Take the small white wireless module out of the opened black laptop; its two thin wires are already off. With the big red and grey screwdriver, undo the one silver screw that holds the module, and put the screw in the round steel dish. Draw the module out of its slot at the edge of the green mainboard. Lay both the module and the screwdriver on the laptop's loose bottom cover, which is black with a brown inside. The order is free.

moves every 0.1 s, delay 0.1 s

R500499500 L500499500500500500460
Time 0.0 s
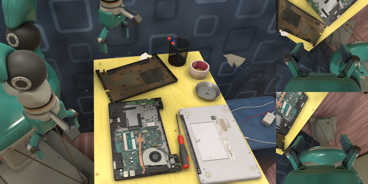C546 R451625326500600500440500420096e384539319 L481613412500600500440500420096e419530442

L504503496500502500460
L511510490500505499460
L519517483500508498500
L526523477500511498500
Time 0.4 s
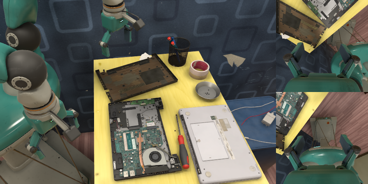C546 R451625326500600500440500420096e385539319 L484616409501600500436501423096e423531440

L529527474500513498500
L530529473500513497460
L531529472500513497460
L531528472500513497460
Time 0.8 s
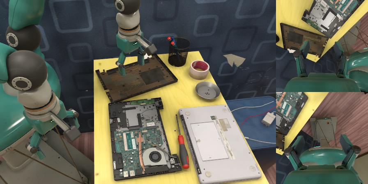C546 R451625326500600500440500420096e384539319 L497628398503600500423503437063e439535432

L531528472500514497472
L531529472500514497500
L531529472500513497500
L532529473500513496500
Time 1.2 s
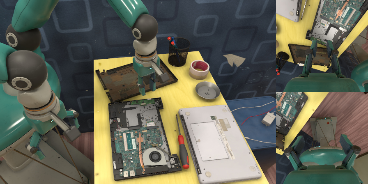C546 R451625326500600500440500420096e384539319 L510642385506600500412506454028e455544422

L532528473500514496500
L531528472500514497500
L531528472500513497500
L531528472500513497500
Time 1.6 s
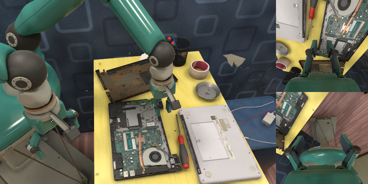C546 R451625326500600500440500420096e384539319 L524655373510599499404509473028e467557411

L531527473500513497500
L529526474500513497500
L524521479499511497500
L517515485499507498500
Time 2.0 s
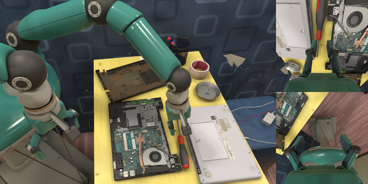C546 R451625326500600500440500420096e384539319 L537667361513599497401512492028e476574400

L510507493500504498500
hold
L500498500
L500498500
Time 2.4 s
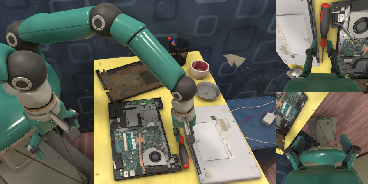C546 R451625326500600500440500420096e384539319 L540671358514599496401514497028e478581396

hold
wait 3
L499497501
hold
hold
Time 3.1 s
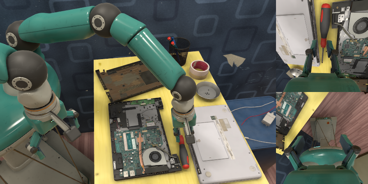C546 R451625326500600500440500420096e385539319 L540670358514599496401514497028e478581396

L499500500
L499507501
L498515501
L498517501
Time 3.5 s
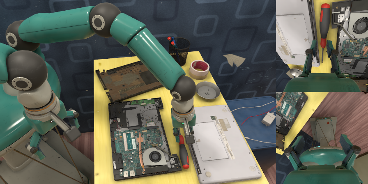C546 R451625326500600500440500420096e385539319 L540672358514599496401514497028e478582396

L499515501
L500512500
L500510500
hold
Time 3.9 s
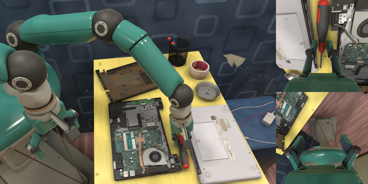C546 R451625326500600500440500420096e385539319 L540679358514599496401514497028e479586396

hold
hold
L500499500500500500472
hold
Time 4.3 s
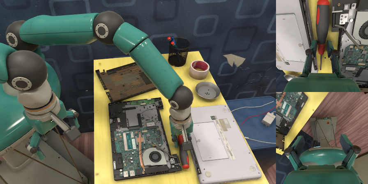C546 R451625326500600500440500420096e385539319 L540680358514599496401514497028e480587396

hold
hold
hold
hold
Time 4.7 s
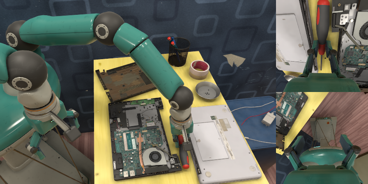C546 R451625326500600500440500420096e385539319 L540681358514599496401514497020e480587395

hold
hold
R502500504503500498460 L499486501
R507501507507500495460 L499473501499499500500
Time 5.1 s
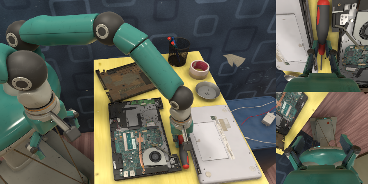C546 R451625326501600501440501420096e385539319 L540680358514599496401514497020e480587395

R510503510510500492460 L496460500499497501500
R513504513512500491460 L492454501500494501500
R515504514514500490460 L486457502500489502500
R515504514515500489460 L481466503500485503500
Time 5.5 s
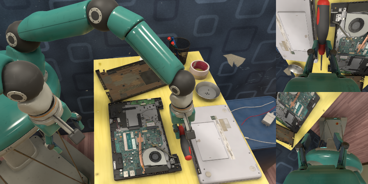C546 R456627331512598516441520422059e384540317 L538663359514599496401514490020e476577397

R516504514514500489500 L479474503500483503500
R516504514514500489500 L478478504499482504500
R516504515515500489500 L478479504499482504500
R515503514515500489500 L479479503500483503500
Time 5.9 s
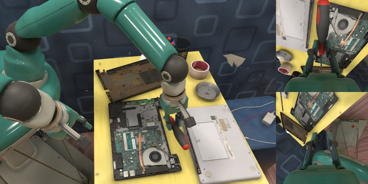C546 R464629337527589537447546429026e385542313 L529653360510600498407508464020e471566400

R515504513514500489500 L479480503500483503500
R515504514514500489500 L478480503499482503500
R515504514515500490500 L478479504499482504500
R515503514515500490500 L479479504500483504500
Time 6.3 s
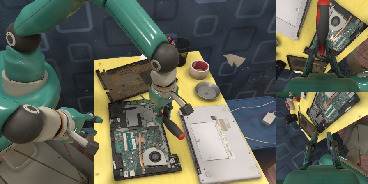C546 R471632343540574554456567441026e388545309 L519644361506600500420504441020e466557403

R516503514514500489500 L480480503500484503500
R515503514514500489500 L481482502499485502500
R515502513515500489500 L485485503499488502500
R516502513515500488500 L490489502500492502500
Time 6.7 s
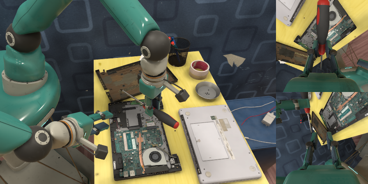C546 R477634348550554568467584457026e395552306 L511637363502600500436501423020e461551406

R516503513514500489500 L495494500500496501500
R515503513514500489500
R515502513515501489500 L500499501
R515502513515501489500
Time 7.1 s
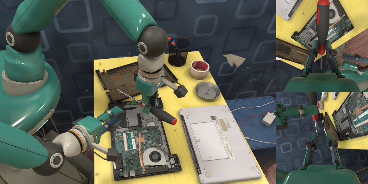C546 R485636354557529577482596476026e403563305 L509635363500600500440500420020e459549407

R514503512514500490500
R513503511512500491500
R509502509509500492500
R505500506506500495500
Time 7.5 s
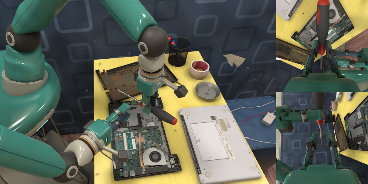C546 R491637359560506580496600496026e412576306 L510635363500600500440500420020e459549407

R502499503504501498500
hold
hold
hold
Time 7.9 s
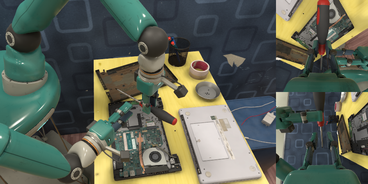C546 R492638360560500580500600500026e414580306 L510635363500600500440500420020e459549407

hold
hold
R499497501
hold
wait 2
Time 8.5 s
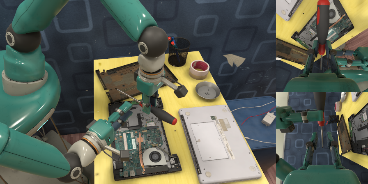C546 R492637360560500580500600500026e414579307 L510635363500600500440500420020e459549407

R504498507500499500500
R509498514
R512498519
R513498520
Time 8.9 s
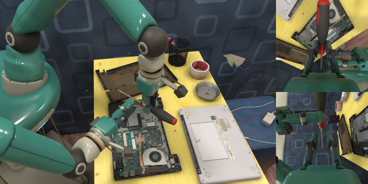C546 R495637364560500580499600500026e415580309 L510635363500600500440500420020e459549407

R511498516 L499498500
R507498512500500500500
R503498506
hold
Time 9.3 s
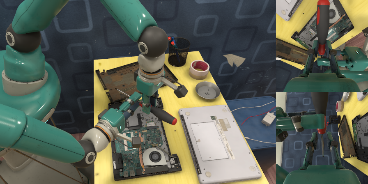C546 R499637370559500581499600500026e418582315 L509635363500600500440500420020e459549407

hold
R500498500500500500474
hold
hold
hold
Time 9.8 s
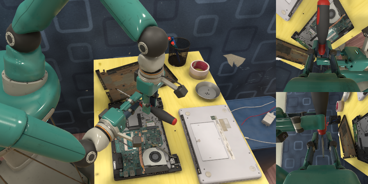C546 R499637370559500580499600500016e418582315 L509635363500600500440500420020e459549407

hold
hold
hold
hold
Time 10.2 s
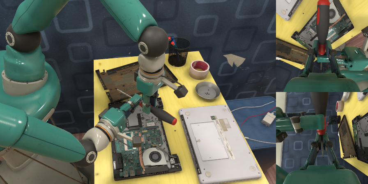C546 R499637370559500580499600500004e418582315 L509635363500600500440500420020e459549407

hold
hold
L500499501500500500526
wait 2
L499499500
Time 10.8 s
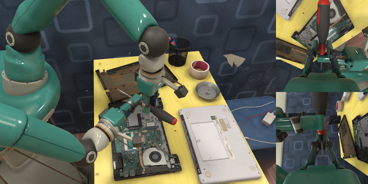C546 R499637370559500580499600500004e418582315 L510635363500600501440500420030e460549407

hold
R499499501
R499499501498500497500 L497493502
R499499500494500492500 L494485504
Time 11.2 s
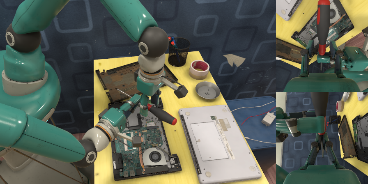C546 R499637370559500580499600500004e418582315 L509635363500600500440500420046e460549407

R499498500489500484500 L489474507
R499498500484500477500 L485465510
R499499501479500471500 L484461512500499500500
R499499501474500465500 L484462512
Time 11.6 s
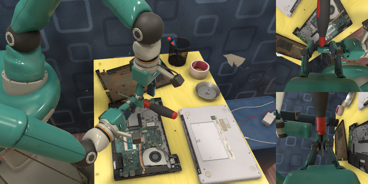C546 R499637370559500581521597485004e418582315 L505625366500600500440500420046e454544411

R500498501472500461500 L487468510
R500498500471500460500 L490476507
R500499500472500461500 L494486504
R499499500474500464500 L498494502
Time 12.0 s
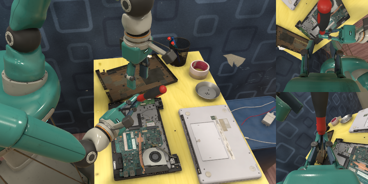C546 R499637370559500581566558452004e418582315 L500612370500600500441500419046e447538417

R499499500479500471500
R500499500485500479500
R500498501490500487500
R499498501
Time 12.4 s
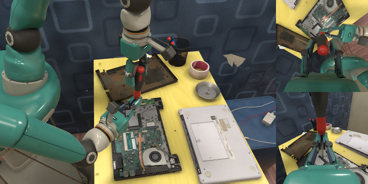C546 R499637370559500581581507441004e418582315 L500610370500600500441500419046e447538417

hold
hold
hold
R500499500500500499500 L499498500
L499497500500500501460
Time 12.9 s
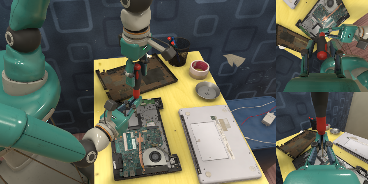C546 R499637370559501581581501441004e418582315 L500610370500600500441500419046e447538417

L499498500500500501460
L499499501500500500460
hold
L500498501500500500461
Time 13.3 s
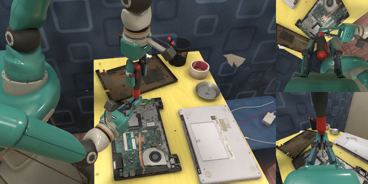C546 R500637370559500581581500441004e418582315 L499610370499600500441500419039e447538417

hold
hold
hold
hold
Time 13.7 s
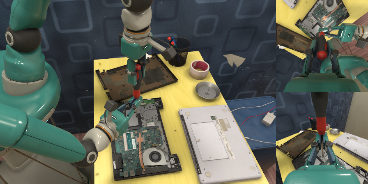C546 R500637370559500581581501441004e418582315 L500610370499600500441500419028e447538417

hold
R499498500500500500524
hold
hold
L499499500
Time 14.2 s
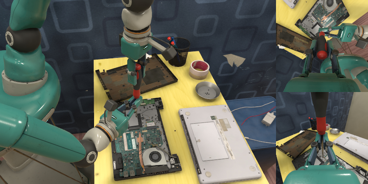C546 R499637370559500581581501441009e418582315 L500610370499600500441500419028e447538417

hold
hold
L503498506500502500500
L510499515500505500500
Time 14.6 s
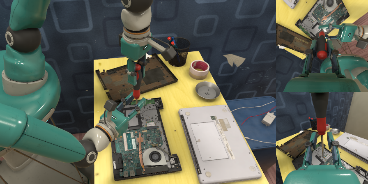C546 R499637370559500581581501441030e418582315 L500610370499600500440500420028e447538417

L517502522500509500500
L521506524500514500500
L520510520500517499500
L516514512500518499500
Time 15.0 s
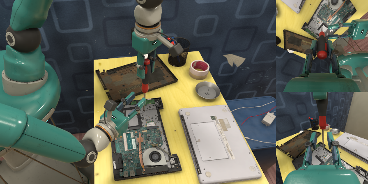C546 R499637370559500581581501441030e418582315 L507613379499600500428499431028e449540419

R499499499501500502500 L513516506500518499500
R499501496502500506500 L512517503500518499500
R499502492504500510500 L511519502500517500500
R500503489505500514500 L508521502500515500500
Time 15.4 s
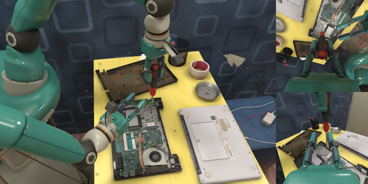C546 R499637369559502581581507441030e418582314 L514620382500600500412500453028e454543419

R500504488506499516500 L505521502500511499500
R499504487506499517500 L502520501499508499500
R499505487506499517500 L499514500499505500500
R499505487506499517500 L499505500500502500500
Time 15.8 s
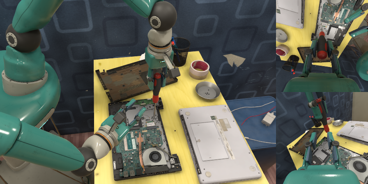C546 R499640363557509582576532444030e417582311 L516630382500600500405500468028e458546418

R499505488506499517500
R499504487506500517500
R499504487506500517500
R499504487506499517500
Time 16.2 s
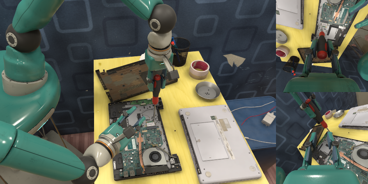C546 R499642358553515583565555448030e416583308 L516631382500600500405500468028e458547418

R499504488506499517500
R500504488506499517500
R499505487506499518500
R499505487507500518500
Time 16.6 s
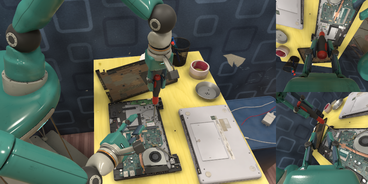C546 R499645352547520586549575455030e416586305 L516631382500600500405500468028e458547418

R499504488507500517500
R499504488506499517500
R499504487506499517500
R499504487506500517500
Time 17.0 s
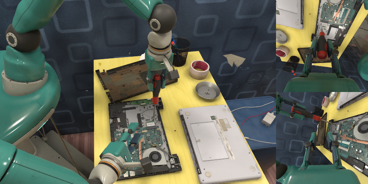C546 R499647346541523588528589464030e416592303 L516631382500600500405500468028e458547418

R499505487506500517500
R499504488506499517500
R499503488506499517500
R500503488506500516500
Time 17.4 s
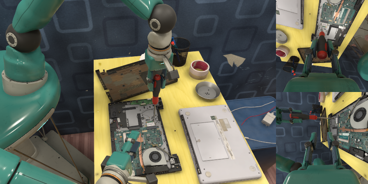C546 R498650340534524591504596473030e417599302 L516631382500600500405500468028e458547418

R500503490506500514500
R499502494504499510500
R499500497502500506500
R499499499
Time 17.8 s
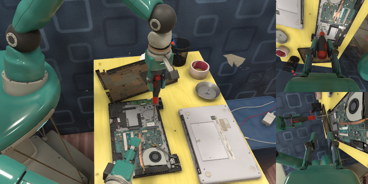C546 R498651336529524593486597480030e418609303 L516631382500600500405500468028e458547418

L499498501
hold
hold
L500499501500512500500
L500499501500526500500
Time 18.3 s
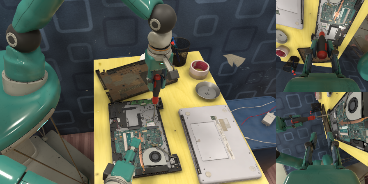C546 R498651336529524593485597480030e418610303 L516631382500600500405500468028e458547418

L500499501500538500500
L500499500500546500500
L499499500500550500500
L499499501500550500500
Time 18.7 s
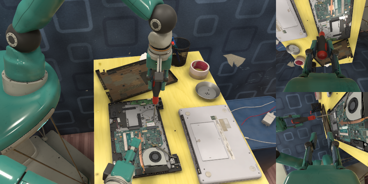C546 R498651336529524593485597480030e418610303 L516631383500600500402500521028e459547418

L500499501500550500500
L500499501500550500500
L500500500500550500500
L500500500499550500500
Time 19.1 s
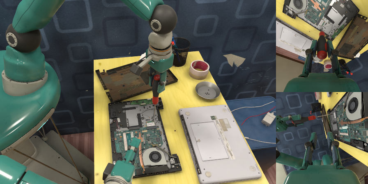C546 R498651336529524593485597480030e418610303 L516631383500600500443499582028e459547418

L500499500499550500500
L499499500500549500500
L499499500500540500500
L499499500500528500500
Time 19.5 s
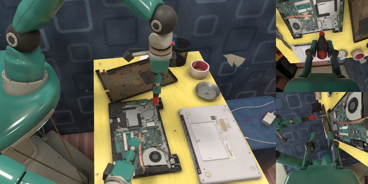C546 R498651336529524593485597480030e418610303 L516632383500600500514500599028e459548418

L500498501500515500500
hold
hold
hold
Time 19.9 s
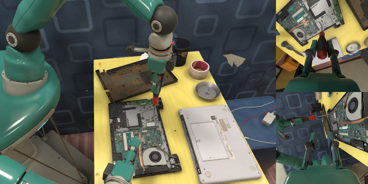C546 R498651336529524593485597480030e418610303 L516632383500600500540500592028e459548418

L499499500
hold
L499499500
hold
L500499500
hold
L499499501
L499499501
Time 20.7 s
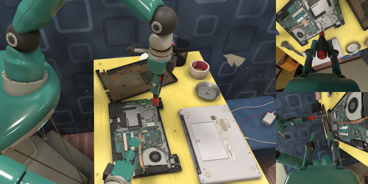C546 R498651336529524593485597480030e418610303 L516633382500600500540500592028e459548417

L499500501
L499501500
R500499500
hold
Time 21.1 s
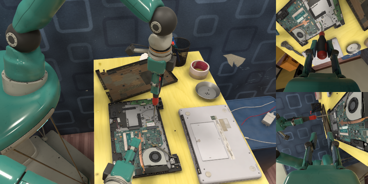C546 R498651336529524593485597480030e418610303 L516633382500600500540500592028e459548417

hold
hold
L500501500500498500500
L500502501500493500500
L500502501500483500500
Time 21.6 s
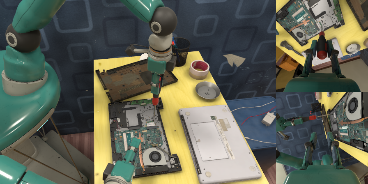C546 R498651336529524593485597480030e418610303 L516633382500600500537500593028e459548417

L499502501500472499500
L499502501500461499500
L500502501500452500500
L500502501500448500500
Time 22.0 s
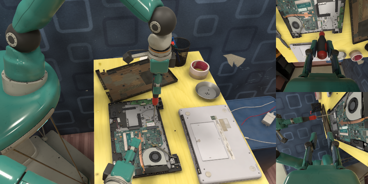C546 R498651336529524593485597480030e418610303 L516633383500600500492500600028e459548418

L499502501500447500500
L499502500500447500500
L499502500500448500500
L499502500500448500500
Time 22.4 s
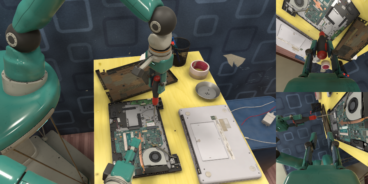C546 R498651336529524593485597480030e418610303 L516633383500600500423500564028e459548418

L498502500500448500500
L499502500500447500500
L499502500500447500500
L499502500500448500500
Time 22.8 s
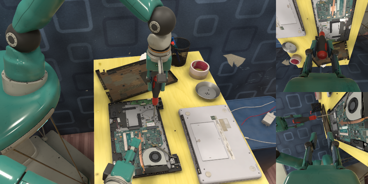C546 R498651336529524593485597480030e418610303 L516633383500600500400500492028e459547418

L499502499500448500500
L499502499500448500500
L499502499499447500500
L499502500499447500500
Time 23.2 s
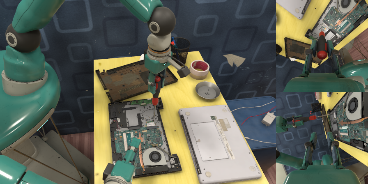C546 R498651336529524593485597480030e418610303 L515633382500600501434501424028e459547418

L500502499499448500500
L500502499499448500500
L500502499500447500500
L500502499499447500500
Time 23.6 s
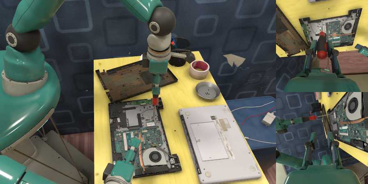C546 R498651336529524593485597480030e418610303 L515633382500600501507501400028e459547418

L500502500499448500500
L500502500499448500500
L501502500500447500500
L501502499500447500500
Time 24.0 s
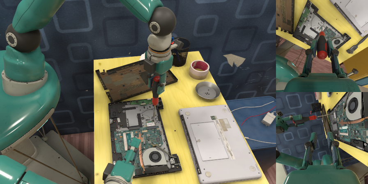C546 R498651336529524593485597480030e418610303 L516633382500600500575500434028e459548417

L500502500500449499500
L500502500499459499500
L500502501499470500500
L500502500499483500500
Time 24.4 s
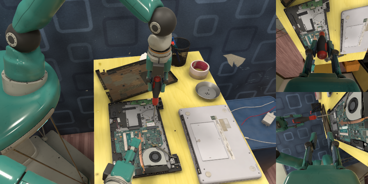C546 R498651336529524593485597480030e418610303 L516633382500600500600500495028e459548417

L500502500
hold
hold
L500499500500503500500
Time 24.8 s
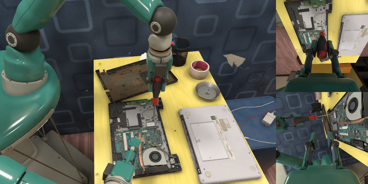C546 R498651336529524593485597480030e418610303 L516633382500600500600500504028e459548417

L499496500500507500500
L499495500500517499500
L499496500500528499500
L499498500500539500500
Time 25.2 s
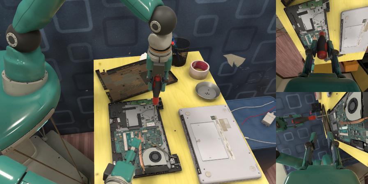C546 R498651336529524593485597480030e418610303 L516632382500600500599500485028e459547417

L499499500500547501500
L499499501500550500500
L498499501500551500500
L498498501500552500500
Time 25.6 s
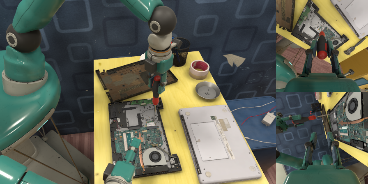C546 R499651336529524593485597480030e418610303 L516632382500600500566500425028e459547417

L499498501500552500500
L500498501500552500500
L499498501500552500500
L499499501500552500500
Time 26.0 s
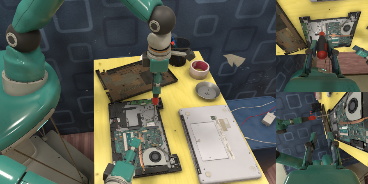C546 R499651336529524593485597480030e418610303 L516632382500600500494500400028e458547418

L499499501500552500500
L500499501500551500500
L500498501500551500500
L500498501500552500500
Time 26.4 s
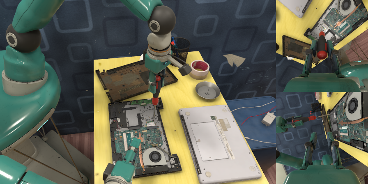C546 R498651336529524593485597480030e418610303 L516632382500600500426500433028e458547418

L500498501500552500500
L500499501500552500500
L500499501500552500500
L500498501500552500500
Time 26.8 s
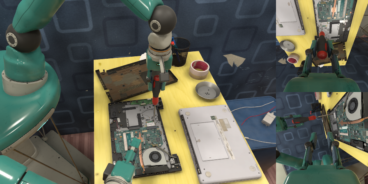C546 R498651336529524593485597480030e418610303 L516632383500600500400500505028e459547418

L500498500500552500500
L499499500500552500500
L499499500500552500500
L500498500500551500500
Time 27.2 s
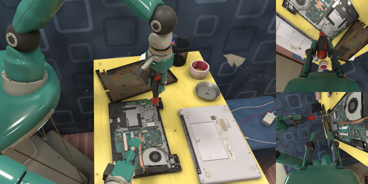C546 R499651336529524593485597480030e418610303 L516632383500600500433499574028e459547418

L500498500500551500500
L500499500500552500500
L499499500499550500500
L499498500499541500500
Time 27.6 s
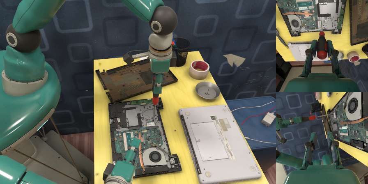C546 R498651336529524593485597480030e418610303 L516632382500600501504499600028e459548417

L500498500500530500500
L500498500500516500500
hold
hold
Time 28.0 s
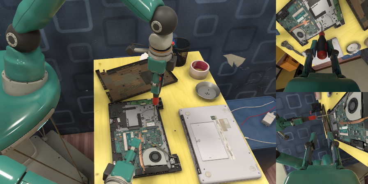C546 R499651336529524593485597480030e418610303 L516632382500600500540500592028e459548417

hold
L499499501
hold
hold
L499499501
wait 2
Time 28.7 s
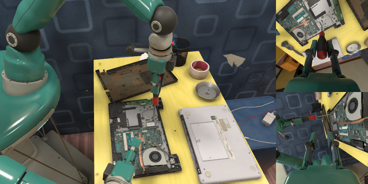C546 R498651336529524593485597480030e418610303 L516632383500600500540500592028e459548418

hold
L500499500
hold
L499499501
hold
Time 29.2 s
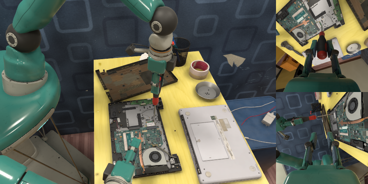C546 R498651336529524593485597480030e418610303 L516633383500600500540500592028e459548418

hold
hold
hold
L500500500
L500501500
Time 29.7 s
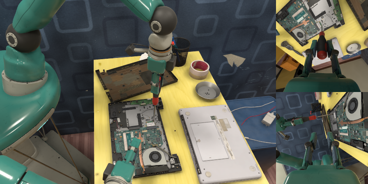C546 R498651336529524593485597480030e418610303 L516633383500600500540500592028e459548418

L499501500500498500500
L499501500500493499500
L499502501500483500500
L500502501500472500500
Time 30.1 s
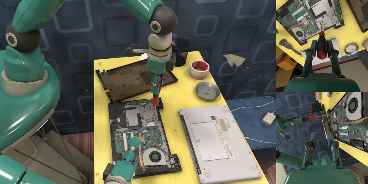C546 R498651336529524593485597480030e418610303 L516633383500600500532500595028e459548418

L500502501500461500500
L499502501500453500500
L499502501500449500500
L499502501500447500500
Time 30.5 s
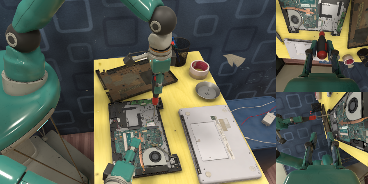C546 R498651336529524593485597480030e418610303 L516633383500600500472500596028e459548418

L499502501500447500500
L499502500500448500500
L499502500500448500500
L499502500500448500500
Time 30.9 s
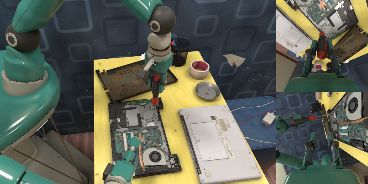C546 R498651336529524593485597480030e418610303 L516633383500600500413500549028e459547418

L499502500500447500500
L499502500500447500500
L499502500500448500500
L499502500500448500500
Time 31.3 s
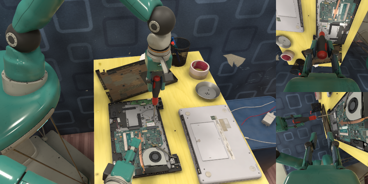C546 R498651336529524593485597480030e418610303 L515632383500600500404500473028e459547418

L500502500500448500500
L500502500500447500500
L500502500500447500500
L500501500500448500500
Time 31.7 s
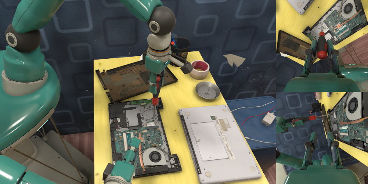C546 R498651336529524593485597480030e418610303 L515633383500600500451500413028e459547418

L500502499500448500500
L500502499500447500500
L500502500500447500500
L500502500500448500500
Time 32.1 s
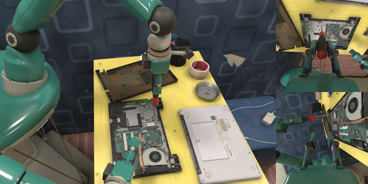C546 R498651336529524593485597480030e418610303 L515633382500600501526500404028e459547417

L500502500500448500500
L500502500500448500500
L500502501500448500500
L500502501500449500500
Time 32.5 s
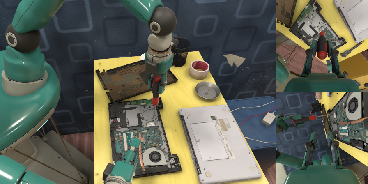C546 R498651336529524593485597480030e418610303 L516632382500600500586500450028e459548417

L500502501500458500500
L500502501500470500500
L500502500500483500500
hold
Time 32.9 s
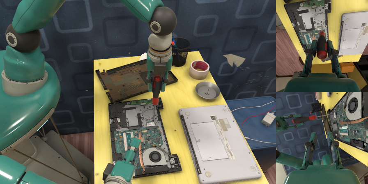C546 R498651336529524593485597480030e418610303 L516632382500600500600500502028e459548417

hold
hold
hold
L500498501500503500500
L500496501500507500500
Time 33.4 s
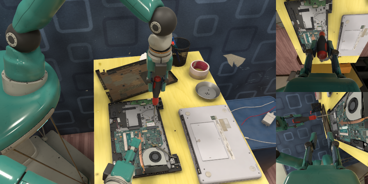C546 R498651336529524593485597480030e418610303 L516632382500600500600500504028e459548417

L499495501500517500500
L498496500500528500500
L498498500500539500500
L499499500499547500500
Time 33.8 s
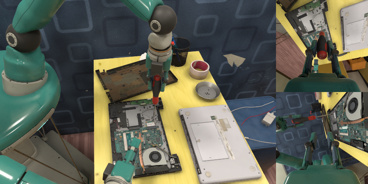C546 R498651336529524593485597480030e418610303 L516632382500600501596500472028e459547417

L499499501499551500500
L499498501500551500500
L499498501500551500500
L499499501500552500500
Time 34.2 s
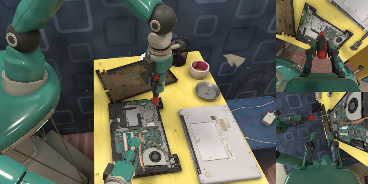C546 R498651336529524593485597480030e418610303 L516632382500600500550500414028e459547418

L499499501500552500500
L499498501500552500500
L499498501500552500500
L500498501500552500500
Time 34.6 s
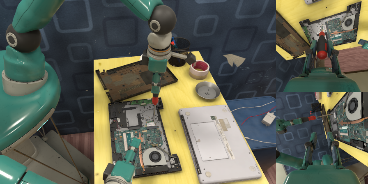C546 R498651336529524593485597480030e418610303 L515632383500600500474500403028e458547418

L500499501500552500500
L500499501500552500500
L499499501500552500500
L500498501500551500500
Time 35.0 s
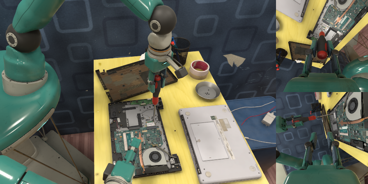C546 R498651336529524593485597480030e418610303 L516632383500600500414500450028e459547418

L500498501500551500500
L500498501499552500500
L500499501499552500500
L500499501500552500500
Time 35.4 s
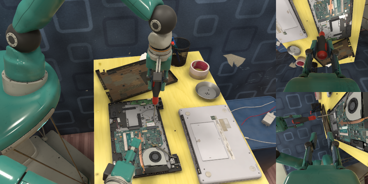C546 R498651336529524593485597480030e418610303 L516632383500600500403500525028e459547418

L500498500500552499500
L500498499500552499500
L500498500500552500500
L500499500500552500500
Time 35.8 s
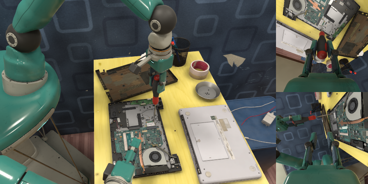C546 R498651336529524593485597480030e418610303 L516632383500600500449500586028e459547418

L499499500500552500500
L499499500500550500500
L499498500500541500500
L500498500500529500500
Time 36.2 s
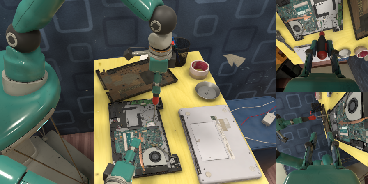C546 R498651336529524593485597480030e418610303 L516632383500600500521500598028e459547418

L500498500500516500500
hold
hold
hold
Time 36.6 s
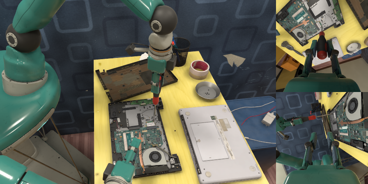C546 R498651336529524593485597480030e418610303 L516632383500600500541500591028e459548418

L498499500
hold
hold
L499499501
hold
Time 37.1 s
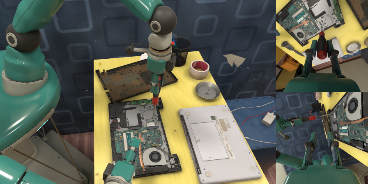C546 R498651336529524593485597480030e418610303 L516632382500600500540500591028e459547418

hold
L500499500
hold
hold
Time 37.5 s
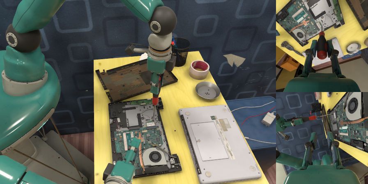C546 R498651336529524593485597480030e418610303 L516632382500600500540500592028e459547418

hold
L499499501
hold
L499500501
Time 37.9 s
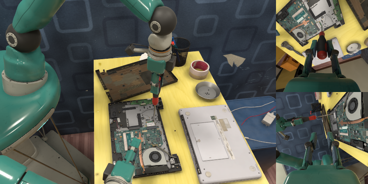C546 R498651336529524593485597480030e418610303 L516632383500600500540500592028e459547418

L500501500500499500500
L500501500500496500500
L500501500500491500500
L499501501500481500500
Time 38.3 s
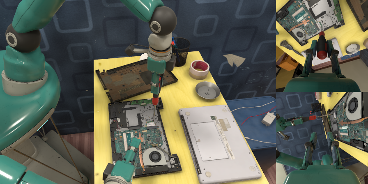C546 R498651336529524593485597480030e418610303 L516632383500600500536500593028e459548418

L499501501500470500500
L499501501500459500500
L499501501500452500500
L499501501500449500500
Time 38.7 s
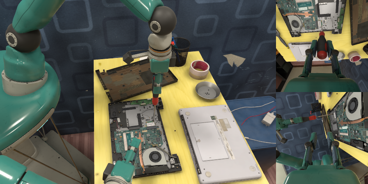C546 R498651336529524593485597480030e418610303 L516632383500600500487500599028e459547418

L499501501500448500500
L499501501500447500500
L499501500500447500500
L499501500500448500500
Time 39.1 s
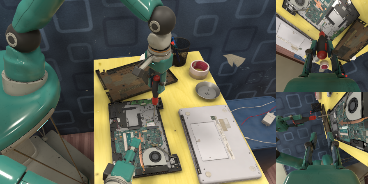C546 R498651336529524593485597480030e418610303 L516632383500600500421500562028e459547418

L499501500500448500500
L499501500500447500500
L499501500500447500500
L499501500500448500500
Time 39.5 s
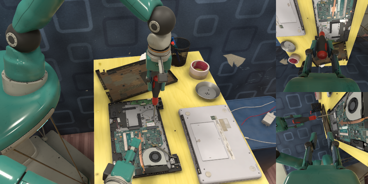C546 R498651336529524593485597480030e418610303 L516632383500600500401500488028e459547418

L499501500500448500500
L499501500500448500500
L499501500500448500500
L499501500500447500500
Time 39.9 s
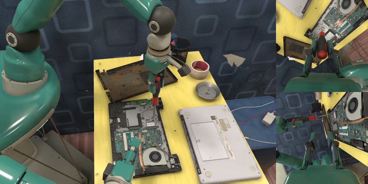C546 R498651336529524593485597480030e418610303 L515632383500600500437500422028e459547418

L499501499500447500500
L499501499500448500500
L500501500499448500500
L500501500499447500500
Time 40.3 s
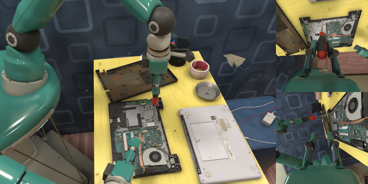C546 R498651336529524593485597480030e418610303 L515632382500600501510501401028e458547418

L500501500499447500500
L500501500500448500500
L500501500500448500500
L500501500500447500500
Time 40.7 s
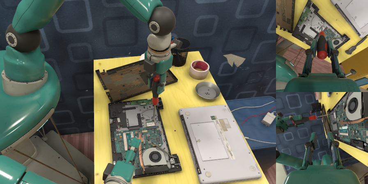C546 R498651336529524593485597480030e418610303 L516632382500600500577500437028e459547418

L500501500500451500500
L500501500500461500500
L500501501500472500500
L500502501499486500500
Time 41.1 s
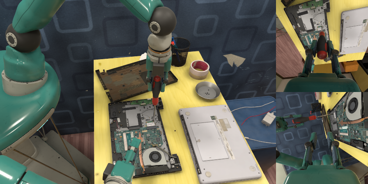C546 R498651336529524593485597480030e418610303 L516632382500600501600500496028e459547417

hold
L500501500500499500500
hold
hold
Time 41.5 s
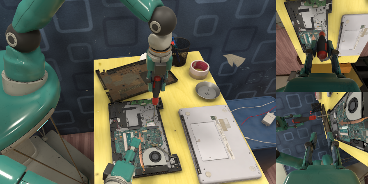C546 R498651336529524593485597480030e418610303 L516632382500600500600500504028e459548417

L499498500500503500500
L499496500500508500500
L499495500500517500500
L499496501500527500500
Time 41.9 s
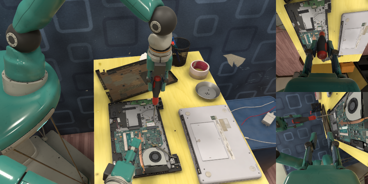C546 R499652336529524593485597480030e418610303 L516632382500600500600500495028e459547417

L499498501500539500500
L499499501500547500500
L498499500500551500500
L498498500500552500500
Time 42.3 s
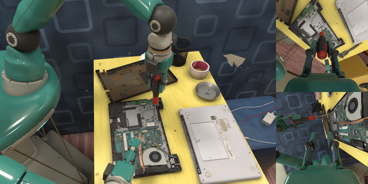C546 R499651336529524593485597480030e418610303 L516632382500600500579500439028e459547418

L499498501500552500500
L499499501500551500500
L499499501500551500500
L499498501500552500500
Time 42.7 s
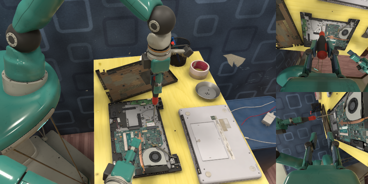C546 R499651336529524593485597480030e418610303 L515632382500600500513500401028e458547418

L500498501500552500500
L500498501500552500500
L500499501500552500500
L499499501500552500500
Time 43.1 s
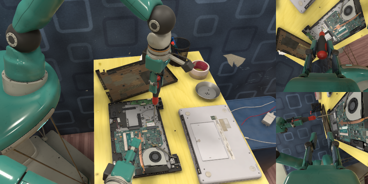C546 R499651336529524593485597480030e418610303 L515632383500600500439500421028e458547418

L499498501500552500500
L500498501500551500500
L500498501500551500500
L500499501500552500500
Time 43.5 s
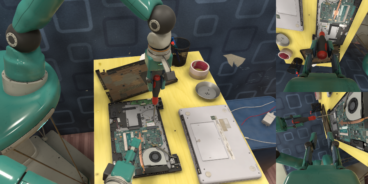C546 R498651336529524593485597480030e418610303 L515632383500600500401500486028e458547418

L500499501500552500500
L500498500500552500500
L500498500500552500500
L500499500500552500500
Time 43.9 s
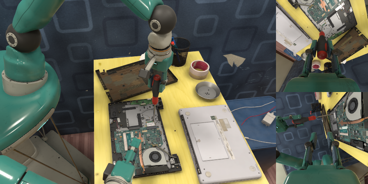C546 R498651336529524593485597480030e418610303 L516632383500600500420500560028e458547418

L500499500500552500500
L500498500500552500500
L499498500500551500500
L499499500500550500500
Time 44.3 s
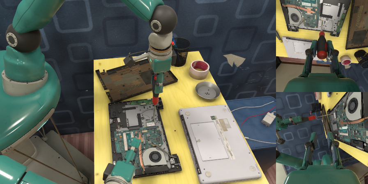C546 R499651336529524593485597480030e418610303 L516632383500600500485500599028e459547418

L500499500500541500500
L500498500500529500500
L499498500500516500500
hold
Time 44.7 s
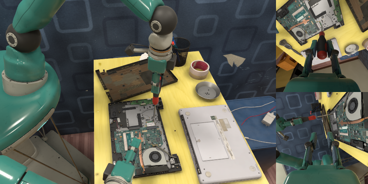C546 R499651336529524593485597480030e418610303 L516632382500600501538500592028e459548417

hold
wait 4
L500499500
hold
L499499501
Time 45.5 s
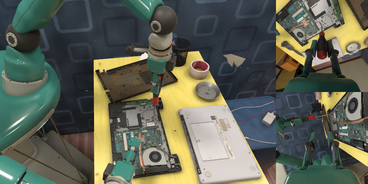C546 R498651336529524593485597480030e418610303 L516632382500600501540500592028e459548417

L499499501
hold
hold
L499500500
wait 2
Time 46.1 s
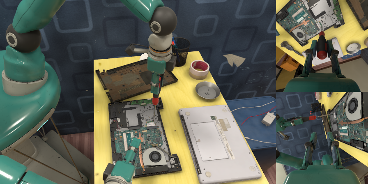C546 R498651336529524593485597480030e418610303 L516632382500600501540499592028e459548417

L500499501
hold
hold
L499500500
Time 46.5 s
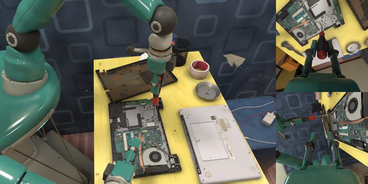C546 R498651336529524593485597480030e418610303 L516632382500600500540500592028e459548417

hold
L499500500500497500500
L500501501499493500500
L499501501499483500500
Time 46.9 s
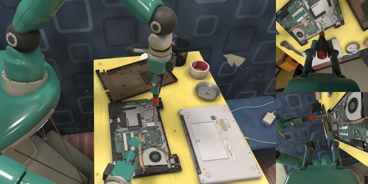C546 R498651336529524593485597480030e418610303 L516632382500600500537500593028e459548417

L499501500500472500500
L499501500500461500500
L499501501500453500500
L499501501500449500500
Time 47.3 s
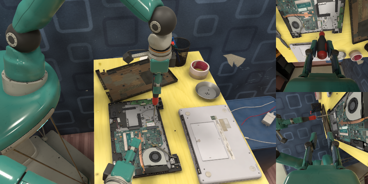C546 R498651336529524593485597480030e418610303 L516632383500600500491500600028e459547418

L499501501500448500500
L499501501500447500500
L499501501500447500500
L499501500500448500500
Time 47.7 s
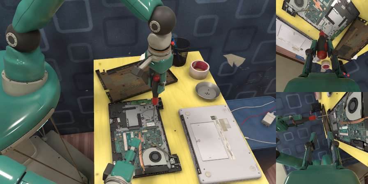C546 R498651336529524593485597480030e418610303 L516632383500600500424500565028e459547418

L499501500500448500500
L499501500500447500500
L499501500500447500500
L499501500500448500500
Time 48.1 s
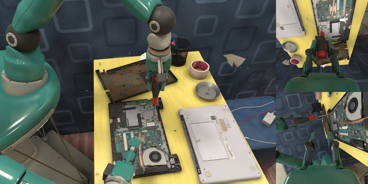C546 R498651336529524593485597480030e418610303 L515632383500600500400500492028e459547418

L499501500500448500500
L499501500500447500500
L499501500500447500500
L499501499500448500500
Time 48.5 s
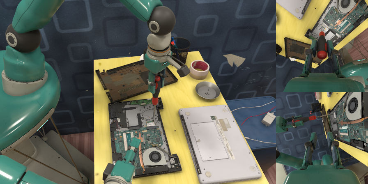C546 R498651336529524593485597480030e418610303 L515632383500600500435500424028e458547418

L499501499500448500500
L500501500499447500500
L500501500499447500500
L500501500499448500500
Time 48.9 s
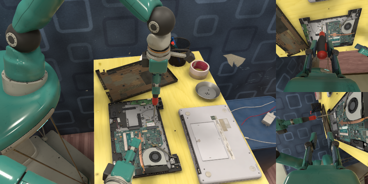C546 R498651336529524593485597480030e418610303 L515632382500600500507500400028e458547418

L500501499500448500500
L500501499500447500500
L500501500499447500500
L500501500499448500500
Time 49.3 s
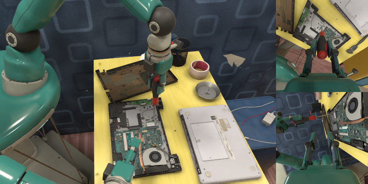C546 R498651336529524593485597480030e418610303 L515632382500600501575500434028e459547417

L500501500499450500500
L500501500500458500500
L500501500500470500500
L500501500499484500500
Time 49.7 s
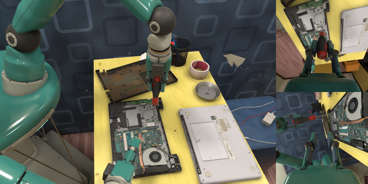C546 R498651336529524593485597480030e418610303 L516632382500600501600500495028e459547417

L500501500499494500500
hold
hold
hold
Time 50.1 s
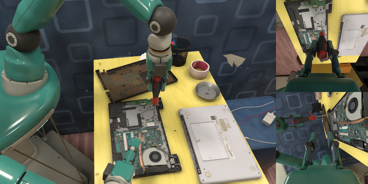C546 R498651336529524593485597480030e418610303 L516632382500600500600500504028e459547417

hold
hold
L500498500500503500500
L499496500500507500500
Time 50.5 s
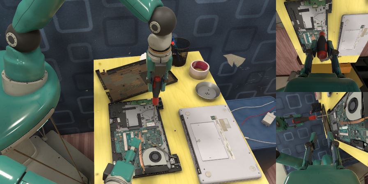C546 R498651336529524593485597480030e418610303 L516632382500600501600500503028e459547417

L499495500499517500500
L499496501499527500500
L499498501500538500500
L499499500500547500500
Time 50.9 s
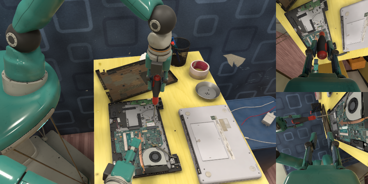C546 R498651336529524593485597480030e418610303 L516631382500600500596500472028e458547418

L499499500500551500500
L499498501500552500500
L498498501500552500500
L499498501500552500500
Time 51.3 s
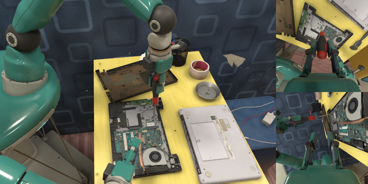C546 R498651336529524593485597480030e418610303 L515632382500600500550500413028e458547418

L499498501500552500500
L499499502500552500500
L499499502500552500500
L500498501500551500500
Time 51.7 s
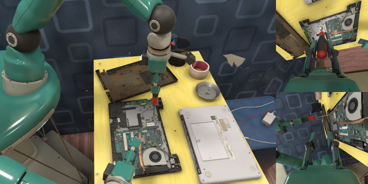C546 R498651336529524593485597480030e418610303 L515632382500600500474500403028e458547418

L500498501500551499500
L499499501500552500500
L499498501500552500500
L500498501500552500500
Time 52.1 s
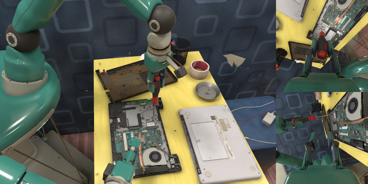C546 R498651336529524593485597480030e418610303 L515632383500600500414500450028e458547418

L501498501500552500500
L501499501500552500500
L500499500500552500500
L499499500500552500500
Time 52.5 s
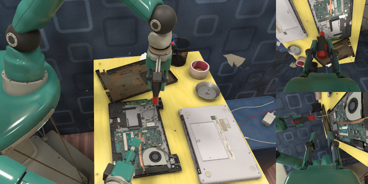C546 R499651336529524593485597480030e418610303 L516632383500600500403500525028e459547418

L500498500500551500500
L500498500500551500500
L500499500500552500500
L500499500500552500500
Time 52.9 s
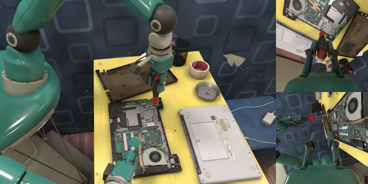C546 R499651336529524593485597480030e418610303 L516632383500600500448500586028e459547418

L500498500499552500500
L499498500499550500500
L499498500500541500500
L499498500500530500500
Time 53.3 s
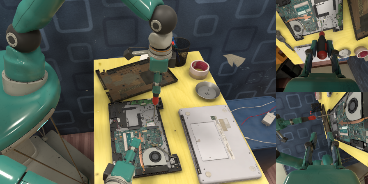C546 R498651336529524593485597480030e418610303 L516632383500600500521500598028e459547418

L500499500500516500500
hold
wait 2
L499498501
hold
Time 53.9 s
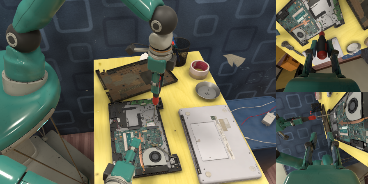C546 R498651336529524593485597480030e418610303 L516632382500600500540500592028e459548418

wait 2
L499499500
hold
L499499501
L499499501
hold
L500499500
hold
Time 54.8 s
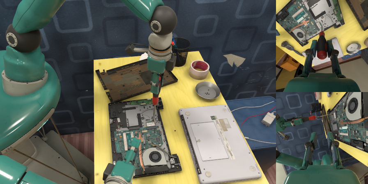C546 R498651336529524593485597480030e418610303 L516632383500600500540500592028e459547418

hold
hold
hold
L499499501
L499500501
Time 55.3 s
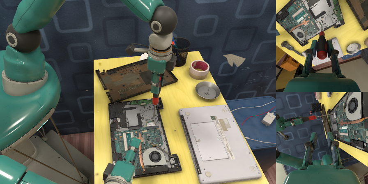C546 R498651336529524593485597480030e418610303 L516632383500600500540500592028e459548418

L499500501500497500500
L499500500500493500500
L499500500500484500500
L499500501500473500500
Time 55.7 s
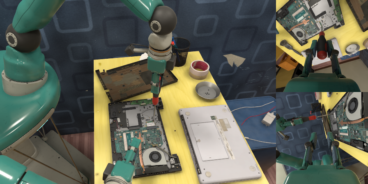C546 R498651336529524593485597480030e418610303 L516632383500600500535500594028e459547418

L499500501500461500500
L500500501500453500500
L499500501500450500500
L499500501500449500500
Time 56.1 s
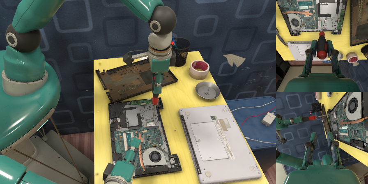C546 R498651336529524593485597480030e418610303 L516632383500600500483500598028e459547418

L499500501500448500500
L499501501500448500500
L499501501500449500500
L499501500500449500500
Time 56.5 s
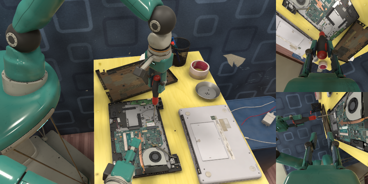C546 R498651336529524593485597480030e418610303 L516632383500600500419500559028e459547418

L499501500500448500500
L499501500500448500500
L499501500500449500500
L499501500500449500500
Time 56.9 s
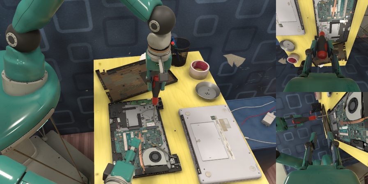C546 R498651336529524593485597480030e418610303 L515632383500600500401500486028e458547418

L499501500500448500500
L499501500500448500500
L499501500500449500500
L499501499500449500500
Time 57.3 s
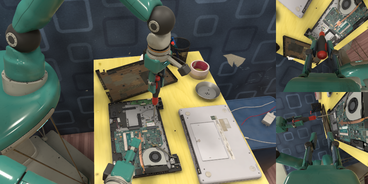C546 R498651336529524593485597480030e418610303 L515632383500600500439500421028e458547418

L499501499500448500500
L500501500500448500500
L500501500499449500500
L500501500499449500500
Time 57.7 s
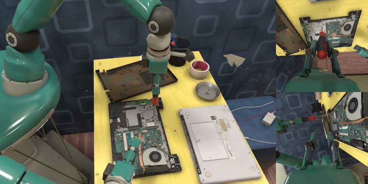C546 R498651336529524593485597480030e418610303 L515632382500600501510500401028e458547418

L500501500500448500500
L500501500500448500500
L500501500500449500500
L501501500499449500500
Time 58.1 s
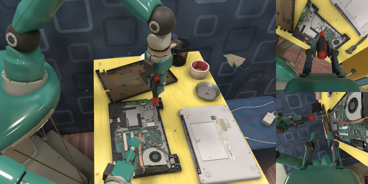C546 R498651336529524593485597480030e418610303 L515632382500600500577500436028e459547418

L501501501499448500500
L501501501500448500500
L500501500500449500500
L500501501500450500500
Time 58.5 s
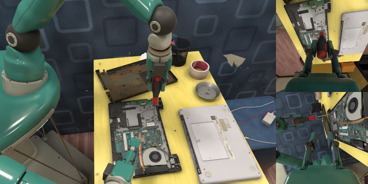C546 R498651336529524593485597480030e418610303 L516632382500600500600500507028e459548417

L500501501500459500500
L500501501500470500500
L499501501500484500500
hold
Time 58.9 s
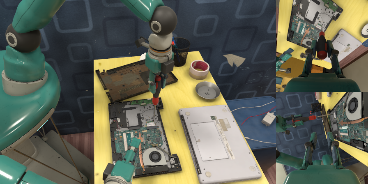C546 R498651336529524593485597480030e418610303 L516632382500600500578500562028e459548417

L499501500500499500500
hold
hold
L500500501
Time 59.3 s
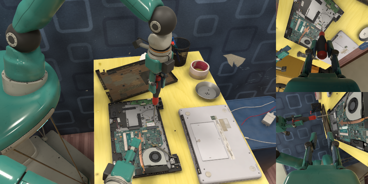C546 R498651336529524593485597480030e418610303 L516632382500600500575500566028e459547417

L500499501
L500497501
L499495500500501500500
L499492500500505500500
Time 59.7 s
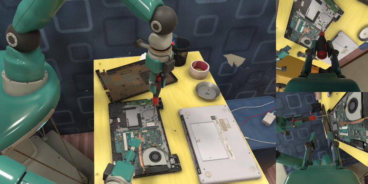C546 R499652336529524593485597480030e418610303 L516632382500600500575500566028e459548418

L499490500500509500500
L499489500500514500500
L500488500500517499500
L500490501500516500500
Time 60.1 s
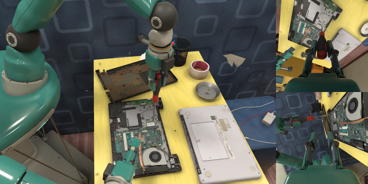C546 R498651336529524593485597480030e418610303 L516629382500600500583500555028e458547418

L499492501500513500500
L499495500500508500500
L499497500
hold
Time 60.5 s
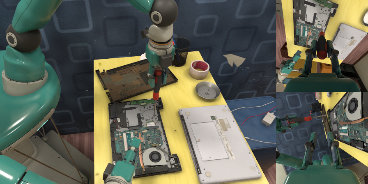C546 R499651336529524593485597480030e418610303 L516626382500600500592500538028e457546418

hold
L499498506500504500500
L498498513501509499500
L497497520502513498500
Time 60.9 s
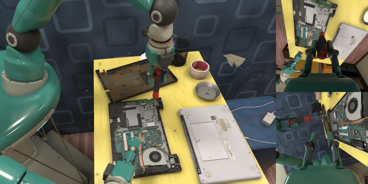C546 R499652336529524593485597480030e418610303 L516626384500600501594500534028e457546418

L497497524503516498500
L496496526504517498500
L496496526504517498500
L497497526504518498500
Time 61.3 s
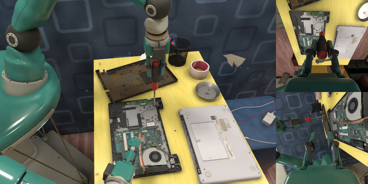C546 R499651336529524593485597480030e418610303 L515625394504600505599495510028e453543423

L497497526504518499500
L497496526503518499500
L497496526503518498500
L496497526504517498500
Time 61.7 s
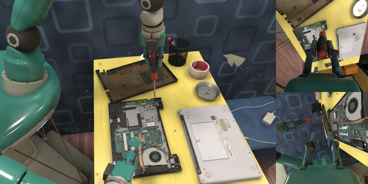C546 R499652336529524593485597480030e418610303 L514624406508599508598493483028e449540428

L496497526504517498500
L497497526504518498500
L497497526504518498500
L496498525503518498500
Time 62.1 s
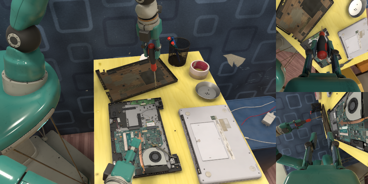C546 R498651336529524593485597480030e418610303 L513624417514598511590492456028e443538433

L496499525503518498500
L496501524504518498500
L496502523504518498500
L496504522504517499500
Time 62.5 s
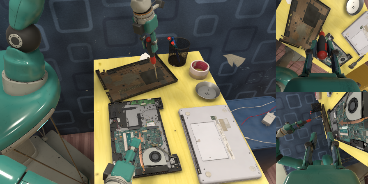C546 R498651336529524593485597480030e418610303 L511625427520597511574492433028e438536438

L496506522504517498500
L495507522503518498500
L495507521503518498500
L495507521504518498500
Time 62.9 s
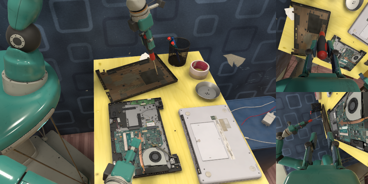C546 R498651336529524593485597480030e418610303 L510628437525596510553494416028e434535440

L495508521504518498500
L495507521504517499500
L495507520503516499500
L496507515503513499500
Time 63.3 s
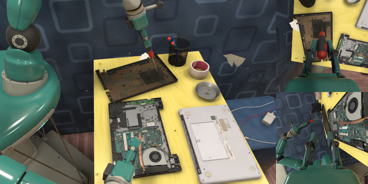C546 R498651336529524593485597480030e418610303 L508632446530595508529498404028e432534442

L497507510502509499500
L498508505
L496510501500501500500
L490510499500500501500
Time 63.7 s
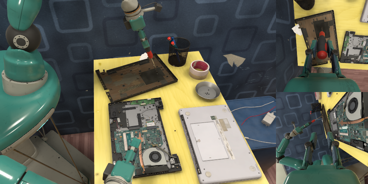C546 R498651336529524593485597480030e418610303 L507636450532595506519500402028e432535444

L483509497500500503500
L478512496499500505500
L477515496499500506500
L475521495498500507500
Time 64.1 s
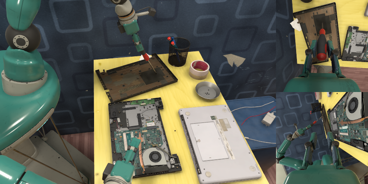C546 R498651336529524593485597480030e418610303 L500640449530595506519501402028e431534444

L472526494497501508500
L472529494498501508500
L473528494498500507500
L475528494498500507500
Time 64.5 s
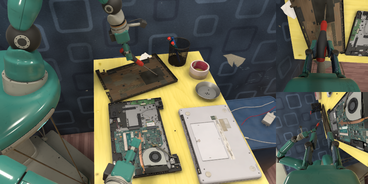C546 R498652336529524593485597480030e418610303 L488651447521598504518500402028e433535444

L476530495499500507500
L479532497499499508500
L482533498499499508500
L485530498499499507500
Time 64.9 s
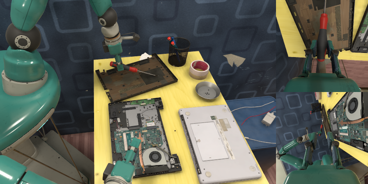C546 R498651336529524593485597480030e418610303 L479664445512599502518499402028e440540447

L488527498500499506500
L491523498500500505500
L493519499499500505500
L494516499499499504500
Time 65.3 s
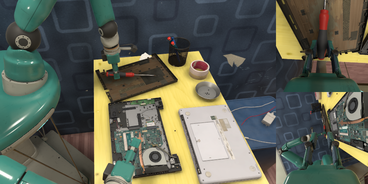C546 R498651336529524593485597480030e418610303 L475675444506600501518500402028e450548450

L494515499500499504500
L496509499
hold
L498504500
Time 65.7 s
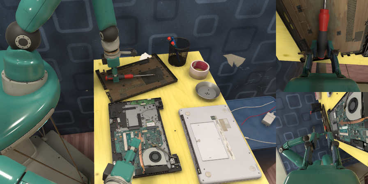C546 R498651336529524593485597480030e418610303 L474679444503600501518501402027e454552451

hold
hold
L500499501500500500500
hold
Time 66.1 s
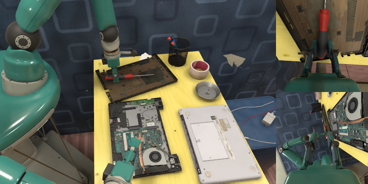C546 R498651336529524593485597480030e418610303 L474679444503600501518500402027e454552451

hold
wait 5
L500499500500500500513
hold
hold
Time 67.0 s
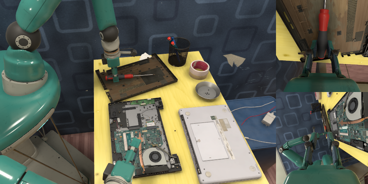C546 R498651336529524593485597480030e418610303 L474679444503600501519500402027e454552451

hold
hold
L502495501500500501500
L504490502499500502500
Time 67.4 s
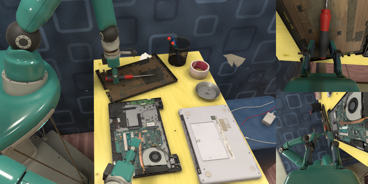C546 R498651336529524593485597480030e418610303 L474679444503600501519500402040e454552451

L506487501
L513486502500500501500
L528483506
L541484508
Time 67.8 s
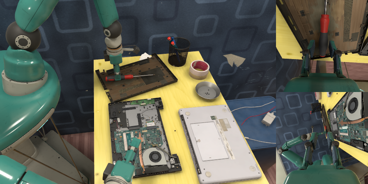C546 R498651336529524593485597480030e418610303 L477675445501600501519500402040e452549449

L549492509
L552500510
L553504510
L552506510500500500475
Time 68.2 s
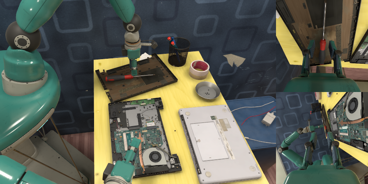C546 R498651336529524593485597480030e418610303 L498671448500600501519500402040e457553448

L549508510
L543508510
L532507508500500499500
L520504505
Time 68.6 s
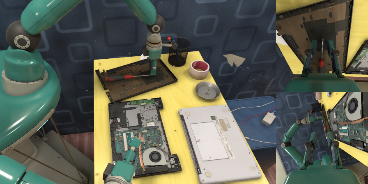C546 R499651336529524593485597480030e418610303 L519675452499600500519500402025e468566448

L509501502
L502499501
hold
hold
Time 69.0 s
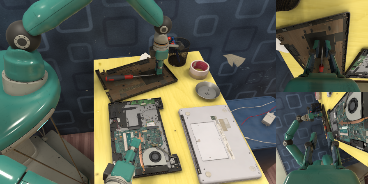C546 R498651336529524593485597480030e418610303 L524676453500600500519500402015e471571448

L500500497
L501501494
L500502494
L500501495
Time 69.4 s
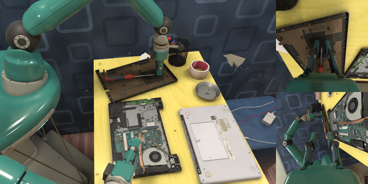C546 R498651336529524593485597480030e418610303 L525677452500600500519500402015e471571447

L500500497
hold
hold
L499500500
L499502500
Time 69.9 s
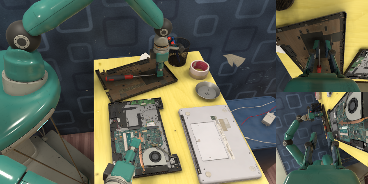C546 R498651336529524593485597480030e418610303 L525677450500600500519500402015e471571447

L499504501
L500505501
L500504500
L500503500
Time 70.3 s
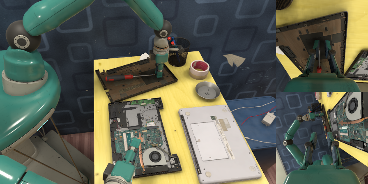C546 R498651336529524593485597480030e418610303 L525680451500600500519500402015e472572447

L500502500
L499502501
L499502501
hold
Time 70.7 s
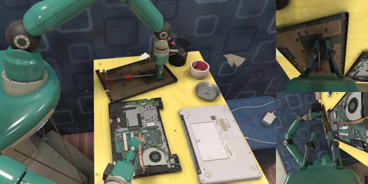C546 R498651336529524593485597480030e418610303 L525681450500600500519500402015e472573447

L499502501500500500492
L499502501500500500492
L499502501500500500492
hold
L499502500500500500495
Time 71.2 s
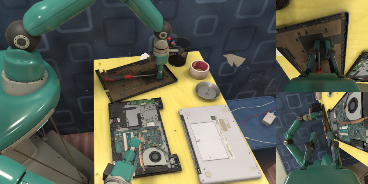C546 R498651336529524593485597480030e418610303 L525681450500600500519500402010e472573447

hold
hold
hold
hold
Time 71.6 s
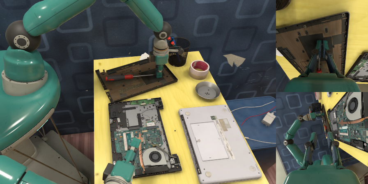C546 R498651336529524593485597480030e418610303 L525681451501600500519500402003e472573447

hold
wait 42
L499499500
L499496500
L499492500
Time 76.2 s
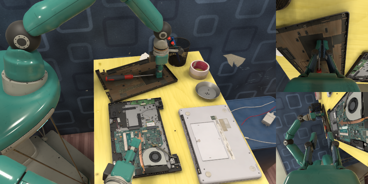C546 R498651336529524593485597480030e418610303 L525681451501600500519500402003e472573447

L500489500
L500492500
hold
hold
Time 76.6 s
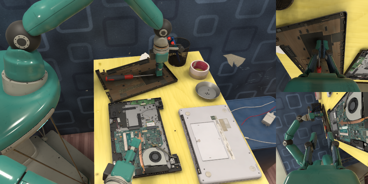C546 R498651336529524593485597480030e418610303 L525678450500600500519500402004e471571447

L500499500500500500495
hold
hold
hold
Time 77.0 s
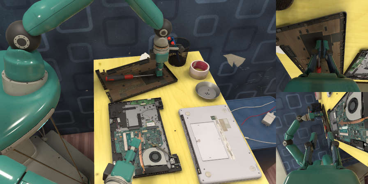C546 R498651336529524593485597480030e418610303 L525678450500600500519500402005e471571447

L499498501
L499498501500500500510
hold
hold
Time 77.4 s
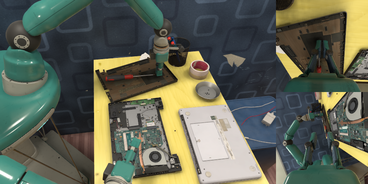C546 R498651336529524593485597480030e418610303 L525678450500600500519500402004e471571447

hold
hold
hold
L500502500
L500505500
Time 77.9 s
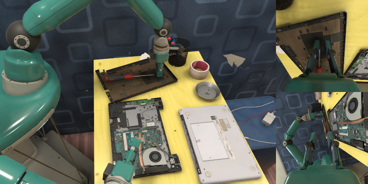C546 R498651336529524593485597480030e418610303 L525678451500600500519500402015e471571447

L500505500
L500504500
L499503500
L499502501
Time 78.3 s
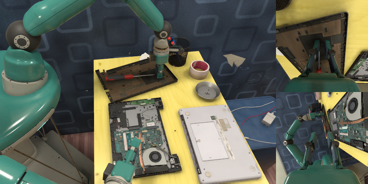C546 R498651336529524593485597480030e418610303 L525680450500600500519500402015e472573447

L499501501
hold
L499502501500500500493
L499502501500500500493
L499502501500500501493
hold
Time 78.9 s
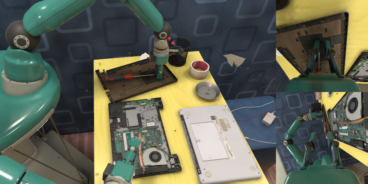C546 R498651336529524593485597480030e418610303 L525681450501600500519500402014e472573447

L499502500500500500491
L499501500
hold
hold
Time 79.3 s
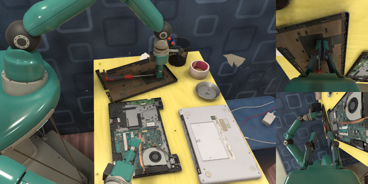C546 R498651336529524593485597480030e418610303 L525681450500600500519500402004e472573447

hold
hold
hold
hold
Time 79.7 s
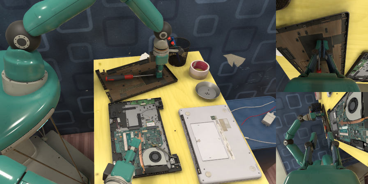C546 R498651336529524593485597480030e418610303 L525681450500600500519500402003e472573447

L500498500
L500496500
L500491500
L499488500
hold
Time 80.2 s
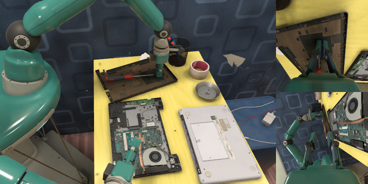C546 R498651336529524593485597480030e418610303 L525679450500600500519500402003e472572447

L499497500
hold
hold
L505489498
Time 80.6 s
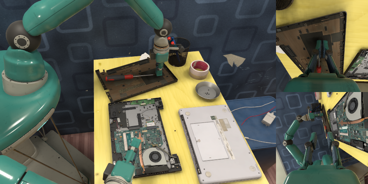C546 R499651336529524593485597480030e418610303 L525678450500600500519500402003e471571447

L513480495500501499500
L525477489501501497500
L534479484501502494500
L541486481501503492500
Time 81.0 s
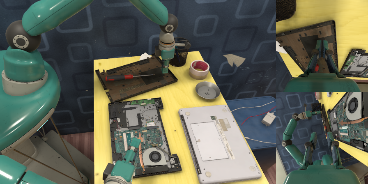C546 R498651336529524593485597480030e418610303 L533670447503600501517500402003e472570444

L545494480501504490500
L546498480501504489500
L547498479501504489500
L547498479501504488500
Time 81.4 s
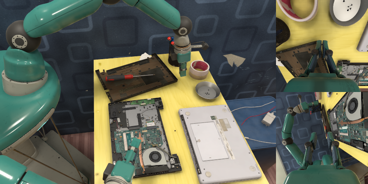C546 R499651336529524593485597480030e418610303 L552668438517599502512500401003e477577438

L545499480501504488500
L540504483501503490500
L532510486501502492500
L519519492501501495500
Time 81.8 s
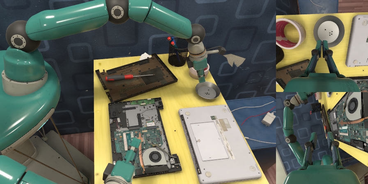C546 R498651336529524593485597480030e418610303 L570669429531595502507500400003e483590430

L507525498
L501522501
L499514501500500499500
L499506500
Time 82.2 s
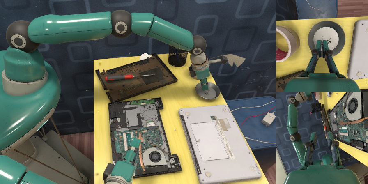C546 R499651336529524593485597480030e418610303 L574679428534594502506500400003e485602427

hold
L499499501
hold
L499498501500500500510
L500498500500500500503
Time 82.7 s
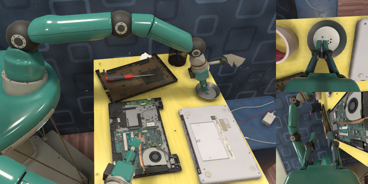C546 R498651336529524593485597480030e418610303 L574680428534594502506500400003e485602427

L500497500
L499487500
L498475499500501500530
L491469494501506501500
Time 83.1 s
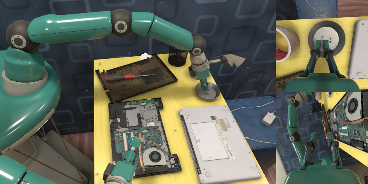C546 R499652336529524593485597480030e418610303 L574677428534594502506500400008e485601427

L483472488502511502500
L477482483502515503500
L474494480502517504500
L473499480503518504500
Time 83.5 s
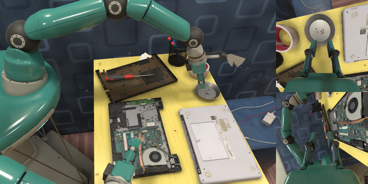C546 R498651336529524593485597480030e418610303 L566667422532595499488503401038e482586428

L474499480503518504500
L474499479503518504500
L473500480503518505500
L473499480503518504500
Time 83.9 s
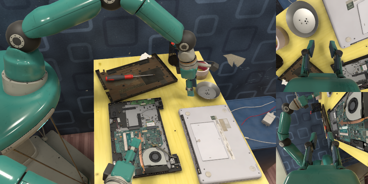C546 R498651336529524593485597480030e418610303 L555668413525597496461507408043e479576427

L473499480502518504500
L474499480502517504500
L474499481503517504500
L473499480503518504500
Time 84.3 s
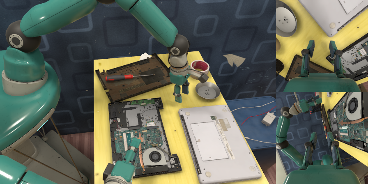C546 R498651336529524593485597480030e418610303 L543668404519598494438507422043e476570425

L473499480503518505500
L473499480503518505500
L474499480503518504500
L474499480503517504500
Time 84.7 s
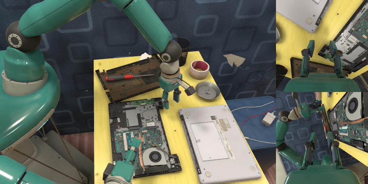C546 R498651336529524593485597480030e418610303 L531668395511599495418506443043e474566422

L473499480503517504500
L473499481502518504500
L474500481502518504500
L476503482503516504500
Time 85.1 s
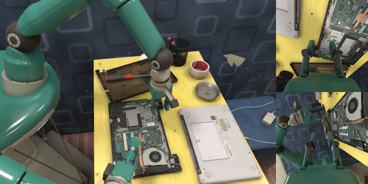C546 R498651336529524593485597480030e418610303 L520668386504600497406503467043e472563417

L479508484503514503500
L486514490501509502500
L493516496500504501500
L498510500
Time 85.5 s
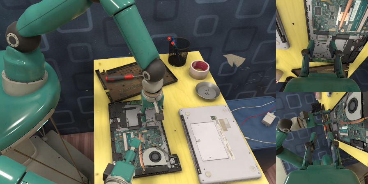C546 R498651336529524593485597480030e418610303 L512673381500600500401500484043e472563412

hold
hold
hold
L500503501
L500507501
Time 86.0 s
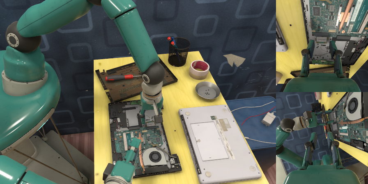C546 R498651336529524593485597480030e418610303 L512675381500600500401500484043e473565412

L500507501
L500506500
L499504500
L499502500
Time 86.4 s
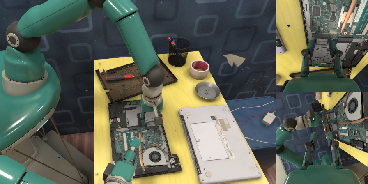C546 R498651336529524593485597480030e418610303 L513679381500600500401500484043e474567411

hold
hold
L500499501500500500485
hold
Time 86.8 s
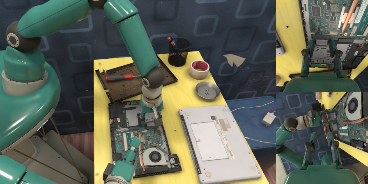C546 R498651336529524593485597480030e418610303 L512679381500600500401500484043e475568411

hold
L499498500
hold
hold
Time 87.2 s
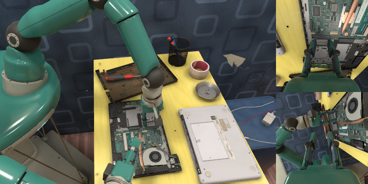C546 R499651336529524593485597480030e418610303 L513679381500600500401500484033e475568411

L499498500500500500495
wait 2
L499499501
L499499502
L498499504
L498499506
L498498507
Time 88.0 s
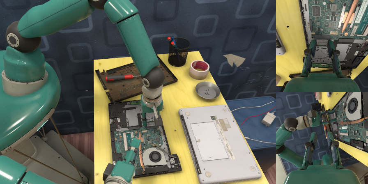C546 R499652336529524593485597480030e418610303 L513679381500600500401500484033e475568411

L498498506
L499496504
L499494503
L499491502
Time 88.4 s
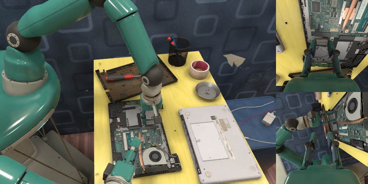C546 R498651336529524593485597480030e418610303 L512679383500600500401500484033e474567413

L499489501
L500488500
L500490500
L500494500
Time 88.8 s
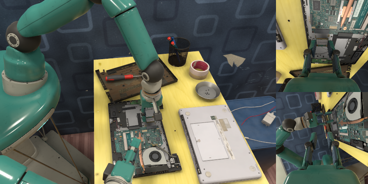C546 R498651336529524593485597480030e418610303 L512675383500600500401500484033e473564414

hold
hold
hold
L496496511
L492492524
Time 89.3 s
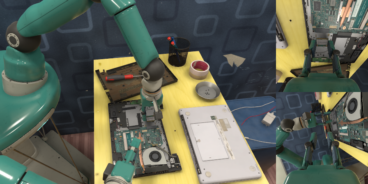C546 R498651336529524593485597480030e418610303 L512674383500600500401500484033e472564414

L489490536
L487491544
L486493549
L486495550
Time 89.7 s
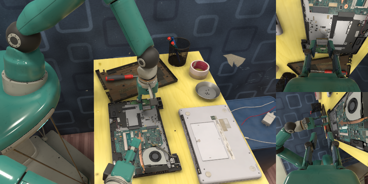C546 R498651336529524593485597480030e418610303 L508671398500600500401500484033e468558423

L485497550
L485499550
L486501548
L488504542
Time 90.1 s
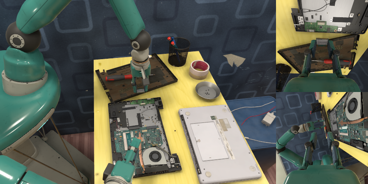C546 R498651336529524593485597480030e418610303 L502670420500600500401500484033e462553436

L492514527
L496523513
L499521504
L500514501
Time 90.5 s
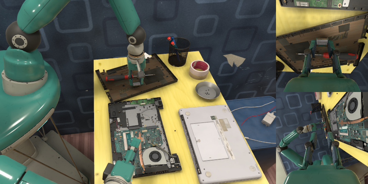C546 R498651336529524593485597480030e418610303 L498676432500600500401500484033e463556442

L499506500
L499501500
hold
hold
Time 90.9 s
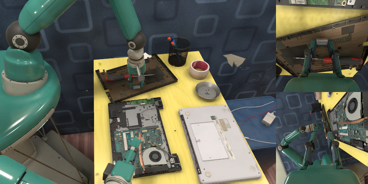C546 R498651336529524593485597480030e418610303 L498681432500600500401500484033e465559442

L499499500500500500511
hold
hold
hold
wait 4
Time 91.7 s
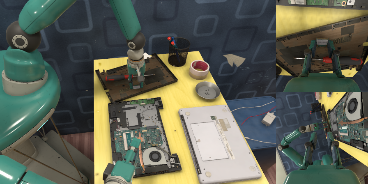C546 R498651336529524593485597480030e418610303 L498681432500600500401500484035e465559442

L500497500
L500488500
L500478500
L499466501
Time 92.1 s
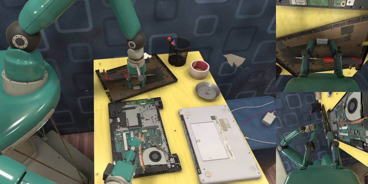C546 R499652336529524593485597480030e418610303 L498679432500600500401500484044e464558442

L499458501
L500456500
L500460500
L500469500
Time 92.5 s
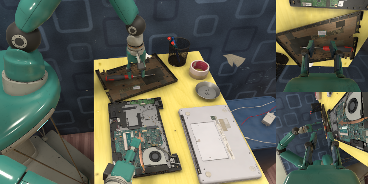C546 R498651336529524593485597480030e418610303 L498662432500600500401500484044e454548442

L500479500
L500490500
hold
L499499501
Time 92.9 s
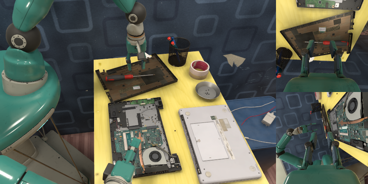C546 R498651336529524593485597480030e418610303 L498653432500600500401500484044e449543441

hold
hold
hold
hold
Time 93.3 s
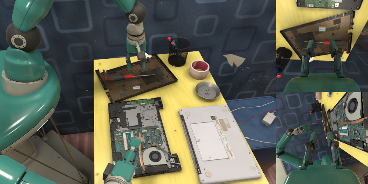C546 R498651336529524593485597480030e418610303 L498653432500600500401500484044e449543441

hold
hold
hold
hold
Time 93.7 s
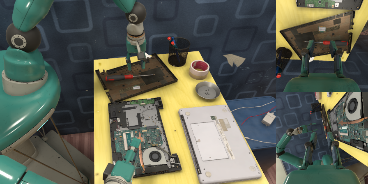C546 R498651336529524593485597480030e418610303 L498653432500600500401500484044e449543441

hold
hold
hold
hold
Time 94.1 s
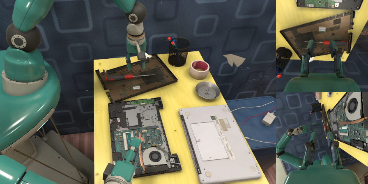C546 R498651336529524593485597480030e418610303 L498653432500600500401500484044e449543441

done
